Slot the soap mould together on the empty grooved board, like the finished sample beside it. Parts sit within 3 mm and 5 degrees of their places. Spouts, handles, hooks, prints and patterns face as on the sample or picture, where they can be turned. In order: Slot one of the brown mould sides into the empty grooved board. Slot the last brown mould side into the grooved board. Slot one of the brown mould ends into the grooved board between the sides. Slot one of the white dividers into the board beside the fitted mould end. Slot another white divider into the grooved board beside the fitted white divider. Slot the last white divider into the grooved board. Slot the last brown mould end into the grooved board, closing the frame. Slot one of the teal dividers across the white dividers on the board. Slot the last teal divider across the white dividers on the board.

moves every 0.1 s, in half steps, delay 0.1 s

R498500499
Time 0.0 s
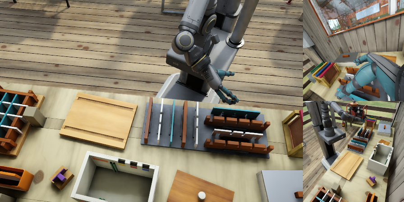C560 R565661358588547501496508400081t513490603i518589604m503590605e552613452

B501497503
B503488510
B506476520
B510464530
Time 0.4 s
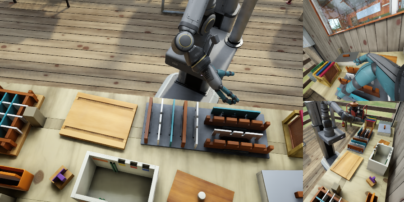C560 R564661360588548503499508400081t513490603i518589604m503590605e547613453

B513455538
B516448545
B518442550
B519439553
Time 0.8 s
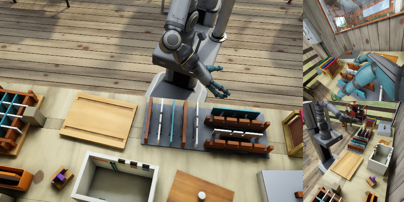C560 R556661366587548515512508401081t513490603i518589604m503590605e527613456

B519438553
B518440552
B517444548
B515450543
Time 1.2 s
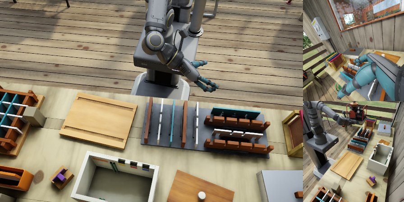C560 R545661371584547528527508404081t513490603i518589604m503590605e503613456

B512459535
B509469527
B505480517
hold
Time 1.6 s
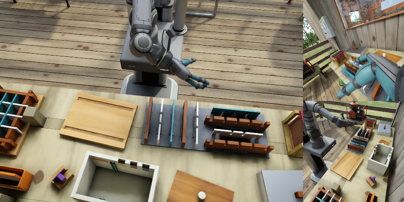C560 R538661373581547535535508407081t513490603i518589604m503590605e490613455

hold
hold
hold
hold
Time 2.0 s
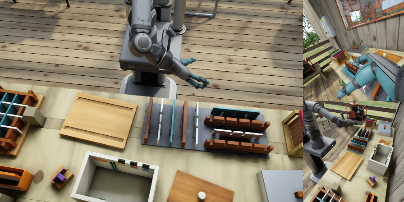C560 R539661374581548535535508407081t513490603i518589604m503590605e490613455

hold
hold
hold
Ri501500500
Rm501500500
Ri502500500m502500500
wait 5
R501502498504500502500t500505501i500492501m500494500
R503504497507498505500t500511501i500486501m500489500
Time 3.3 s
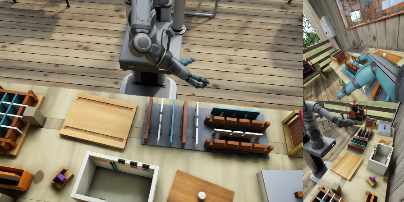C560 R539661374581548535535509407081t513490603i520589604m505589605e490613455

R510508493512498512500t500512501i500486501m500488500
R514514489518498519500t500512500i500489500m500488500
R520520485524498526500t500511500i500489500m500488500
R523524484526500529500t500512500i500489500m500488500
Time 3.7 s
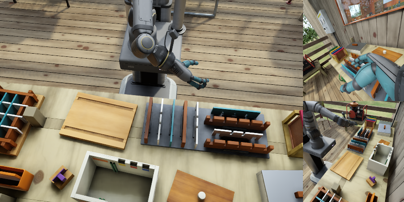C560 R541664373576551541535520409057t513504605i520572606m505575605e489613451

R525524483525502533500t500512500i500489500m500488500
R526524481521504536500t500511500i500495500m500493500
R528524477515506540500t500503500i500496500m500495500
R528524475511510540500t500503500m500496500
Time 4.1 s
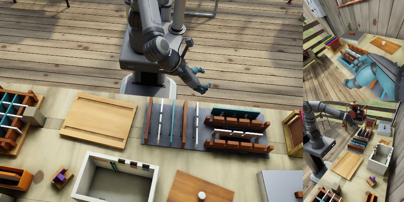C560 R545669370564560548528541413033t513517605i520561606m505563605e488615443

R531522474506512540500i500497499m500498499
R534522473500514539500t501510498i500494499m500495499
R536522472494514539500t500501500i500499500m500499500
R540522469487514538500t500506499i500498500m500497500
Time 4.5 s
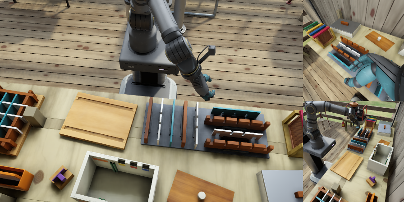C560 R551674365550573546509549413023t513522604i520557605m505558605e491617436

R543522467480516535500t499497501i500503501m500501501
R547524464474514530500i500502500
R551526464467512525500
R554528463464510521500m500501500
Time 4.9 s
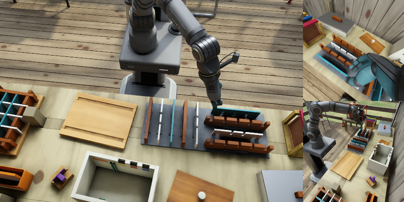C560 R559679358536588532492537408026t513520605i520558605m505558605e498620431

R556534463460506515500
R557540464459502508500
R555544470462498503500
R548540475465496500500
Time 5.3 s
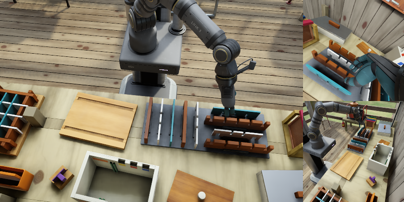C560 R570685350529595508486512402027t512520605i520559605m505559605e506623429

R533530484475496498500
R517520490486498498500
R504508495
R501502498498500499500
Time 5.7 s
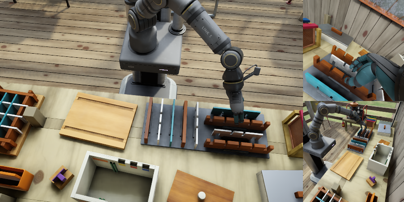C560 R577691347530595495488498401027t512520605i520559605m505559605e510625429

hold
hold
R496500500
hold
hold
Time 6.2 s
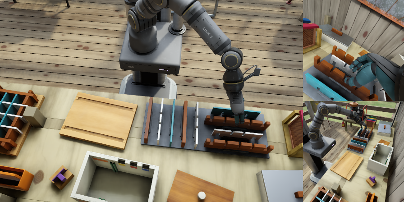C560 R577691347530595494488498401027t512520605i520559605m505559605e510625429

R498498499
hold
R500506500t500507500i500495500m500495500
R503520499
R504534500500498500500i500495500m500495500
R503542499t500506500i500495500m500494500
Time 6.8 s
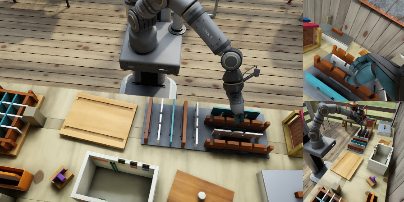C560 R577693347530595494488498401018t512525605i520555605m505555605e511625428

R500536500t500506500i500495500m500495500
R498522499t500506500i500495500m500494500
R498510499t500501500i500495500m500494500
Rt500506498i500498499m500498499
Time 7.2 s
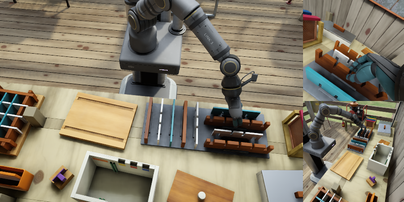C560 R578699347530595494489498401009t513529605i520550606m505550606e512627427

Rt501514495i499496498m500495497
Rt502521492i498494497m499493496
Rt502520492i498492497m499492496
Rt501516493i499493497
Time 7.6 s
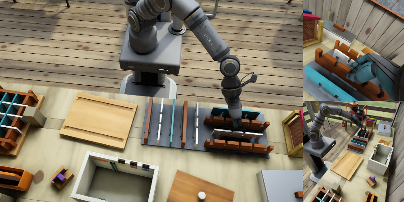C560 R578700347530595495489498401006t513531605i520550605m505549606e512627427

Rt501512495i499494498m500494497
hold
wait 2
R496496500
hold
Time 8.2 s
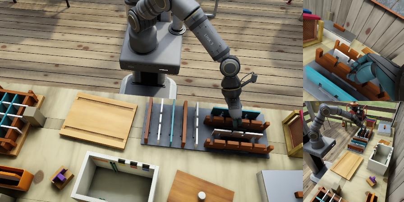C560 R578700347530595495489498401006t513531604i519550605m505549605e512627427

hold
R498498499
hold
hold
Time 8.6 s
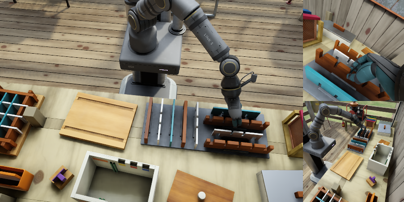C560 R578700347530595495489498401006t513531604i519550605m505549605e512627427

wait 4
Rt502512496
hold
hold
hold
Rt501513496
hold
hold
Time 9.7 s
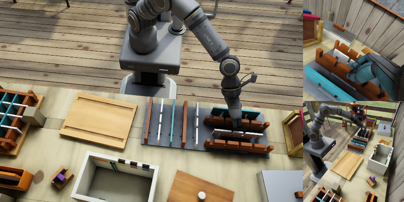C560 R578700347530595495489498401006t513531604i519550605m505549605e512627427

hold
R498490499
R497478501
R494456499
R488436501
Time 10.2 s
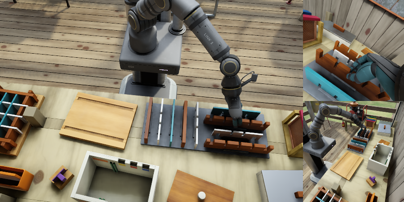C560 R578697347530595495489498401006t513531605i519550605m505549605e511626428

R471422502501502498500
R451416507503502499500
R423428510504502500500
R407446513507502499500
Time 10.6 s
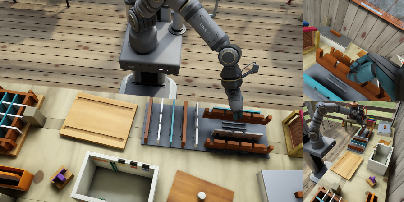C560 R571683348530595495488499401006t513531605i519550605m505549605e504620433

R395468515507502499500
R392484516507504499500
R391496515507504499500
R391498515507504499500
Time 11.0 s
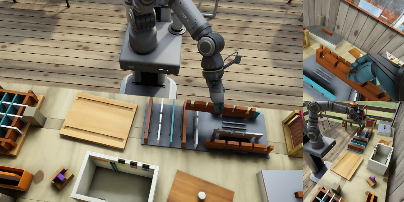C560 R552678351531595498486503401006t513531605i519550605m505549605e495615443

R391498515507502499500
R391498515507502499500
R391500515507502499500
R391500515507504499500
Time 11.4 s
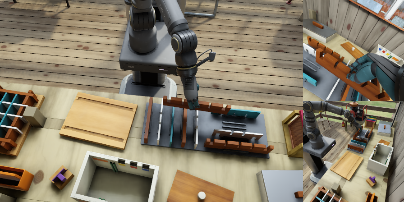C560 R532678354532595502485507401006t513531605i519550605m505549605e491613451

R391500515507504499500
R391500515507504499500
R391500515509502500500
R391498515507502499500
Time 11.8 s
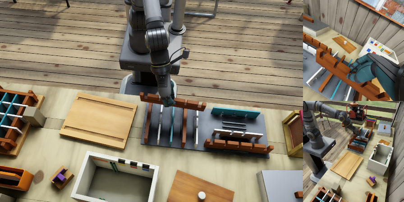C560 R512678357534594505482511402006t513531605i519550605m505549605e489613456

R391498515507502499500
R390498517507502499500
R391500515507502499500
R391502515507504499500
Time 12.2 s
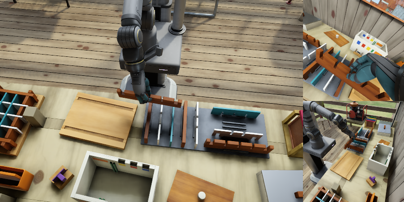C560 R491678360535593509481516403006t513531605i519550605m505549605e487613457

R391510515507504499500
R391522515507504499500
R392540516509502500500
R395554515506502501500
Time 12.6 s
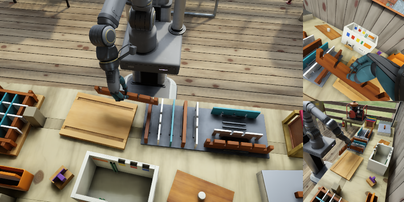C560 R471681363536593512479520404006t513531605i519550605m505549605e485613452

R405562513506502501500
R419560510504502500500
R445544506504502500500
R467526505
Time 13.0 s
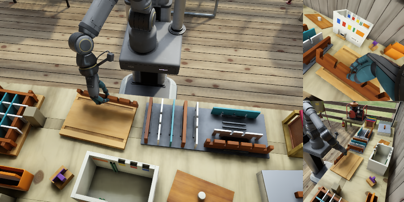C560 R454692365537592515478524405006t513531605i519550605m505549605e480615444

R486512502
hold
hold
hold
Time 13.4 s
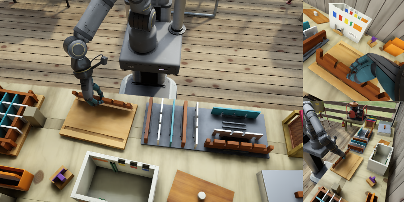C560 R451694366536592516478525406006t513531605i519550605m505549605e480615442

hold
hold
R501500498
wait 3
R502504501
R503508499501498498500
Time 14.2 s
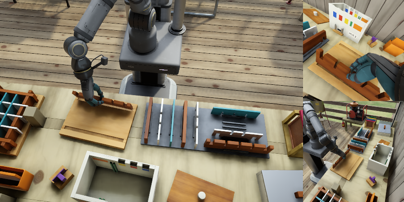C560 R451694366536592516478525406006t513531605i519550605m505549605e480615442

R503510499500498496500
R501510498500498496500
R500512500
R498510499
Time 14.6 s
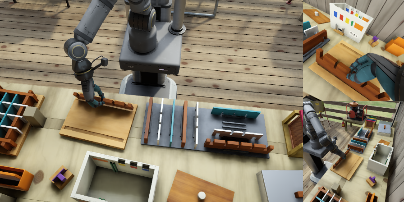C560 R452696366538591516479525406006t513531605i519550605m505549605e479616441

R496506500
R493504501
R496502500501500503500
R498502499500500504500
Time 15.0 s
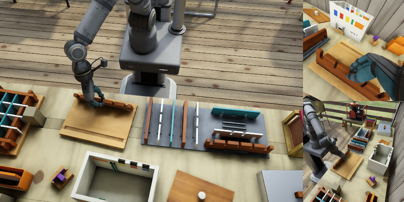C560 R451698366538591516479525406006t513531605i519550605m505549605e479616440

R502502496496500505500
R503500499491500505500
R503500503482500505500
R502500510473498506500
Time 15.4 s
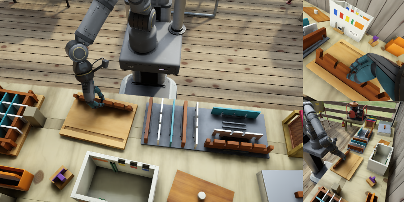C560 R452698366535593513479521405006t513531605i519550605m505549605e480615443

R502502514471498507500
R503504517471500507500
R503504517476500505500
R503504512481500503500
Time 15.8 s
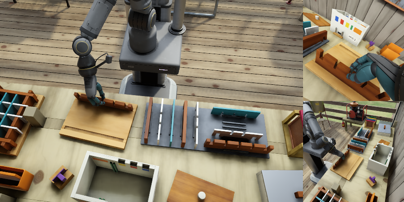C560 R452699368531595496479502402006t513531605i519550605m505549605e481614449

R501504507490500502500
hold
hold
hold
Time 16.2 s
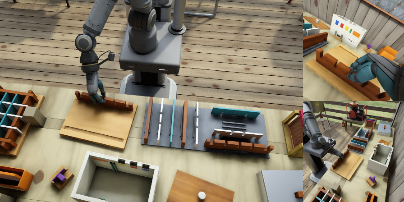C560 R452699369530595489478496402006t513531605i519550605m505549605e482614451

Rt501506498i500497499m500497499
R499500497t499500500i500499500m500499500
Rt500499500i500501500m500501500
R501498498t500499500i500502500m500502500
R500496500t500499500i500503500m500503500
R500494500t500498500i500503500m500503500
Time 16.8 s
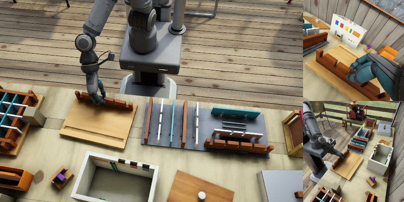C560 R452699369530595490479496402010t513529605i520551605m505551605e482614451

R501486498t500491500i500508500m500508500
R509476495
R529458489i500504500m500505500
R550448481i500501500
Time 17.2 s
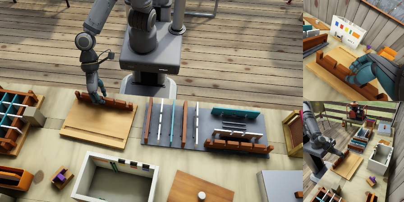C560 R453696369530595490479496402025t513521605i520559605m505558605e483613454

R577456470500498500500
R595474463499498497500
R608488458499496497500
R611496457
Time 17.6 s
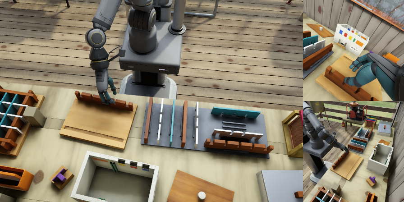C560 R468688363531595490480496402027t513520605i520559605m505559605e486613458

R613498458501496498500
R613500458
R613500458499498497500
R613500458499498497500
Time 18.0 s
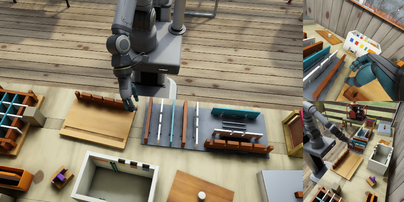C560 R490688355531595491482497402027t513520605i520559605m505559605e488613455

R611498457500498496500
R613498458
R613500458499498497500
R613500458499496497500
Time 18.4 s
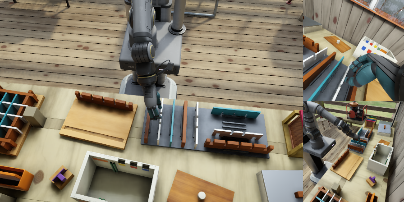C560 R508688349533594492483497402027t513520605i520559605m505559605e488613450

R611500457
R611500457499498497500
R611498457499498497500
R611498457
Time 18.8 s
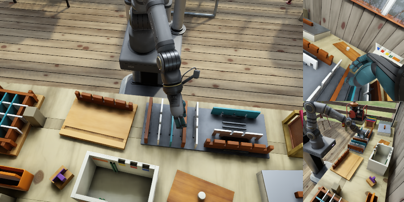C560 R533688340534594492485497401027t513520605i520559605m505559605e494617437

R611500457499498497500
R613500458499498497500
R610500459499498497500
R609500461499498497500
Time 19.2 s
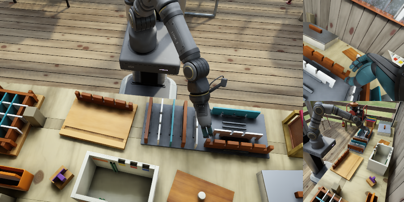C560 R554688332535593493487497401027t513520605i520559605m505559605e504624426

R599506463499498497500
R587510466499498497500
R561512477499498497500
R537510486
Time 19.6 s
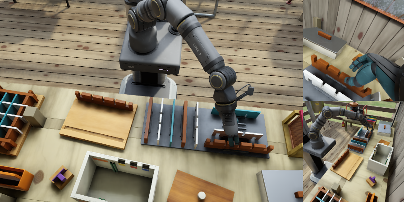C560 R573690325536593494488498401027t513520605i520559605m505559605e513634418

hold
R503502497
hold
hold
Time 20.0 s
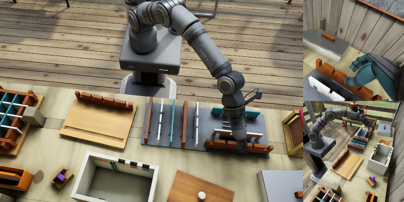C560 R576691324537593493488497401027t513520605i520559605m505559605e515636417

hold
hold
hold
R496496500
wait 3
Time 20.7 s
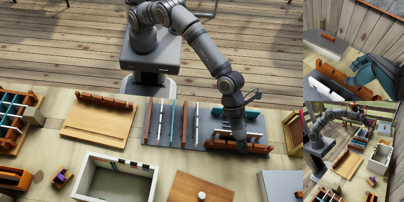C560 R576691324537593493488497401027t513520605i520559605m505559605e514636417

R497514501t500505500i500497500m500497500
R497530501t500507500i500495500m500495500
R497540501m500495500
R497542501t500506500i500495500m500494500
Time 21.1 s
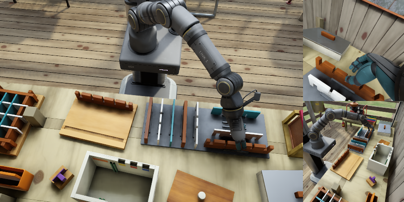C560 R576695324537593493488498401017t513525605i520555605m505555606e515636417

R498530499t500506500i500495500m500494500
R498516499t500506500i500495500m500494500
Rt500506500i500495500m500494500
Rt500501499i500495500m500499499
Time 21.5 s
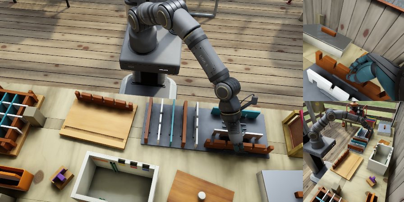C560 R576699324537593493488497401008t513529606i520550606m505550606e516637416

Rt500509497i500497499m500496498
Rt501517493i499494497m499493496
Rt502523491i498492496m499491496
Rt502521491
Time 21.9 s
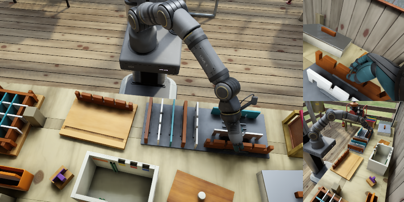C560 R576700324537593493488497401006t513531605i520549605m505549605e516637416

Rt502519492m500490495
Rt503519492
Ri499491496
Rt502516494
hold
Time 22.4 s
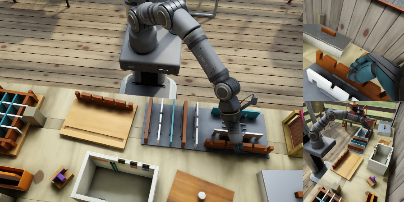C560 R576700324537593493488497401005t513532604i520549605m506549605e516637416

Ri498491497
hold
hold
hold
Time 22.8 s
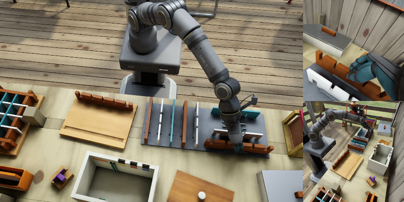C560 R576700324537593493488497401005t513531605i520549605m506549605e516637416

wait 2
R497490501
R496478500
R493454501
R487434501
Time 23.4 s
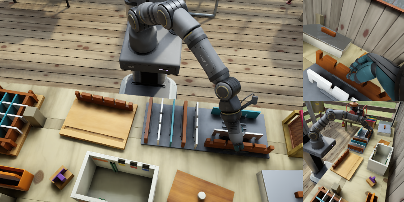C560 R575697324537593493488497401006t513531605i520549605m506549605e515636417

R469418501503500499500
R446416503
R421428506505502498500
R403448507507502499500
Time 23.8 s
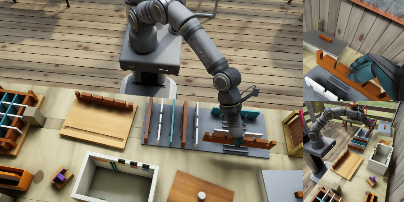C560 R569683324537593494488499401005t513531605i520549605m506549605e508630420

R392470507507504499500
R388488507507502499500
R387496509507502499500
R387498509507502499500
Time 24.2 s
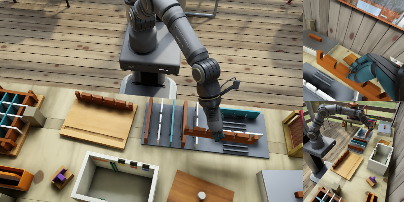C560 R549678326538593498486503401005t513531605i520549605m506549605e498624424

R388498507507504499500
R386500506507504499500
R388500507508504497500
R387498509507504499500
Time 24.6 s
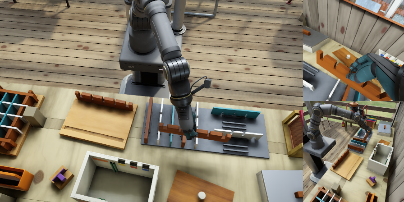C560 R528678327539592501484507402005t513531605i520549605m506549605e489621428

R387498509507502499500
R387498509507502499500
R388500507507502499500
R388500507507504499500
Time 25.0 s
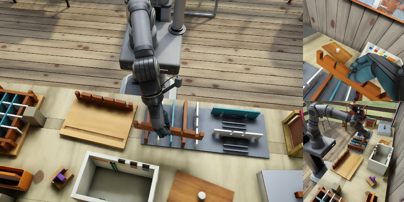C560 R507678329540592504482512402005t513531605i520549605m506549605e483620431

R388500507507504499500
R388498507507504499500
R388498507507502499500
R387502509507502499500
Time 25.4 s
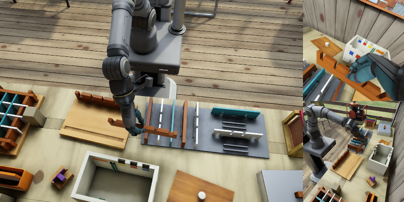C560 R489678330541591507481516403005t513531605i520549605m506549605e479620430

R387510509507504499500
R387520509507504499500e453522483
R389538508507504499500
R392554507507502499500
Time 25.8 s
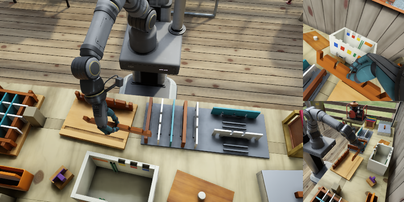C560 R465681332542590510479521405005t513531605i520549605m506549605e469624427

R403562507505502498500
R417560505505502498500
R441544505
R464528502502502501500
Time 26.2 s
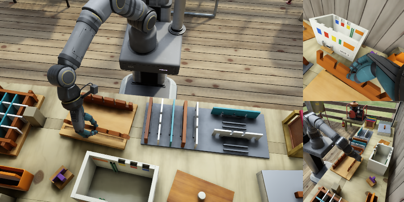C560 R447692333543589513478525406005t513531605i520549605m506549605e461631423

R486512502
R496504500
hold
hold
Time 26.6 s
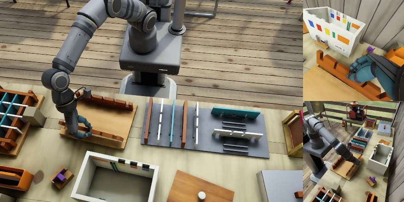C560 R444694334543589513477525406005t513531605i520549605m506549605e460632422

hold
hold
R502498501
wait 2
R501500498
hold
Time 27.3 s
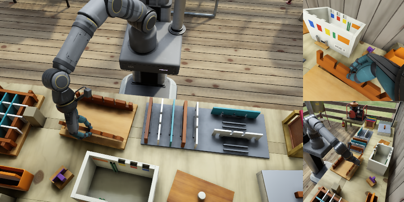C560 R445694334543589513477525406005t513531605i520549605m506549605e461632422

hold
R500502500500498500500
R500506500501496498500
R498510499501494498500
R498510499
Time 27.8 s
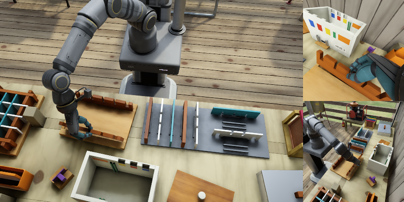C560 R445695333543589514479526406005t513531605i520549605m506549605e460633422

R498510499501496498500
R497510501
R495506502
R493502501499500502500
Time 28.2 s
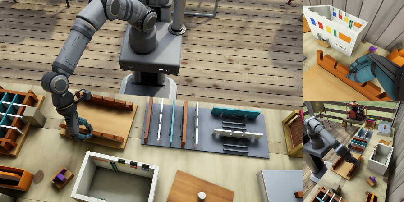C560 R444697333544589516481526405005t513531605i520549605m506549605e459634421

R496502500500500504500
hold
R503500499498500505500
R503500499491500505500
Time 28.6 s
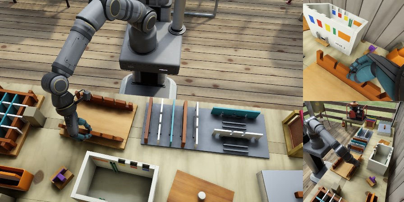C560 R444698333542589516480526405005t513531605i520549605m506549605e459633421

R503500503481500504500
R502500510473500506500
R504500515471500507500
R505502518471500507500
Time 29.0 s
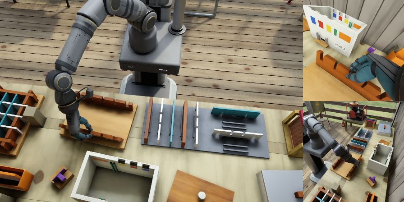C560 R444698334539592504480513403005t514531605i520549605m506549605e460628427

R503504517476500505500
R502504514481500504500
R501504507
hold
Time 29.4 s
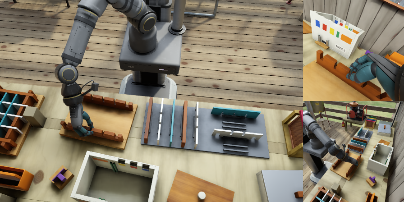C560 R445699337535593490480497402005t514531605i520549605m506549605e459625434

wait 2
R500502500t501508498i499496499m499495498
R500500500t499500500i500499500m500499500
Rt500499500i500501500m500501500
R500498500t500499500i500502500m500502500
Rt500499500i500502500m500502500
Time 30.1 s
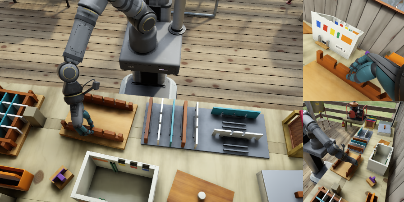C560 R445699337535593489480497402009t514529605i520551605m506550605e459625434

R501494498t500498500i500503500m500503500
R501484498t500490499i500508500m500508500
R504472500499498502500
R519458502498490504500t499493500i500505500
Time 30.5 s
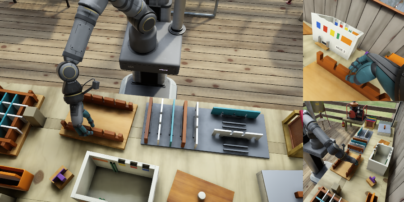C560 R445696337535593489480496402023t513522605i520557605m506557605e460625434

R533450504495482507500
R550458505493474510500m499501500
R562474508490468513500
R571490507489462515500
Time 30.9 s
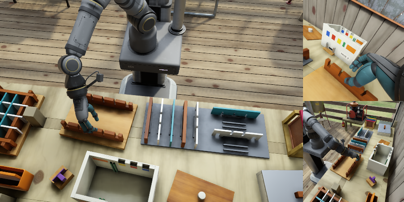C560 R453689338531595490495491400028t513519605i520559605m505559605e464621437

R573496508489460515500
R573500508489460515500
R574498506489462515500
R574498506489462515500
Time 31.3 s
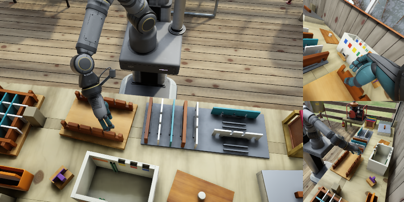C560 R467688339523597490522485404028t513519605i520559605m505559605e466620439

R573500508489462515500
R573500508489462515500
R573500508490462513500
R573498508490462513500
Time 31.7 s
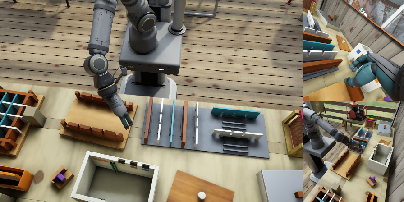C560 R481688341516598488546482413028t513519605i520559605m505559605e469619440

R572500510489460515500
R573498508489460515500
R573500508489462515500
R573500508489462515500
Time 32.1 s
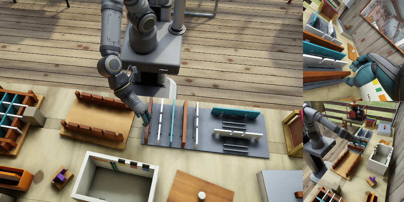C560 R494688343510598484568482429028t513519605i520559605m505559605e470618439

R572500510491462516500
R573498508491462516500
R571498507489462515500
R571500507489462515500
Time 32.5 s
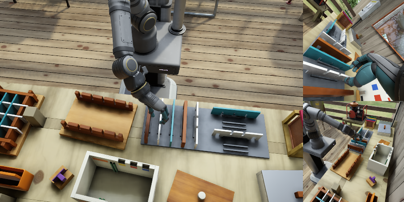C560 R508688344504598479585486450028t513519605i520559605m505559605e472619437

R572500510489462515500
R572502510489462515500
R570506509489462515500
R564514509490464513500
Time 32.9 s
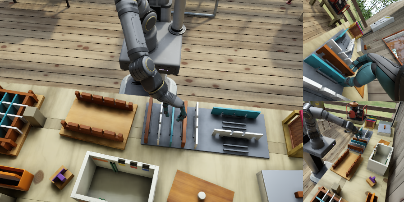C560 R522689346500596473596492474028t513519605i520559605m505559605e474620434

R556520507493470512500
R540518504494478508500
R523512502496486505500
R510506502
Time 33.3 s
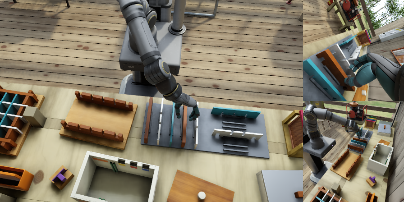C560 R530692347499595469599497489028t513519605i520559605m505559605e475621429

hold
hold
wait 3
R496500498
hold
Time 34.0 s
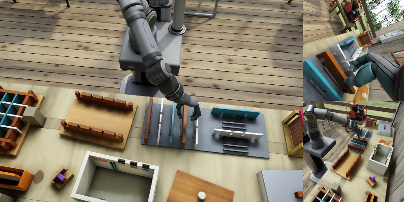C560 R531692347499595468599497490028t513519605i520559605m505559605e475622429

hold
hold
R497514501t500505500i500497500m500497500
R497530501t500508500i500495500m500495500
R498542499i500495500m500495500
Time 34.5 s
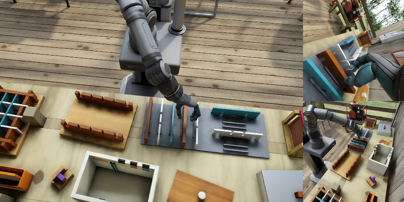C560 R530694347499595468599497490024t513521605i520558605m505558606e474622428

R500542500t500507500i500495500m500494500
R500530500t500506500i500495500m500494500
R500516500t500506500i500494500m500494500
Ri500494500m500494500
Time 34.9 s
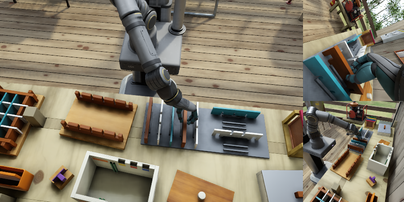C560 R530701347499595468599497490010t513529605i520551606m505551606e473624426

Rt500504498i500499499m500498499
Rt501512496i499497499m500496498
Rt502519493i499494497m500494496
Rt503522491i498491496m500491495
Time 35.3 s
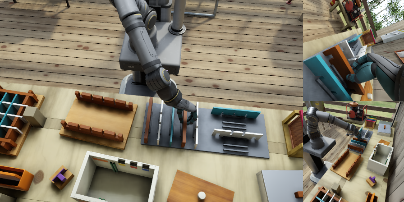C560 R530701347499595468599497490008t512530605i520550606m505550606e473624426

hold
Ri498490497
Rt503520492m499490495
hold
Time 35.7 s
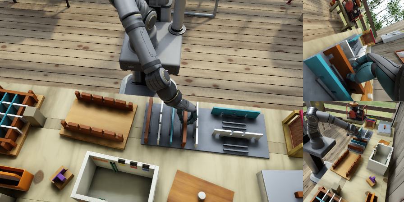C560 R530701347499595468599497490007t513531605i520550606m506550605e473624426

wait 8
R498488499
R497474501
R491446500
R480422500
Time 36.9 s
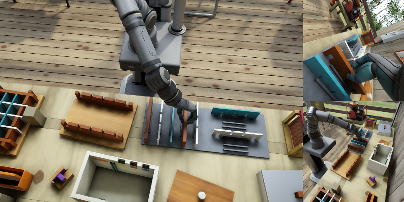C560 R530698347499595468599497490007t513531605i520550606m506550605e474623428

R453410501500502500500
R425414502501504498500
R399438501501506498500
R384464501501508498500
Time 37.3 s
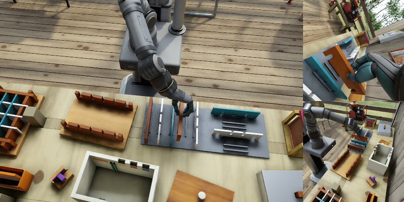C560 R520682347499595468599497489007t513531605i520550606m506550605e474619436

R375484501501508498500
R372496502501508498500
R373502501500506500500
R375506501500506500500
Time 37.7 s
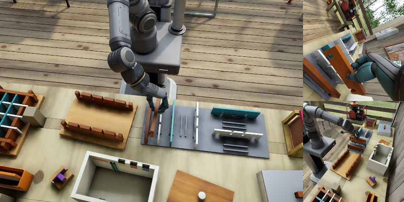C560 R500679347499595469599496484007t513531605i520550606m506550605e471618440

R384514501500506500500
R396520502501506498500
R426520500500506500500
R453516501
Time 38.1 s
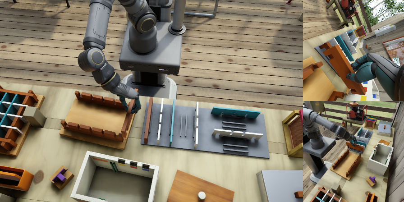C560 R476682348499595469598495480007t513531605i520550606m506550605e463621440

R480508500
hold
hold
hold
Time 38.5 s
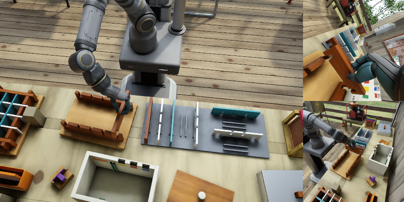C560 R472684348498595468598495479007t513531605i520550606m506550605e462621439

R500498500
hold
R500498500
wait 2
R500502500501500498500
R498504499503498499500
R498506499505498498500
R498508499
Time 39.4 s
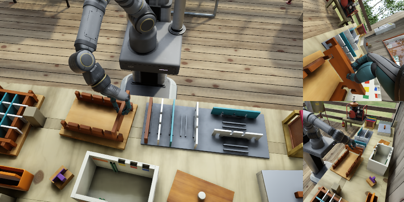C560 R472684348498595469598495480007t513531605i520550606m506550605e462622439

R498512499
R498514499
R500518500
R500522500
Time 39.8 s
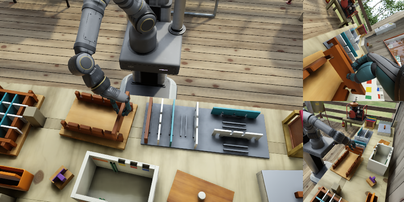C560 R472687348499596471598495480007t513531605i520550606m506550605e461623438

R500524500
R500524500
R500522500
R500522500
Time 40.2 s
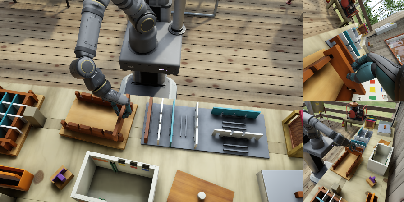C560 R472692348499596471598495480007t513531605i520550606m506550605e459624437

R500524500
R500526500
R502528501
R501528503
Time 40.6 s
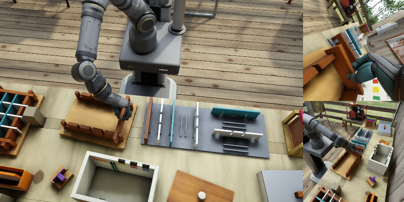C560 R472695347499596471598495480007t512531605i520550606m506550605e458625436

R500516500
hold
hold
R501492498
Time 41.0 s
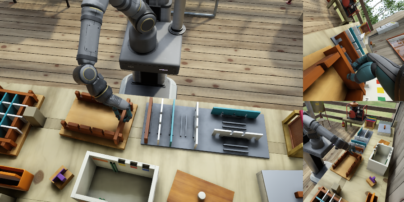C560 R472699348499596471598495480007t512531605i520550606m507550605e457626436

R501482498
R501464498
R500452500
R500444500
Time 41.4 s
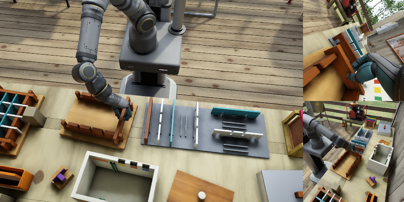C560 R472693348499596471598495480007t512531605i520550606m507550605e459624437

R500444500
R500456500
R500468500
R498484499
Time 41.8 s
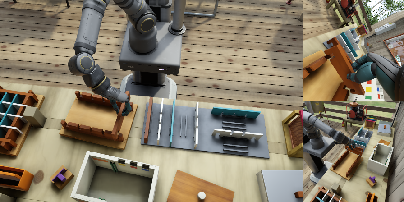C560 R472685348499596471598495480007t513531605i520550606m507550605e461622438

R498492499
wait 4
R500500500
hold
hold
R498500499
hold
hold
hold
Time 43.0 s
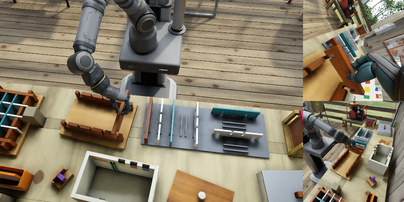C560 R472684348499596471598495480007t513531605i520550606m507550605e461622438

R500502500499500502500
R501506503497500503500
R501506503496498505500
R501506503494498504500
R500510500
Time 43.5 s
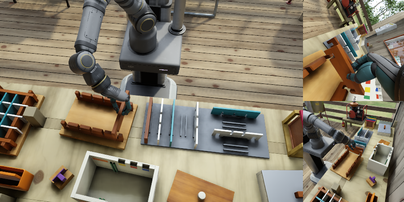C560 R472685348497595468598497481007t513531605i520550606m507550605e462622439

R500514500
R500520500
R500524500
R497524501
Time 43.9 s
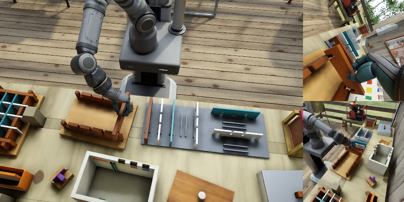C560 R472689348497595468598497481007t513531605i520550606m507550605e461622439

R498524499
R500522500e486506498
R500522500
R500522500
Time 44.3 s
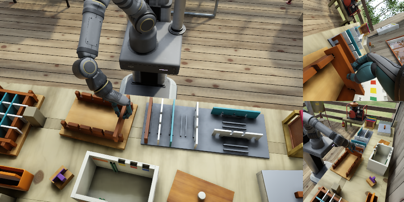C560 R472694348497595467598497481007t513531605i520550606m507550605e459623438

R500526500
R500526500
R500524500
R500514500
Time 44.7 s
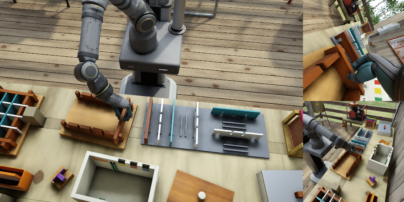C560 R472698348497595468598497481007t513531605i520550606m507550605e457625437

R500506500
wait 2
Rt502510497i499495499m499495498
R498500499t501500500i500499500m500499500
Rt500499500i500501500m500501500
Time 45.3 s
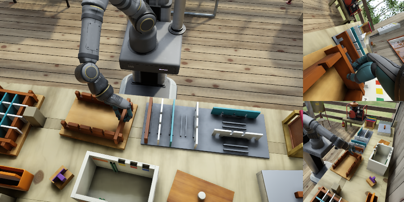C560 R472699348497594467598497481008t512530605i520550606m506550605e457625437

R498498499t500499500i500502500m500502500
Rt500499500i500502500m500502500
R500494500t500498500i500503500m500503500
R500484500t500493499i500505499m500506499
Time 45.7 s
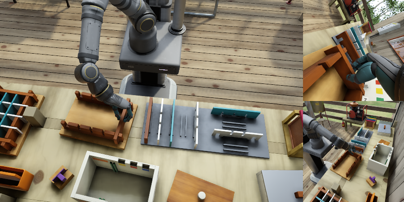C560 R472699348497595468598497481012t512528605i520553606m506552605e457625437

R501472498t500494499i500504499m499504500
R507456499m499502500
R518448499t500499500
R545458498500498500500
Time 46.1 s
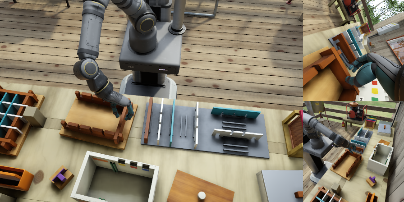C560 R474691348497594467598497481022t512522604i520557605m506556605e460622439

R571476497i500499500
R598492495500496500500
R614498496502496501500
R622498495500494500500
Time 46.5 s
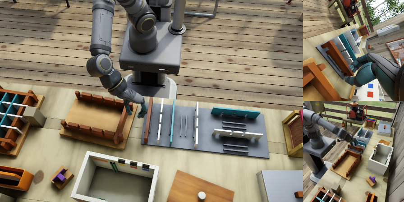C560 R490688347497595468598497483021t512523604i520556605m506556605e466620438

R624498496500494500500
R624498496
R624500496500496500500
R624502496500494500500
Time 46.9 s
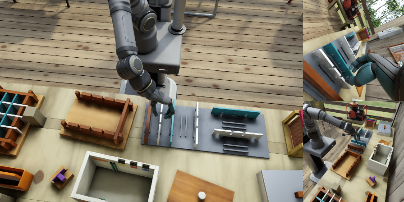C560 R514688347497595468599498486021t512523604i520556605m506556605e472619435

R622506495501494498500
R614512496501496498500
R600518496501496498500
R571518497
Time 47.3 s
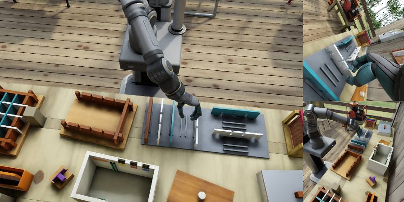C560 R536690346499595468599498489021t512523604i520556605m506556605e477622428

R542514499
R518506499
hold
hold
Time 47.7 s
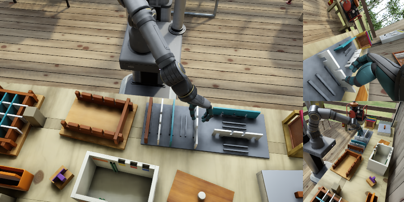C560 R541692346499595468599497489021t512523604i520556605m506556605e479623425

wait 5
R498512499500498500500t500505500i500495500m500495500
R498528499
R498540499i500495500m500495500
R498542499t500505500i500495500m500495500
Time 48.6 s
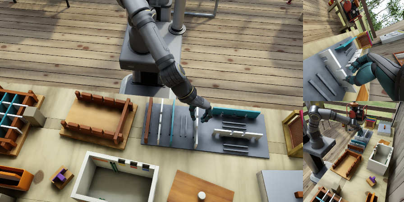C560 R541696346499595468599497490013t512526604i520552605m506552605e478624423

R497530501i500495500m500495500
R497518501t500504500i500495500m500495500
Rt500505500i500495500m500495500
Rt501500500i500497500m500495500
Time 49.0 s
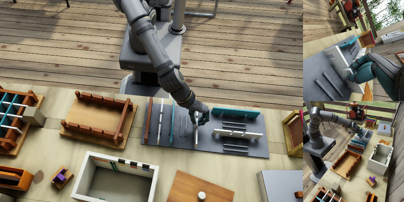C560 R541701346499595468599497490004t512530605i520547606m506547605e478625422

Rt501504499i500498499m500498499
Rt502512495i499495497m499496497
Rt502519492i498493496m499495496
Rm499494496
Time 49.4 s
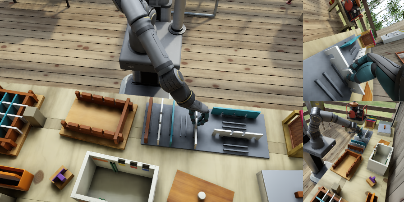C560 R541701346499595468599497490002t513531604i520546605m505546605e478625422

Ri498491497m499492496
Rt503515494
hold
Rm500492496
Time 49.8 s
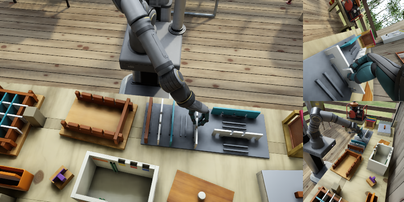C560 R541701346499595468599497490001t513532604i520546605m504546605e478625422

Rt503516494
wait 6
R500488500
R498472499
R491446500
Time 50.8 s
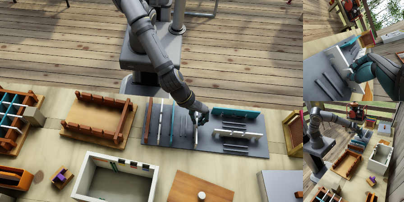C560 R541700346499595468599497490001t513532604i520545605m505546605e478625423

R478424501
R448418503500502500500
R423426505
R397450505500504500500
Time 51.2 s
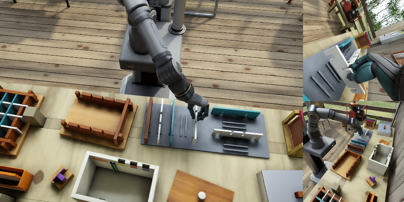C560 R535687346499595468599497490001t513532604i520545605m505546605e477620431

R384474505500504500500
R377492507500506500500
R374498508500506500500
R376500509500506500500
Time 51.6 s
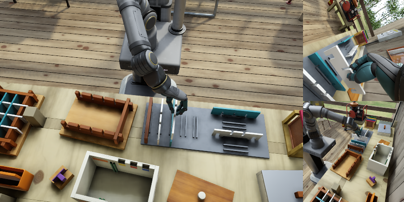C560 R514682347498595468599497487001t513532604i520545605m505546605e473618438

R376500509501504498500
R376500509501504498500
R375500506500506500500
R375500506500506500500
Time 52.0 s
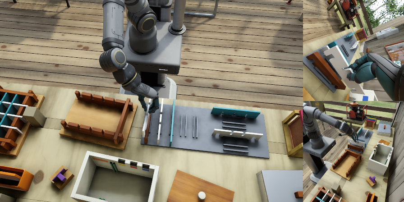C560 R491682349499595468599496484001t513532604i520545605m505546605e468618441

R377500507500506500500
R385502508
R401506506500504500500
R429508503
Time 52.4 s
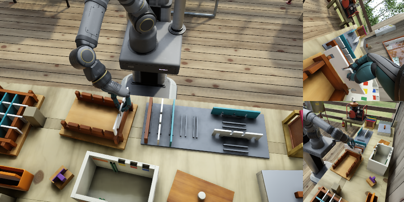C560 R468682350498595468598496480001t513532604i520545605m505546605e461621441

R455508502
R480506500
hold
hold
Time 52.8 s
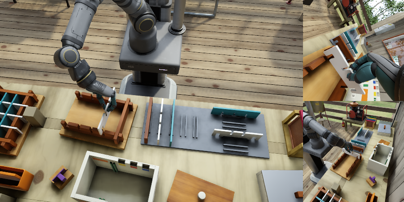C560 R460684351498595468598496480001t513532604i520545605m505546605e459622441

hold
R500498500
hold
hold
R502498501
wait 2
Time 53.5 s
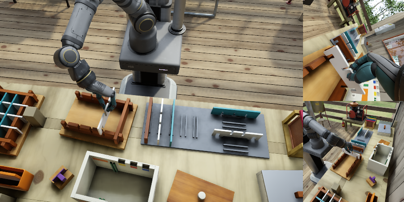C560 R460683351497595468598496480001t513532604i520545605m505546605e459622441

hold
R501504498503500499500
R501508498
R501510498504500500500
R500510500
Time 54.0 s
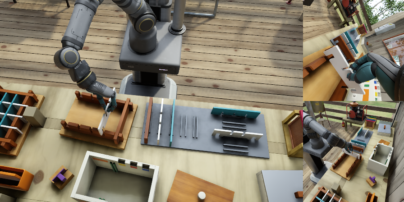C560 R461685351498595469598496479001t513532604i520545605m505546605e458623440

R500510500504500502500
R498514499
R498520499
R500524500
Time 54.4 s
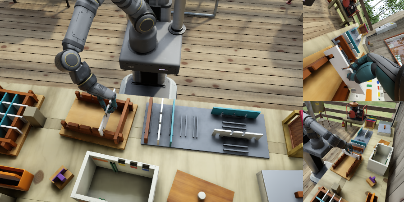C560 R460687351497596471598497479001t513532604i520545605m505546605e458623439

R500524500
R500524500
R500522500
R501522498
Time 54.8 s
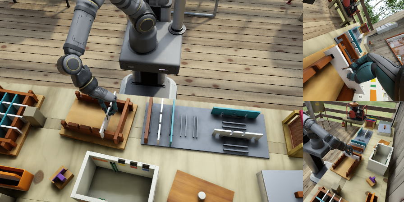C560 R461692351497596471598497479001t513532604i520545605m505546605e457624439

R500524500
R500528500
R500528500
R500524500
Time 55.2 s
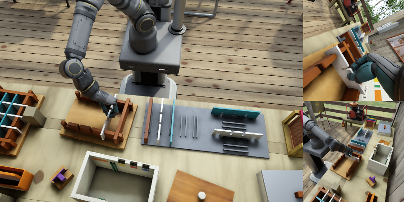C560 R461697351497596471598497479001t513532604i520545605m505546605e455626438

hold
R500506500
hold
hold
R498500499t502508497i499496498m500496498
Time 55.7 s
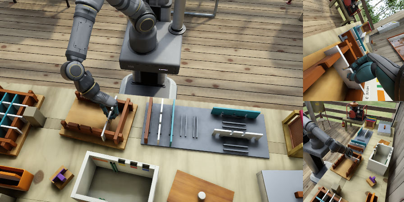C560 R461699351497595470598497479001t513532604i520545605m505546605e455626437

Rt501500500i500500501m500499500
R500498500t500499500i500501500m500501500
R500498500t500499500i500502500m500502500
R500496500t500498500i500502499m500503500
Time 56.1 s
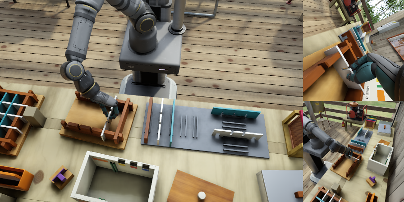C560 R461698351497596471598497479005t513530604i521547606m505547605e455626437

R501494498t500498500i500503500m500503500
R501484498t500492500i500509500m500508500
R501472498t500494500
R507458499
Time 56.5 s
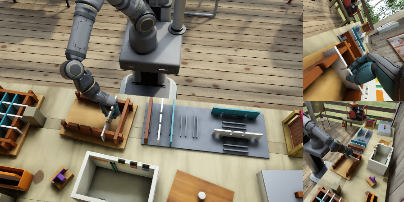C560 R461696351497596471598497479017t513524604i521554606m505554605e456625438

R520452500
R549464498500498500500t500499500i499500500
R578482497500494500500
R605494496500492500500
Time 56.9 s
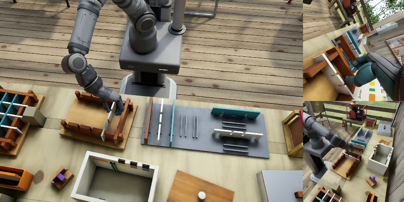C560 R469689350497595470598497481021t513523604i520556606m505556605e460622439

R618498495500492500500
R624500496500492500500
R624502496500492500500
R615508496500492500500
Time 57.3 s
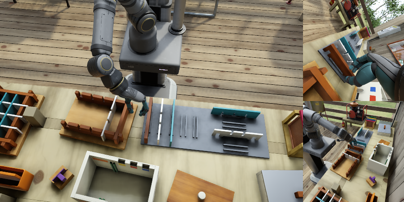C560 R489689350498596470599497485021t513523604i520556606m505556605e466620439

R602514497498492499500
R573516497498494499500
R545512498
R521506498500498500500
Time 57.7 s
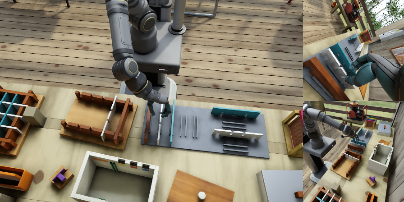C560 R507692349499595470599497490021t513523604i520556606m505556605e470620436

hold
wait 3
R498500499
R496500498
hold
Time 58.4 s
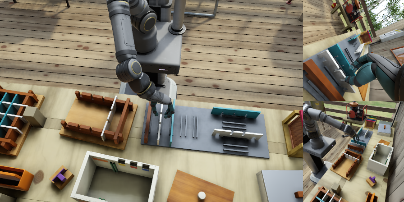C560 R508692349500595470600497490021t513523604i520556606m505556605e470620435

R498500499
hold
hold
R500514500t500505500i500494500m500495500
R500530500
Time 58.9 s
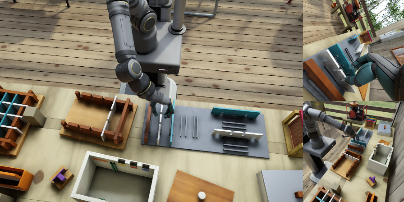C560 R508693349500595470600497490019t513523604i520555606m505555605e469620435

R500542500t500505500i500493499
R497542501t500505500i500493499m500495500
R497530501t500504500i500494500m500495500
R498516499t500504500m500495500
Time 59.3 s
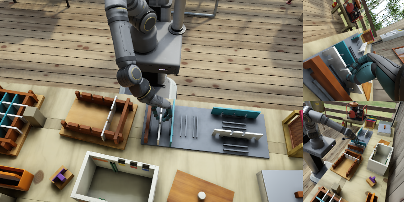C560 R508700349500595470599497490006t513529605i520547605m505549605e467622432

R500506500m500495500
Rt500499500i500500499m500495500
Rt500504499i500496499m500499499
Rt501512496i499494498m500497498
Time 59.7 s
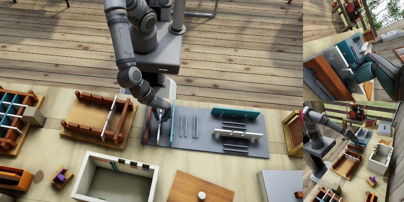C560 R508701349500595470600497490004t512529605i520545605m505545606e467622432

Rt502519493i498491497m500495496
Rt502519492i497491496m499493496
Rt502518493i497490496
Rt503517493
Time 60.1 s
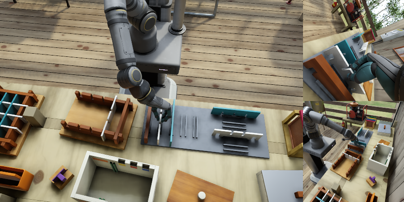C560 R508701349500595470600497490001t512532604i519545606m505545605e467622432

Rm500492496
hold
hold
hold
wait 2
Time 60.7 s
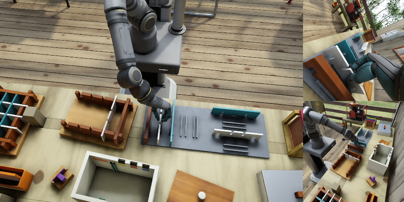C560 R508701349500595470600497490001t513532604i520545606m506545605e467622432

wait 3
R498488499
R498472499
R491444500
R479422502500502500500
R453410503
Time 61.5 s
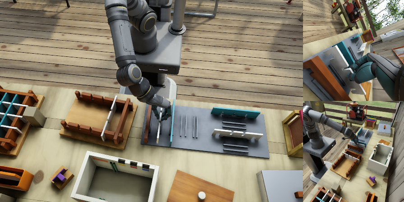C560 R507694349500595470600497490001t513532604i520545606m506545605e469620436

R426416504500504500500
R396440507501506498500
R383464507501508498500
R374484508501508498500
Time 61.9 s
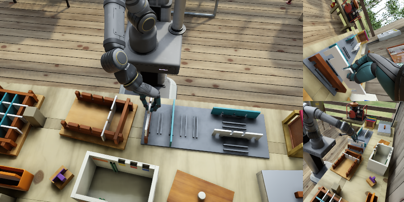C560 R492680350499595470599497487001t513532604i520545606m506545605e470618441

R371496509500506500500
R373504510500506500500
R374508508501506498500
R383514507501508498500
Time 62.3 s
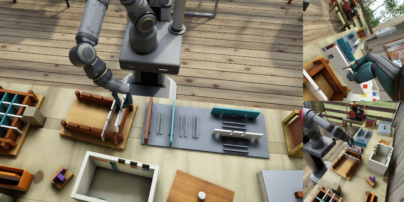C560 R468680352498595470598496483001t513532604i520545606m506545605e462621441

R396520507
R425520506500504500500
R453516503
hold
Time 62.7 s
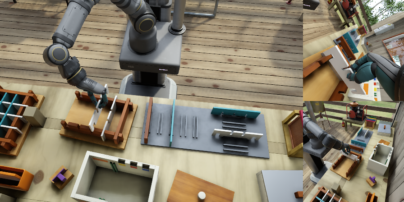C560 R451683353499595470598495480001t513532604i520545606m506545605e455625440

R494504499499502502500
R500500500
hold
hold
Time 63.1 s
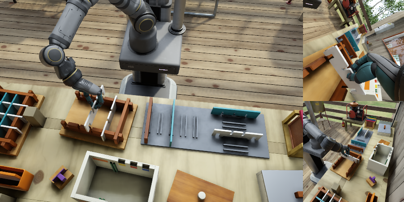C560 R449684353498595470598496479001t513532604i520545606m506545605e455625440

hold
hold
R501500498
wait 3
R500502500503500499500
R501506498
R501508498503498497500
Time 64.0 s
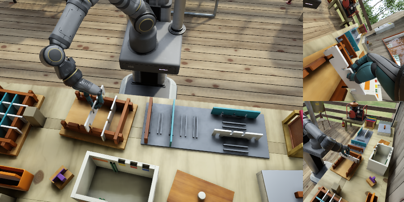C560 R449684353498596471598496479001t513532604i520545606m506545605e455625440

R501508498503498497500
R501512498
R501516498
R500520500
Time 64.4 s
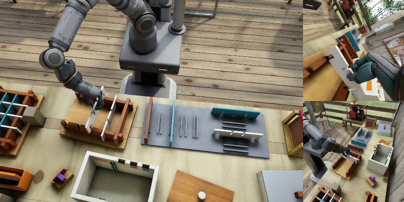C560 R450687353499596472598495480001t513532604i520545606m506545605e454626438

R500522500
R500524500
R500524500
R500522500
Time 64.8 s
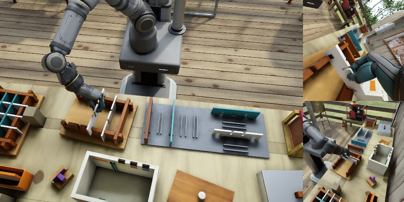C560 R450691353499596472598495480001t513532604i520545606m506545605e453627438

R500522500
R500524500
R500528500
R499530502
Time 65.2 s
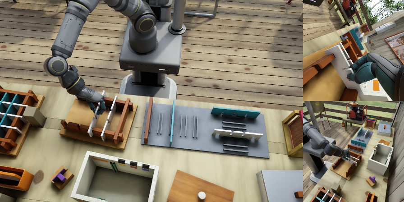C560 R450696353499596472598495480001t513532604i519545606m506545605e452628437

R500524500
R500514500
hold
R500502500
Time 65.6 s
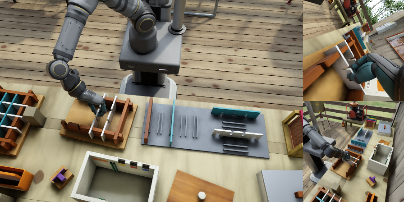C560 R450699353499596472598495480002t513531604i520545606m506545605e451629437

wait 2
Rt502509497i499495498m499496498
R501500498t501500500i500499500m500499500
Rt500499500i500501500m500501500
R498498499t500499500i500502500m500502500
R498496499t500499500i500503500m500503500
R500494500t500498500i500503500m500503500
R500484500t500492500i500510500m500509500
R503472499t500493500
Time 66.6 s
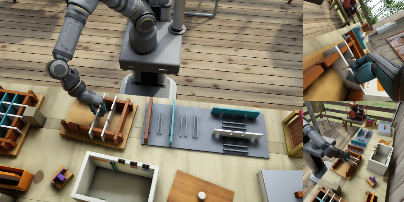C560 R450698353499596472598495480008t513528605i520549606m506549605e451629437

R507456499502502501500t500496500i500506499
R517446497503506499500t500499500
R543456493505514493500
R571474488507522490500
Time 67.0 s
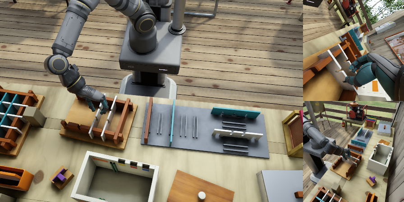C560 R452690353499596473597495477021t513523605i520556605m506556605e455625439

R599490485510530487500
R615496483511536485500
R622498482511538485500
R623498480511540485500
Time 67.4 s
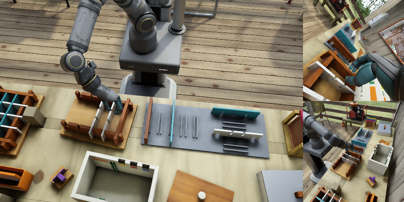C560 R470688350502598479590489458021t513523605i520556605m506556605e464620440

R623500480512540483500
R622500482512540483500
R622500482512538483500
R622498482512538483500
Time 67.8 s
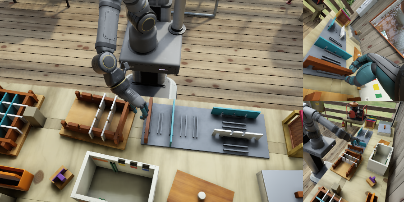C560 R494688347508599486574485435021t513523605i520556605m506556605e474617441

R622498482512538483500
R622498482512540483500
R622498482512540483500
R623498480512540483500
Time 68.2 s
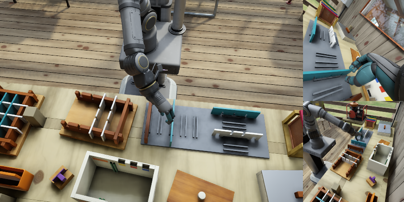C560 R517688344515598491554484417021t513523605i520556605m506556605e481616439

R623498480512540483500
R624500483512540483500
R625498483512540483500
R625500483512540483500
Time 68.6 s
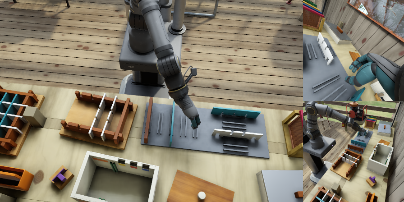C560 R540688340523597494530487405021t513523605i520556605m506556605e492618433

R625502485512540483500
R623508484511540485500
R613514487511538485500
R602522488508532486500
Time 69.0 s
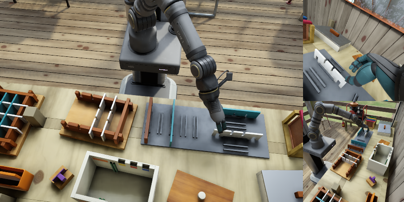C560 R564689337531595495504494400021t513523605i520556605m506556605e509624429

R571520492505524489500
R544514495502514495500
R518506499502508496500
hold
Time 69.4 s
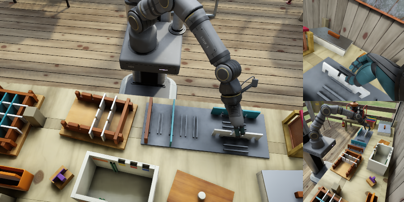C560 R577692336535593494489497401021t513523605i520556605m506556605e517629427

R500500500
hold
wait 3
R494498499
hold
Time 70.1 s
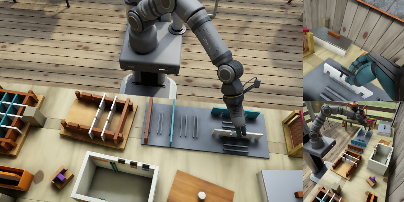C560 R577692336536593494488498401021t513523605i520556605m506556605e518629427

hold
hold
R498512499t500503500i500498500m499498500
R498528499t500506500i500496500m499495500
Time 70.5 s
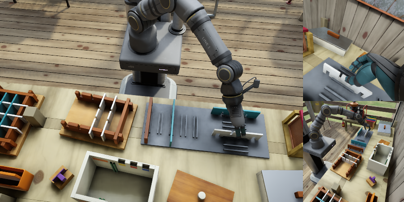C560 R577693336536593494488498401020t513523605i520556605m506556605e517629427

R498540499
R498542499t500505500i500496500m500495500
R497532501t500505500i500496500m500495500
R497516501t500505500i500496500m500495500
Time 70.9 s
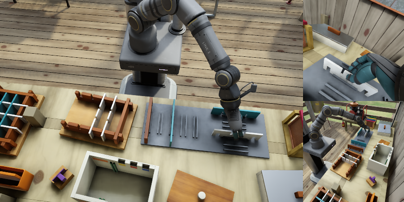C560 R577700335536593494488498401008t513530605i520551605m505550605e519631426

Rt500505500i500496500m500495500
Ri500496500m500497500
R498500499t500500499i500496500m500500499
Rt500503499i500499500m500498499
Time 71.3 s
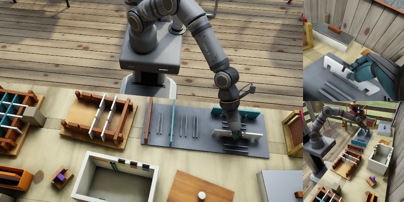C560 R577701336536593493488497401004t513531605i520547606m505547606e519631426

Rt501510497i499498499m500495498
Rt501517494i499495497m500493497
Rt502520492i498492497m499491496
hold
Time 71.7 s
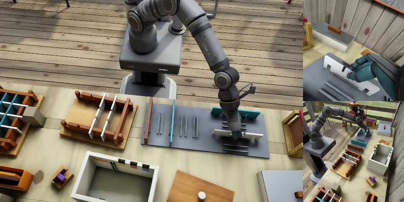C560 R577701336536593494488498401001t513533605i520547605m506547605e519631426

Rt502518493i498492497
hold
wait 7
R498488499
R496474500
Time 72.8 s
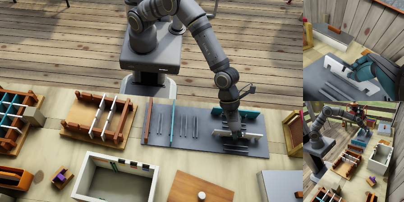C560 R577701336536593494488498401001t513534605i519547605m505547605e519631426

R488446501500504500500
R474424504500508500500
R448418508500518500500
R420430513500526500500
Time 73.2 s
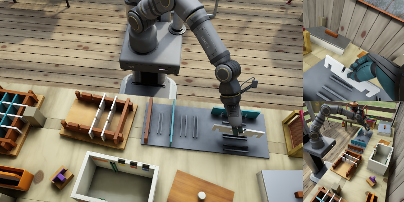C560 R572689336535593492483498401001t513534605i519547605m505547605e516627430

R396456517500536500500
R383478518500540500500
R377492520501544503500
R376498519501544503500
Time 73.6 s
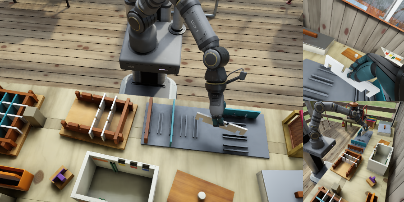C560 R552683339532593483460497408001t513534605i519547605m505547605e509620439

R376500519501544503500
R376500519500544500500
R376500519500544500500
R376500519499544502500
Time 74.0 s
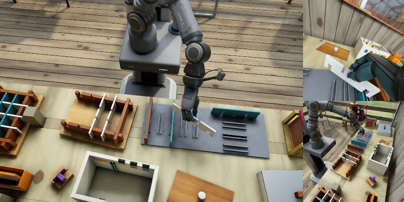C560 R529683343526593475436497423001t513534605i519547605m505547605e502616445

R374502518501544503500
R376500519501544503500
R376500519500544500500
R378500518500544500500
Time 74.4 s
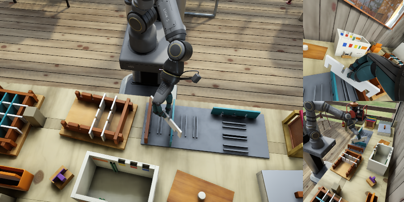C560 R505683346518593469417497444001t513534605i519547605m505547605e495614448

R376500517499544502500
R378500518501544503500
R378500518501544503500
R378500518500544500500
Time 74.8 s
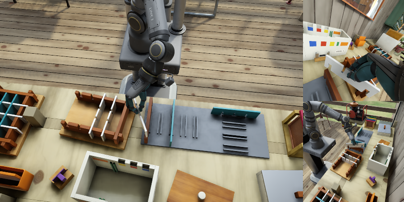C560 R482683349507593465405496470001t513534605i519547605m505547605e492614449

R378500518500544500500
R376500517500544500500
R379500516499542502500
R379500516501542503500
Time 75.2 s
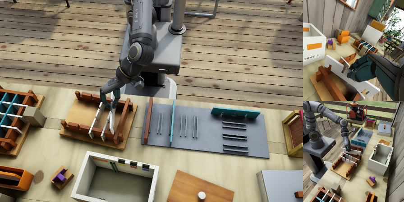C560 R459683353497593464400497498001t513534605i519547605m505547605e492614446

R388498516499540502500
R402500514500536500500
R430502510500524500500
R456504505499514502500
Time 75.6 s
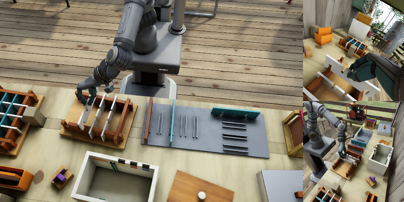C560 R440683356489593466402496521001t513534605i519547605m505547605e494616439

R479502502499506502500
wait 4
R500500500
hold
R502500501
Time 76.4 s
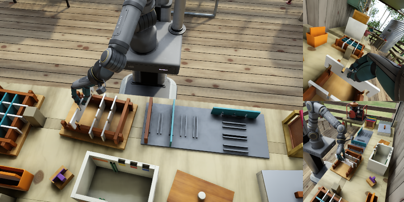C560 R438684356488593466403496523001t513534605i519547605m505547605e494616438

hold
R500500500
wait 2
R501502498502498501500
R501506498501496503500
R503508499502494505500
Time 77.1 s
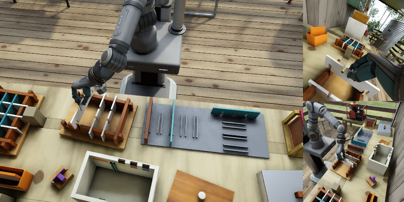C560 R438684356487593466403495523001t513534605i519547605m505547605e494616438

R500508500502492505500
R500510500
R500514500
R500520500
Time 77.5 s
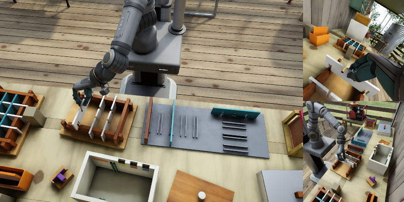C560 R438686356486593467402492519001t513534605i519547605m505547605e495617438

R500524500
R498526499
R498526499
R498522499
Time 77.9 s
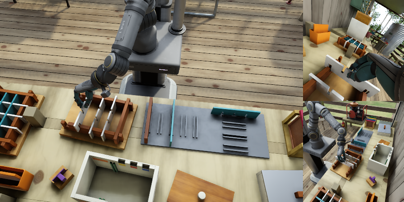C560 R438690356486593467402492519001t513534605i519547605m505547605e496618436

R500520500
R500524500
R500528500
R498528499
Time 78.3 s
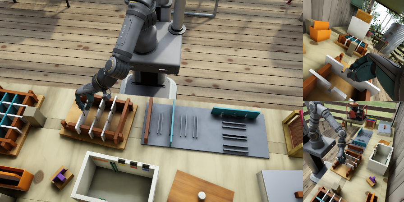C560 R438695356486593467402492519001t513534605i519547605m505547605e497619433

R498524499
R498514499
hold
hold
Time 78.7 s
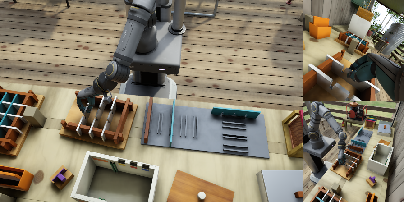C560 R438698356486593466402492519001t513534605i519548605m505547605e498620432

Rt502513495i499494498m500493497
R500500500t501505499i500498499m500498499
Rt500499500i500501500m500501500
R498498499t500499500i500501500m500501500
R498496499t500498500i500502500m500502500
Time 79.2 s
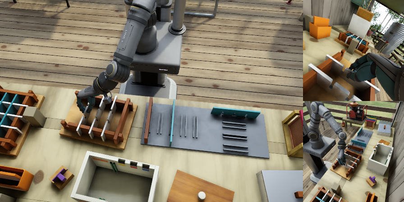C560 R438698356486593467402492519004t513532605i519549606m505548606e498619432

R498494499t500498500i500502500m500502500
R501486498t500493500i500505500m500505500
R503474499t500489500i500510500m500510500
R514458498i500508500
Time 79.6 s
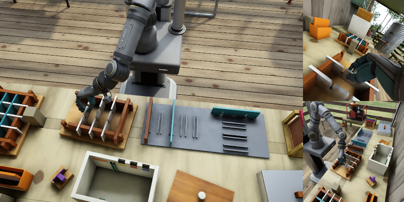C560 R439696356486593467402492519015t513526605i519554605m505553606e498619433

R529450498
R558458493501498498500
R583474491503496497500
R603490489503496497500
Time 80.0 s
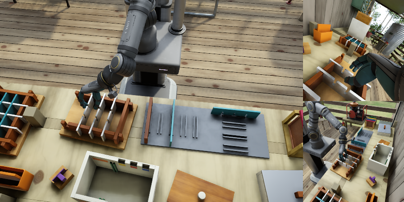C560 R448688355487594467402493518026t513520605i519559605m505559606e497617439

R615498487503496497500
R618500486504496495500
R618500486504496495500
R617504488504496495500
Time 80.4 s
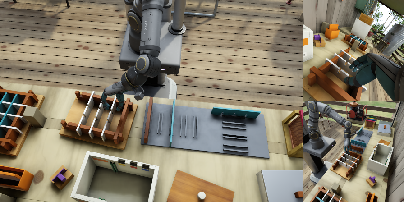C560 R470688353490594469401495515027t513520605i519559605m505559606e501617439

R617508488504496495500
R608516489502496495500
R594520491502496496500
R564520493502496496500
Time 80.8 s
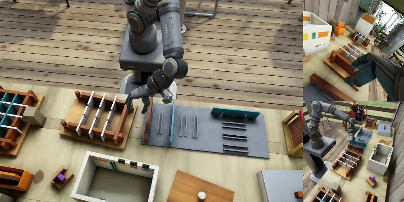C560 R491691351493595470401497512027t513520605i519559605m505559606e508620436

R539514495
R517506497
hold
R498500499500500500500
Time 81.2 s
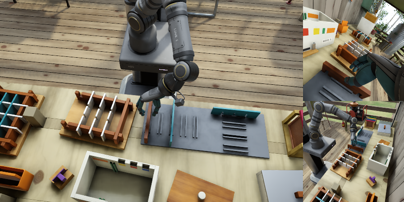C560 R497692350494595471401498511027t513520605i519559605m505559606e510621435

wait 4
R496498500
hold
hold
hold
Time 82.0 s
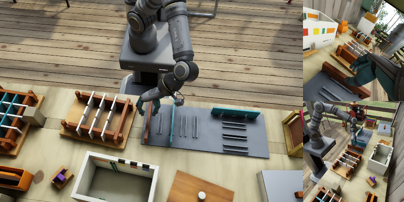C560 R496692350494595471401497511027t513520605i519559605m505559606e510621435

R498514499t499505500i501497500m500496500
R498530499t499507500i501495500m500494500
R500542500i500495500m500494500
R499542502t500507500i500494500m501494500e519514491
R498530499t500506500i500494500m501494500
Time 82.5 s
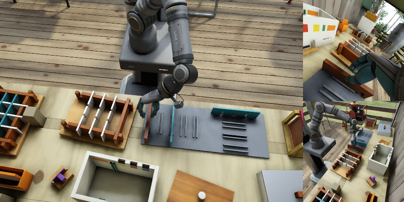C560 R496698350494596471401497511015t512526605i520554606m505554606e512623434

R498516499t500506500i500494500m500494500
Rt500501499i500494499m500498499
Rt501507498i499498499m499497498
Rt502515495i499495498m499494497
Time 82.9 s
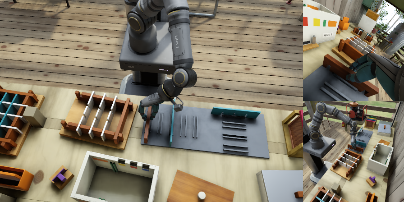C560 R496701350494595471401497511009t512528605i521549606m506550606e513624433

Rt502522492i498493497m499491496
Rt502522491i498491496m500490495
hold
hold
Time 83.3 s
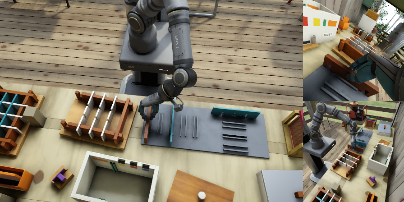C560 R496701350494595471401498511007t512531605i520550605m506550606e513624433

Rt504520492
Rm499491496
hold
Rt503520492
hold
Rt502520492i499491497
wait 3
R498488499
R496472500
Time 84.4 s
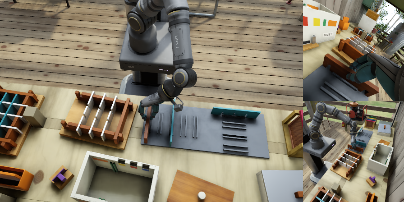C560 R496701350494595471401498511007t513531605i521550605m506550606e513624433

R488444501
R477422503500502500500
R450414504
R422422509500504500500
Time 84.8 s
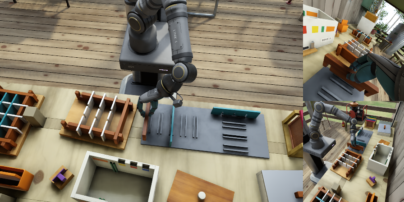C560 R494690351494595471401498512007t513531605i521550605m506550606e508620437

R394446512500506500500
R381472513501506503500
R375490515501506503500
R374498514501506503500
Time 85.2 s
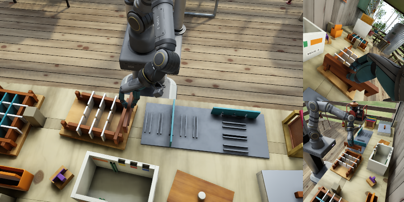C560 R474681353493596471401497515007t513531605i521550605m506550606e500617441

R373498516499506502500
R374498514499508502500
R375498515499508502500
R375502515
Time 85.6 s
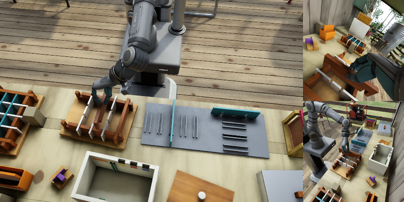C560 R451681356491595472402496520007t513531605i521550605m506550606e495616440

R382506514501506503500
R397512511
R426512509499504502500
R454512506
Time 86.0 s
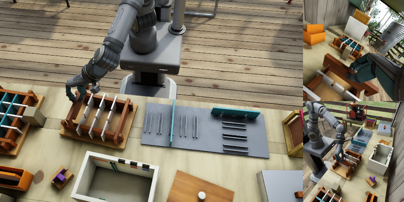C560 R430683358489596473403495523007t513531605i521550605m506550606e493618435

R479506504500502500500
hold
hold
hold
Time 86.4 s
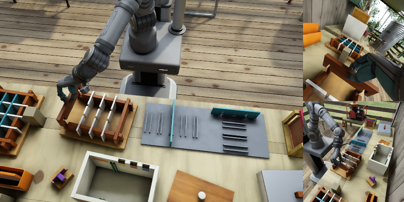C560 R426684359489595473403495524007t513531605i521550605m506550606e493618434

hold
hold
R501500498
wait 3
R500502500
R500504500501500498500
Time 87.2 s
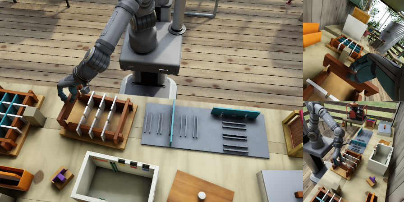C560 R426684358488595472403495524007t513531605i521550605m506550606e493618434

R501508498
R501508498502498496500
R500510500
R499514502
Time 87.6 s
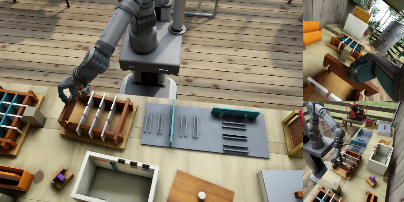C560 R426686358490596473403497523007t513531605i521550605m506550606e493618433

R500520500
R500524500
R500524500
R500524500
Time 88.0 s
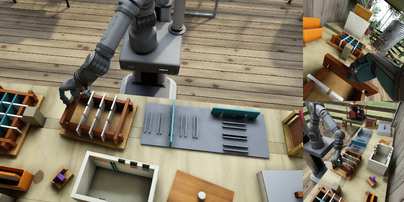C560 R426690358490596473403497523007t513531605i521550605m506550606e493619432

R498522499
R498522499
R498524499
R500526500
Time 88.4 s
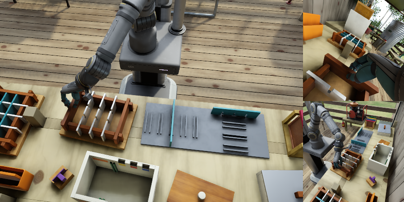C560 R426694358491596473403497523007t513531605i521550605m506550606e494620429

R500526500
R500524500
hold
hold
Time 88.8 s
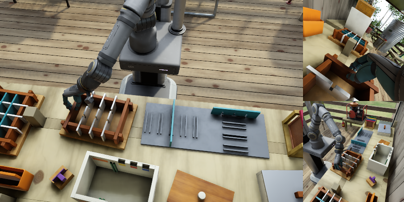C560 R426699358490596473403497523007t513531605i521550605m506550606e495621427

hold
Rt501510497i499495499m499495498
R498500499t501500500i500499500m500499500
R498498499t500499500i500501500m500501500
Rt500499500i500502500m500502500
R498496499t500499500i500503500m500502500
R498494499t500498500i500503500m500503500
R498484499t500493499i500505499m500505499
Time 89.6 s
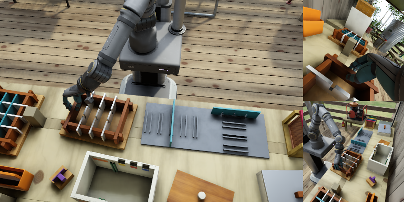C560 R426698358491596473403497523012t513528605i521553606m506552606e494621428

R500474500t500494499i499503499m499504499
R509460500i499502500
R521454496t499499500
R548464491500498500500
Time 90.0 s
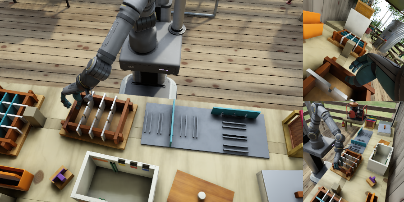C560 R427693358490596473403497523022t513522604i520556605m506556605e494619431

R575480485
R598494480500496500500
R612498480500496500500
R621500479500496500500
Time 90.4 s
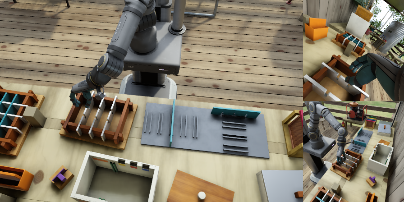C560 R442689356491596473402497521022t512522605i520556605m506557605e497618435

R623500478498496499500
R622500477498494499500
R622500477
R622500477501496498500
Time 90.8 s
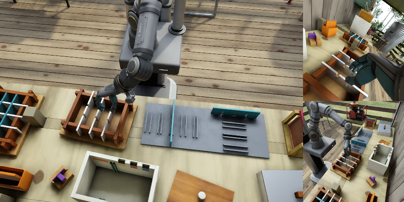C560 R465689352491595471402497518022t512522605i520556605m506557605e502619436

R622500477500496500500
R621500479498494499500
R621502479
R621502479499494497500
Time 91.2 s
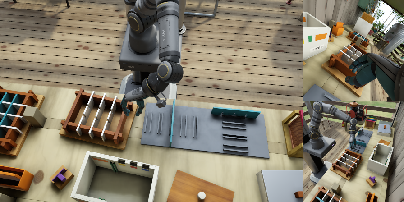C560 R488689348492595471401497515022t512522605i520556605m506557605e510622434

R619504478
R610508479500496500500
R598514482500496500500
R569516487
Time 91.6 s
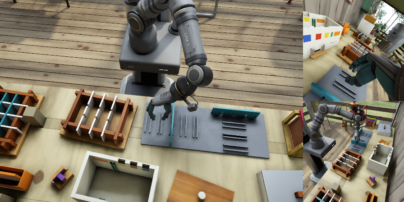C560 R511690344493595470401497513022t512522605i520556605m506557605e519629429

R541512492
R517508497
hold
hold
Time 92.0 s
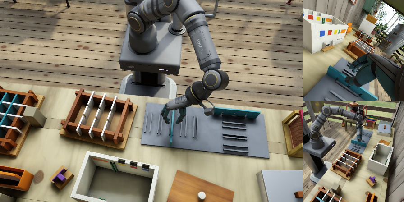C560 R518692342494595470401497512022t512522605i520556605m506557605e521632428

hold
hold
R496498498
hold
R496498498
R496498500
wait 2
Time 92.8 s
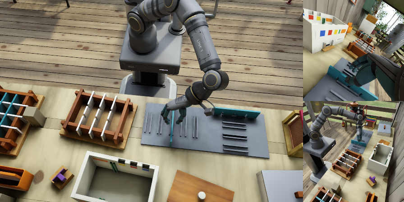C560 R518692342494595470401497512022t512522605i520556605m506557605e521631428

hold
R498514499t500506500i500495500m500495500
R498530499498498499500e513508501
R498542499i500495500
R499542502t500505500i500495500m500495500
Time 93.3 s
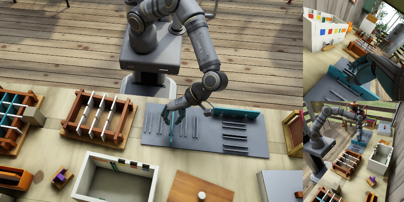C560 R518696342494595470401497511013t512527605i520552605m506553605e523633428

R497530501t500505500i500495500m500495500
R498516499t500505500i500495500m500495500
Rt500505500i500494500m500495500
Rt500501500i500498500m500497500
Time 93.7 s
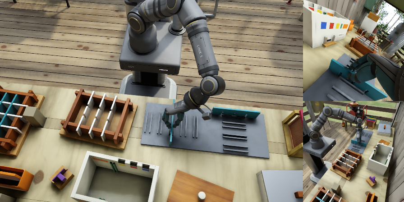C560 R518701342494595469401497511004t513531605i520548606m506548605e523634427

Rt501508497i499496498m500497498
Rt502516494i498494497m499495497
Rt502521491i498491496m499493496
Rt502519492m499492496
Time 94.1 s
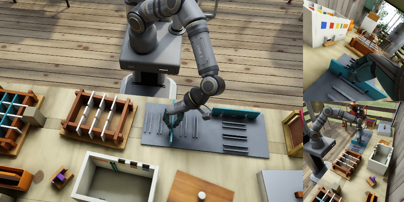C560 R518701342494595469401497511002t513533605i520546605m505547605e524634427

Rt502519492i498490496m499491496
Rt503518492
R497500501
hold
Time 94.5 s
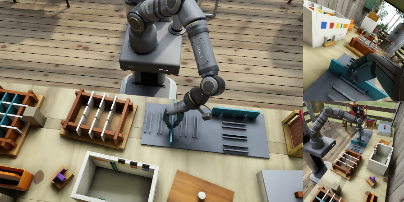C560 R518701342494595469401497511001t513533604i520546605m505546605e524634427

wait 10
R500502500
hold
hold
hold
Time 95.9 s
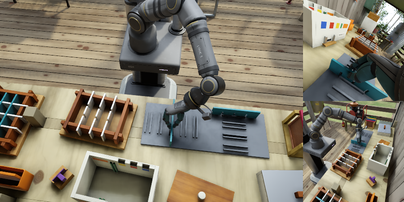C560 R518701342494595469401497511001t513533604i520546605m504546605e524634427

R498488499
R496474500
R491446500500498500500
R485424504500492500500
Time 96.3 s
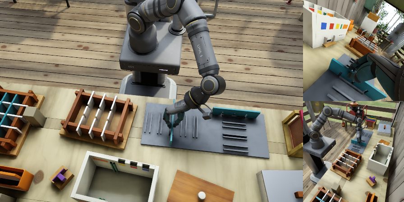C560 R518698342494595469401497511001t513533604i520546605m504546605e522632428

R471418507500482500500
R454430510502472501500
R440454513502464501500
R433478514500458500500
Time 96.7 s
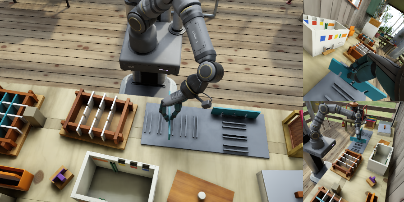C560 R512684344498595469400497498001t513533604i520546605m504546605e514623435

R430492515500456500500
R430498515500456500500
R430500515501456503500
R430500515501456503500
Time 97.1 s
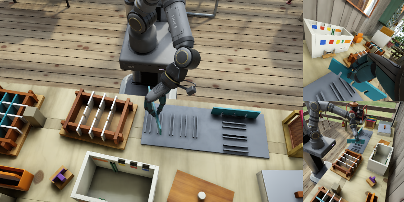C560 R500683346507595470405497470001t513533604i520546605m504546605e500616445

R432500516500456500500
R433500514500456500500
R433500514500456500500
R431500513499456502500
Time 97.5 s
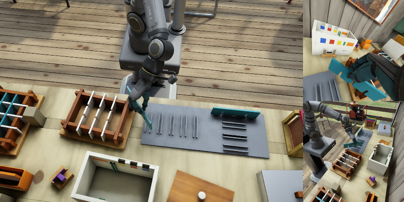C560 R487683349514595473418496444001t513533604i520546605m504546605e487613453

R430498515499456502500
R431498513500456500500
R431498513502456501500e440508528
R431498513501456503500e421516524
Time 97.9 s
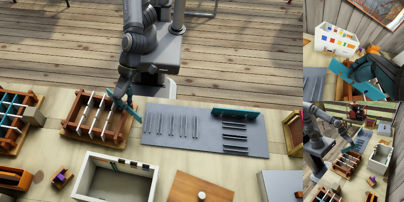C560 R475683352521595478437496422001t513533604i520546605m504546605e477614459

R431498513499456502500
R432500511500456500500
R436502511502458501500
R445504511501464503500
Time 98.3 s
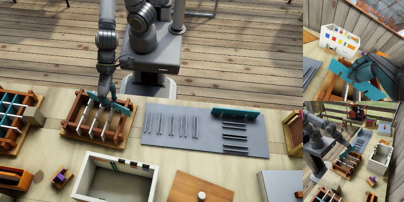C560 R462682355526595484461495408001t513533604i520546605m504546605e456621463

R459506508501474503500
R476506505500484500500
R491504500500492500500
R496502500
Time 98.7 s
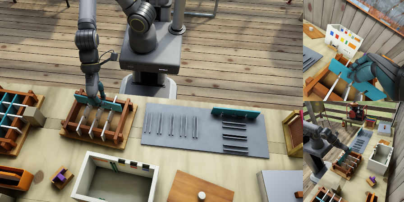C560 R456684357528595489477496403001t513533604i520546605m504546605e447628465

hold
hold
R500502500499500502500
R500504500497498501500
R500506500497498501500
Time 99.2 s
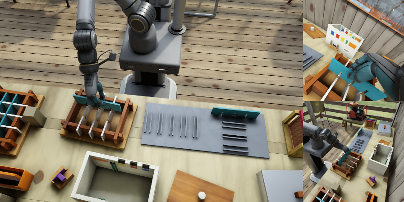C560 R455684357527596489477495403001t513533604i520546605m504546605e446628465

R500508500497498501500
R500510500
R500514500
R500520500
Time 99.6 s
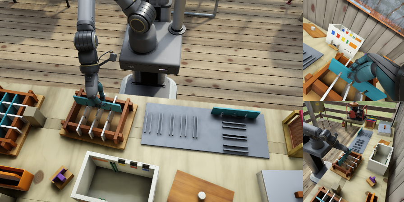C560 R455686357527596487478493403001t513533604i520546605m504546605e446628465

R500524500
R500524500
R501524498
R501524498
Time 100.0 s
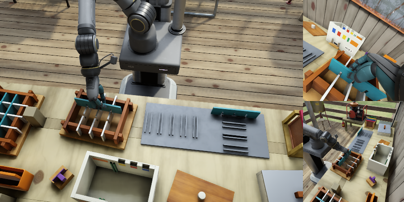C560 R455690357527596487478493403001t513533604i520546605m504546605e446628464

R501522498
R498524499
R500526500
R500528500
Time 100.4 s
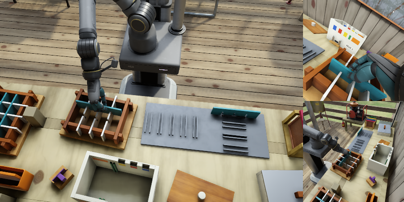C560 R455695357527596488478493403001t513533604i520546605m504546605e446628463

R500524500
R498514499
hold
hold
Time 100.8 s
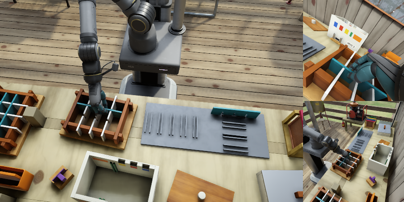C560 R455698357527596487478493403001t513533604i520546605m504546605e445628462

Rt502514495i498493497m500493497
Rt501505498i499497499m500498499
R501500498t500499500i500501500m500501500
R501498498t500499500i500501500m500501500
R501496498t500499500i500502500m500502500
R498494499t500498500i500502500m500502500
R498486499t500495500i500506500m500506500
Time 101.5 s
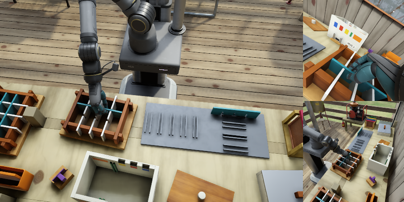C560 R456698357527596488478493403006t513530605i520549606m505549605e446628462

R503474499t500492500i500508500m500507500
R518458499i500506500
R535448500
R565458501500498500500m501501500e528478506
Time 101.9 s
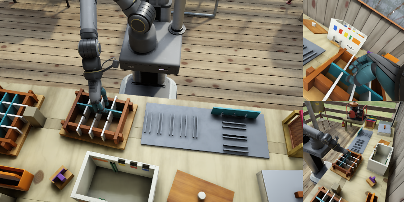C560 R457692357527596487478493403019t513524605i520556606m505555605e447628463

R590476500501496498500m501501500
R609492500
R617498502501496498500
R622500501
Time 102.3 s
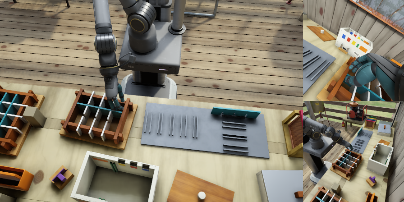C560 R477688357527596488480494402021t513523605i520556606m506556605e457620462

R622500501502496496500
R622500501
R622500501502496496500
R622500501
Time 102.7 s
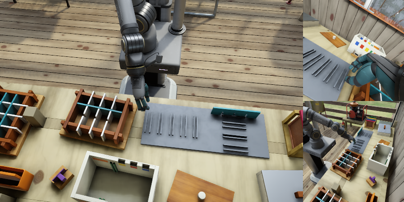C560 R500688358529595490482495402021t513523605i520556606m506556605e471615458

R622500501501496498500e561490477
R622500501502496496500
R622500501
R620500501502496496500
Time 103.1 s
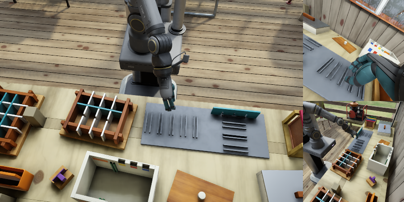C560 R524688358530595491484496401021t513523605i520556606m506556605e483613454

R620500501
R620500501501496498500
R622500501499496497500
R622502501500496496500
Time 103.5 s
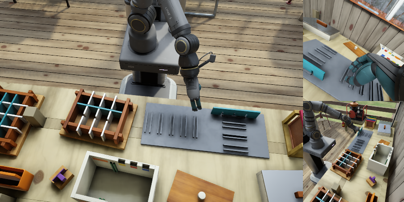C560 R547688359531595492486497401021t513523605i520556606m506556605e497614450

R619506502
R608514502501498498500
R594520500501496498500
R566520499
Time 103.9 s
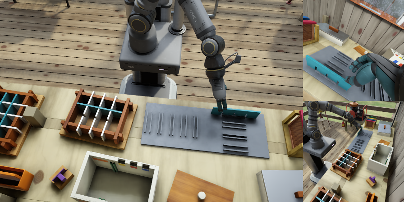C560 R568691359532594494488497401021t513523605i520556606m506556605e511618447

R540514498
hold
R504500500
hold
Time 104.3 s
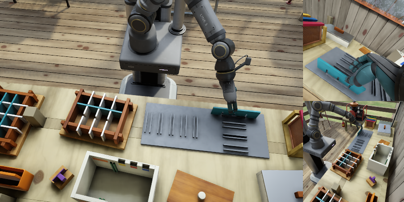C560 R574693359533594494489498401021t513523605i520556606m506556605e515620446

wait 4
R496498498
hold
hold
hold
R498512499t500505500i500494500m500494500
R498528499
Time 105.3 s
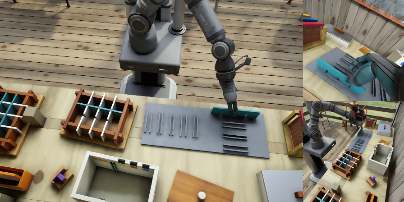C560 R574693359533594494489497401019t513523605i520555606m506555606e515620446

R496540498t500505500i500494500m500494500
R496540498t500505500i500493500m500494500
R496530500t500505500i500494500m500494500
R498516499t500505500i500493500m500494500
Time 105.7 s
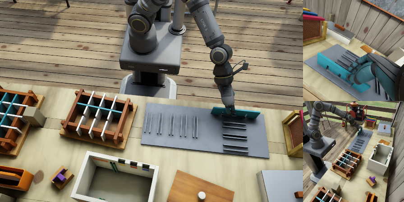C560 R574700359533594494489497401005t513529605i521547606m506547606e518622445

Rm500494499
R498502499t500507498i498495498m499497498
Rt501515494i497493496m499495496
Rt502520491i497491495m499493495
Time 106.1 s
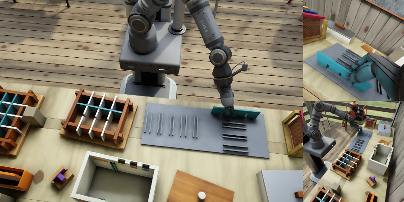C560 R574701359533594494489497401002t513531605i520545606m505545605e519622445

hold
Rt502519492i498489496m499491496
Rt502518493
Rt503518493
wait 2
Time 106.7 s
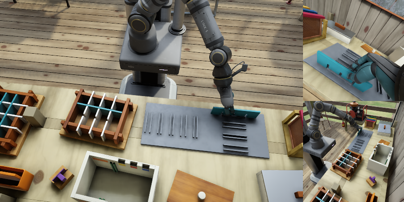C560 R574701359533594494489497401001t513531604i521544606m505545605e519622445

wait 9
R500502500
hold
hold
hold
R500490500
R497478501
R492450499
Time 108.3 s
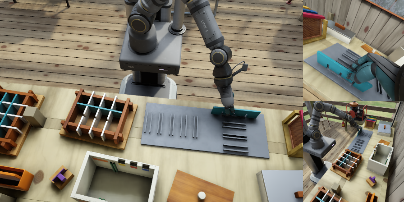C560 R574700359533594494489497401001t513531604i521544606m505545605e518622446

R481428498
R456414496501502498500
R430420495
R405440493500502500500
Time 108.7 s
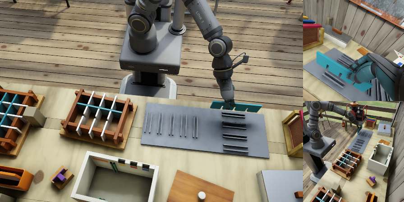C560 R567686359533594494488498401001t513531604i521544606m505545605e508617448

R392464492498502499500
R382484489498504499500
R380494490
R380498490500504500500
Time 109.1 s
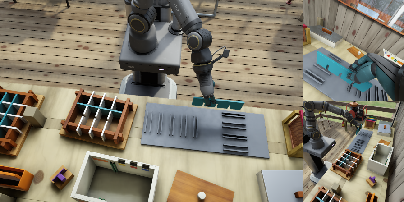C560 R546681357534594492486497401001t513531604i521544606m505545605e494614451

R379500492
R380500490500504500500
R380500490e441502515
R381500491500504500500
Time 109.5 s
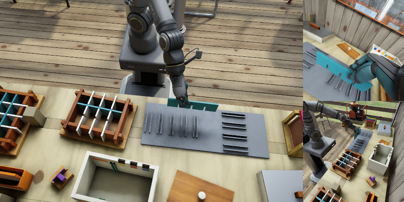C560 R523681355534594491484496401001t513531604i521544606m505545605e483613455

R381502491
R380500490500504500500
R380500490
R380500490500504500500e441516509
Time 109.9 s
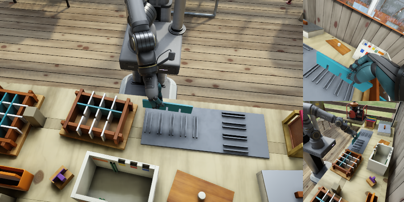C560 R501681354534594490482496402001t513531604i521544606m505545605e472615457

R380500490500504500500e438520506
R380500490e438522506
R380500490500504500500e441524505
R382500489e442528503
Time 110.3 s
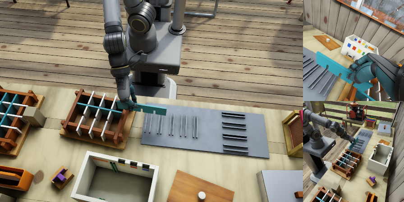C560 R479681352534593490481496402001t513531604i521544606m505545605e460619458

R382498489500504500500e445530502
R381500491499504502500e445534500
R381502491e448534499
R392508492
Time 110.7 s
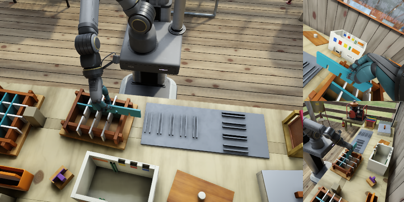C560 R456681350534593489478496402001t513531604i521544606m505545605e449625458

R407512492500502500500
R435514493
R460510496
R483506499500502500500
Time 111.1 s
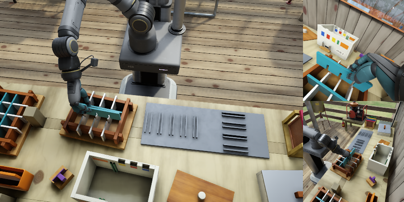C560 R443684349534593488478496403001t513531604i521544606m505545605e443630457

hold
hold
hold
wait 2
R501500498
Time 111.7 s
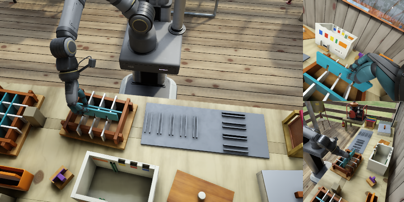C560 R442684349534593488477496403001t513531604i521544606m505545605e443631457

R501498498
R501498498
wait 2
R501502498
R501506498502502501500
R499508497
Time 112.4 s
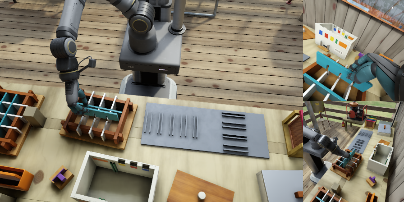C560 R442684349534593488477496403001t513531604i521544606m505545605e443630456

R499508497
R499510497
R501514498
R500520500
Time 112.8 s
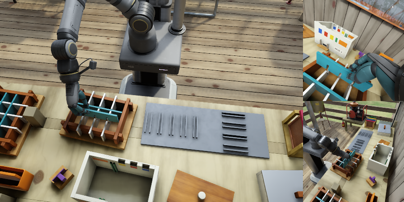C560 R442686348533594488476497403001t513531604i521544606m505545605e443631456

R500524500
R500524500
R501524498
R500522500
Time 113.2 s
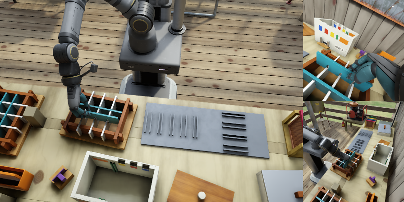C560 R442691348533594488476497403001t513531604i521544606m505545605e442632455

R500522500
R500524500
R500528500
R500528500
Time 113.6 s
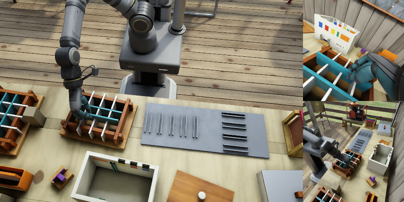C560 R442696349533594488476497403001t513531604i521544606m505545605e441633455

R501524498
hold
R498506499
hold
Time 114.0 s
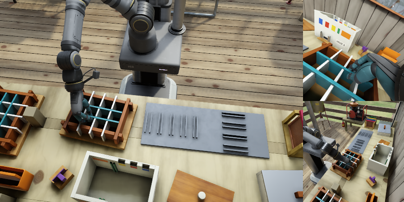C560 R442699349533594488476496403001t513531604i521544606m505545605e440633454

hold
Rt501510497i498495498m500496498
R500500500t499500500i499500500m500499500
Rt500499500i500501500m500501500
R501498498t500499500i500502500m500502500
R499496497t500498500i500502500m500502500
R498494499t500498500i500503500m500503500
R500490500t500492500i500511500m500509500
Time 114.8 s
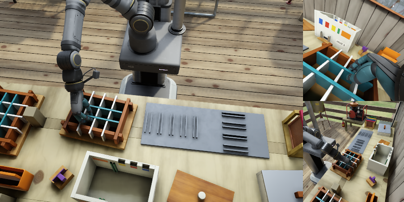C560 R442698348533594489476497403006t512528605i520547606m505547605e440633454

R501484503t500488500i500513500m500514500
R505466509t500484500i499514500m500516500
R508446521t500485500i500515500m500516500
R516426538t500491500
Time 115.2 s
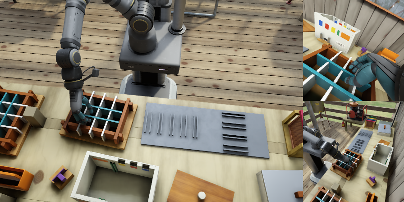C560 R442694350533594488476497403034t512515605i520561606m505562605e442631457

R521414551
R524412554
R521418551
R515436535
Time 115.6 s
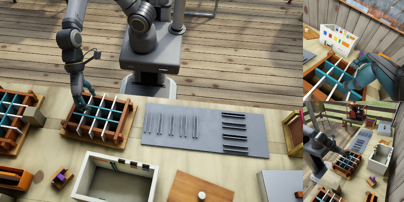C560 R446678359533594488476496403049t512509605i521569606m505570605e450626468

R509456519
R504476506
R500488500
hold
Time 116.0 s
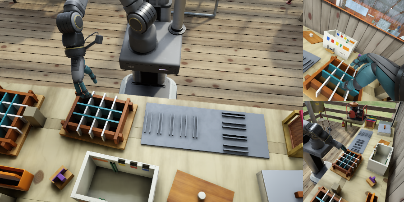C560 R448670363533594488476496403049t512509605i521569606m505570605e452625471

hold
hold
hold
hold
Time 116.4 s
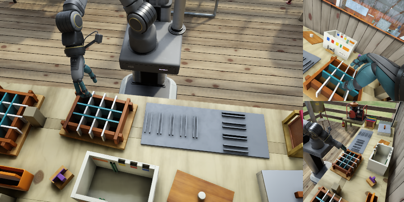C560 R448670362533594488476497403049t512509605i521569606m505570605e452625470

hold
hold
hold
hold
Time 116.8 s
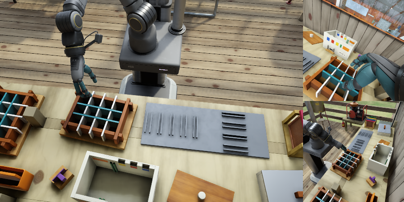C560 R448670362533594488476497403049t512509605i521569606m505570605e451625470

done
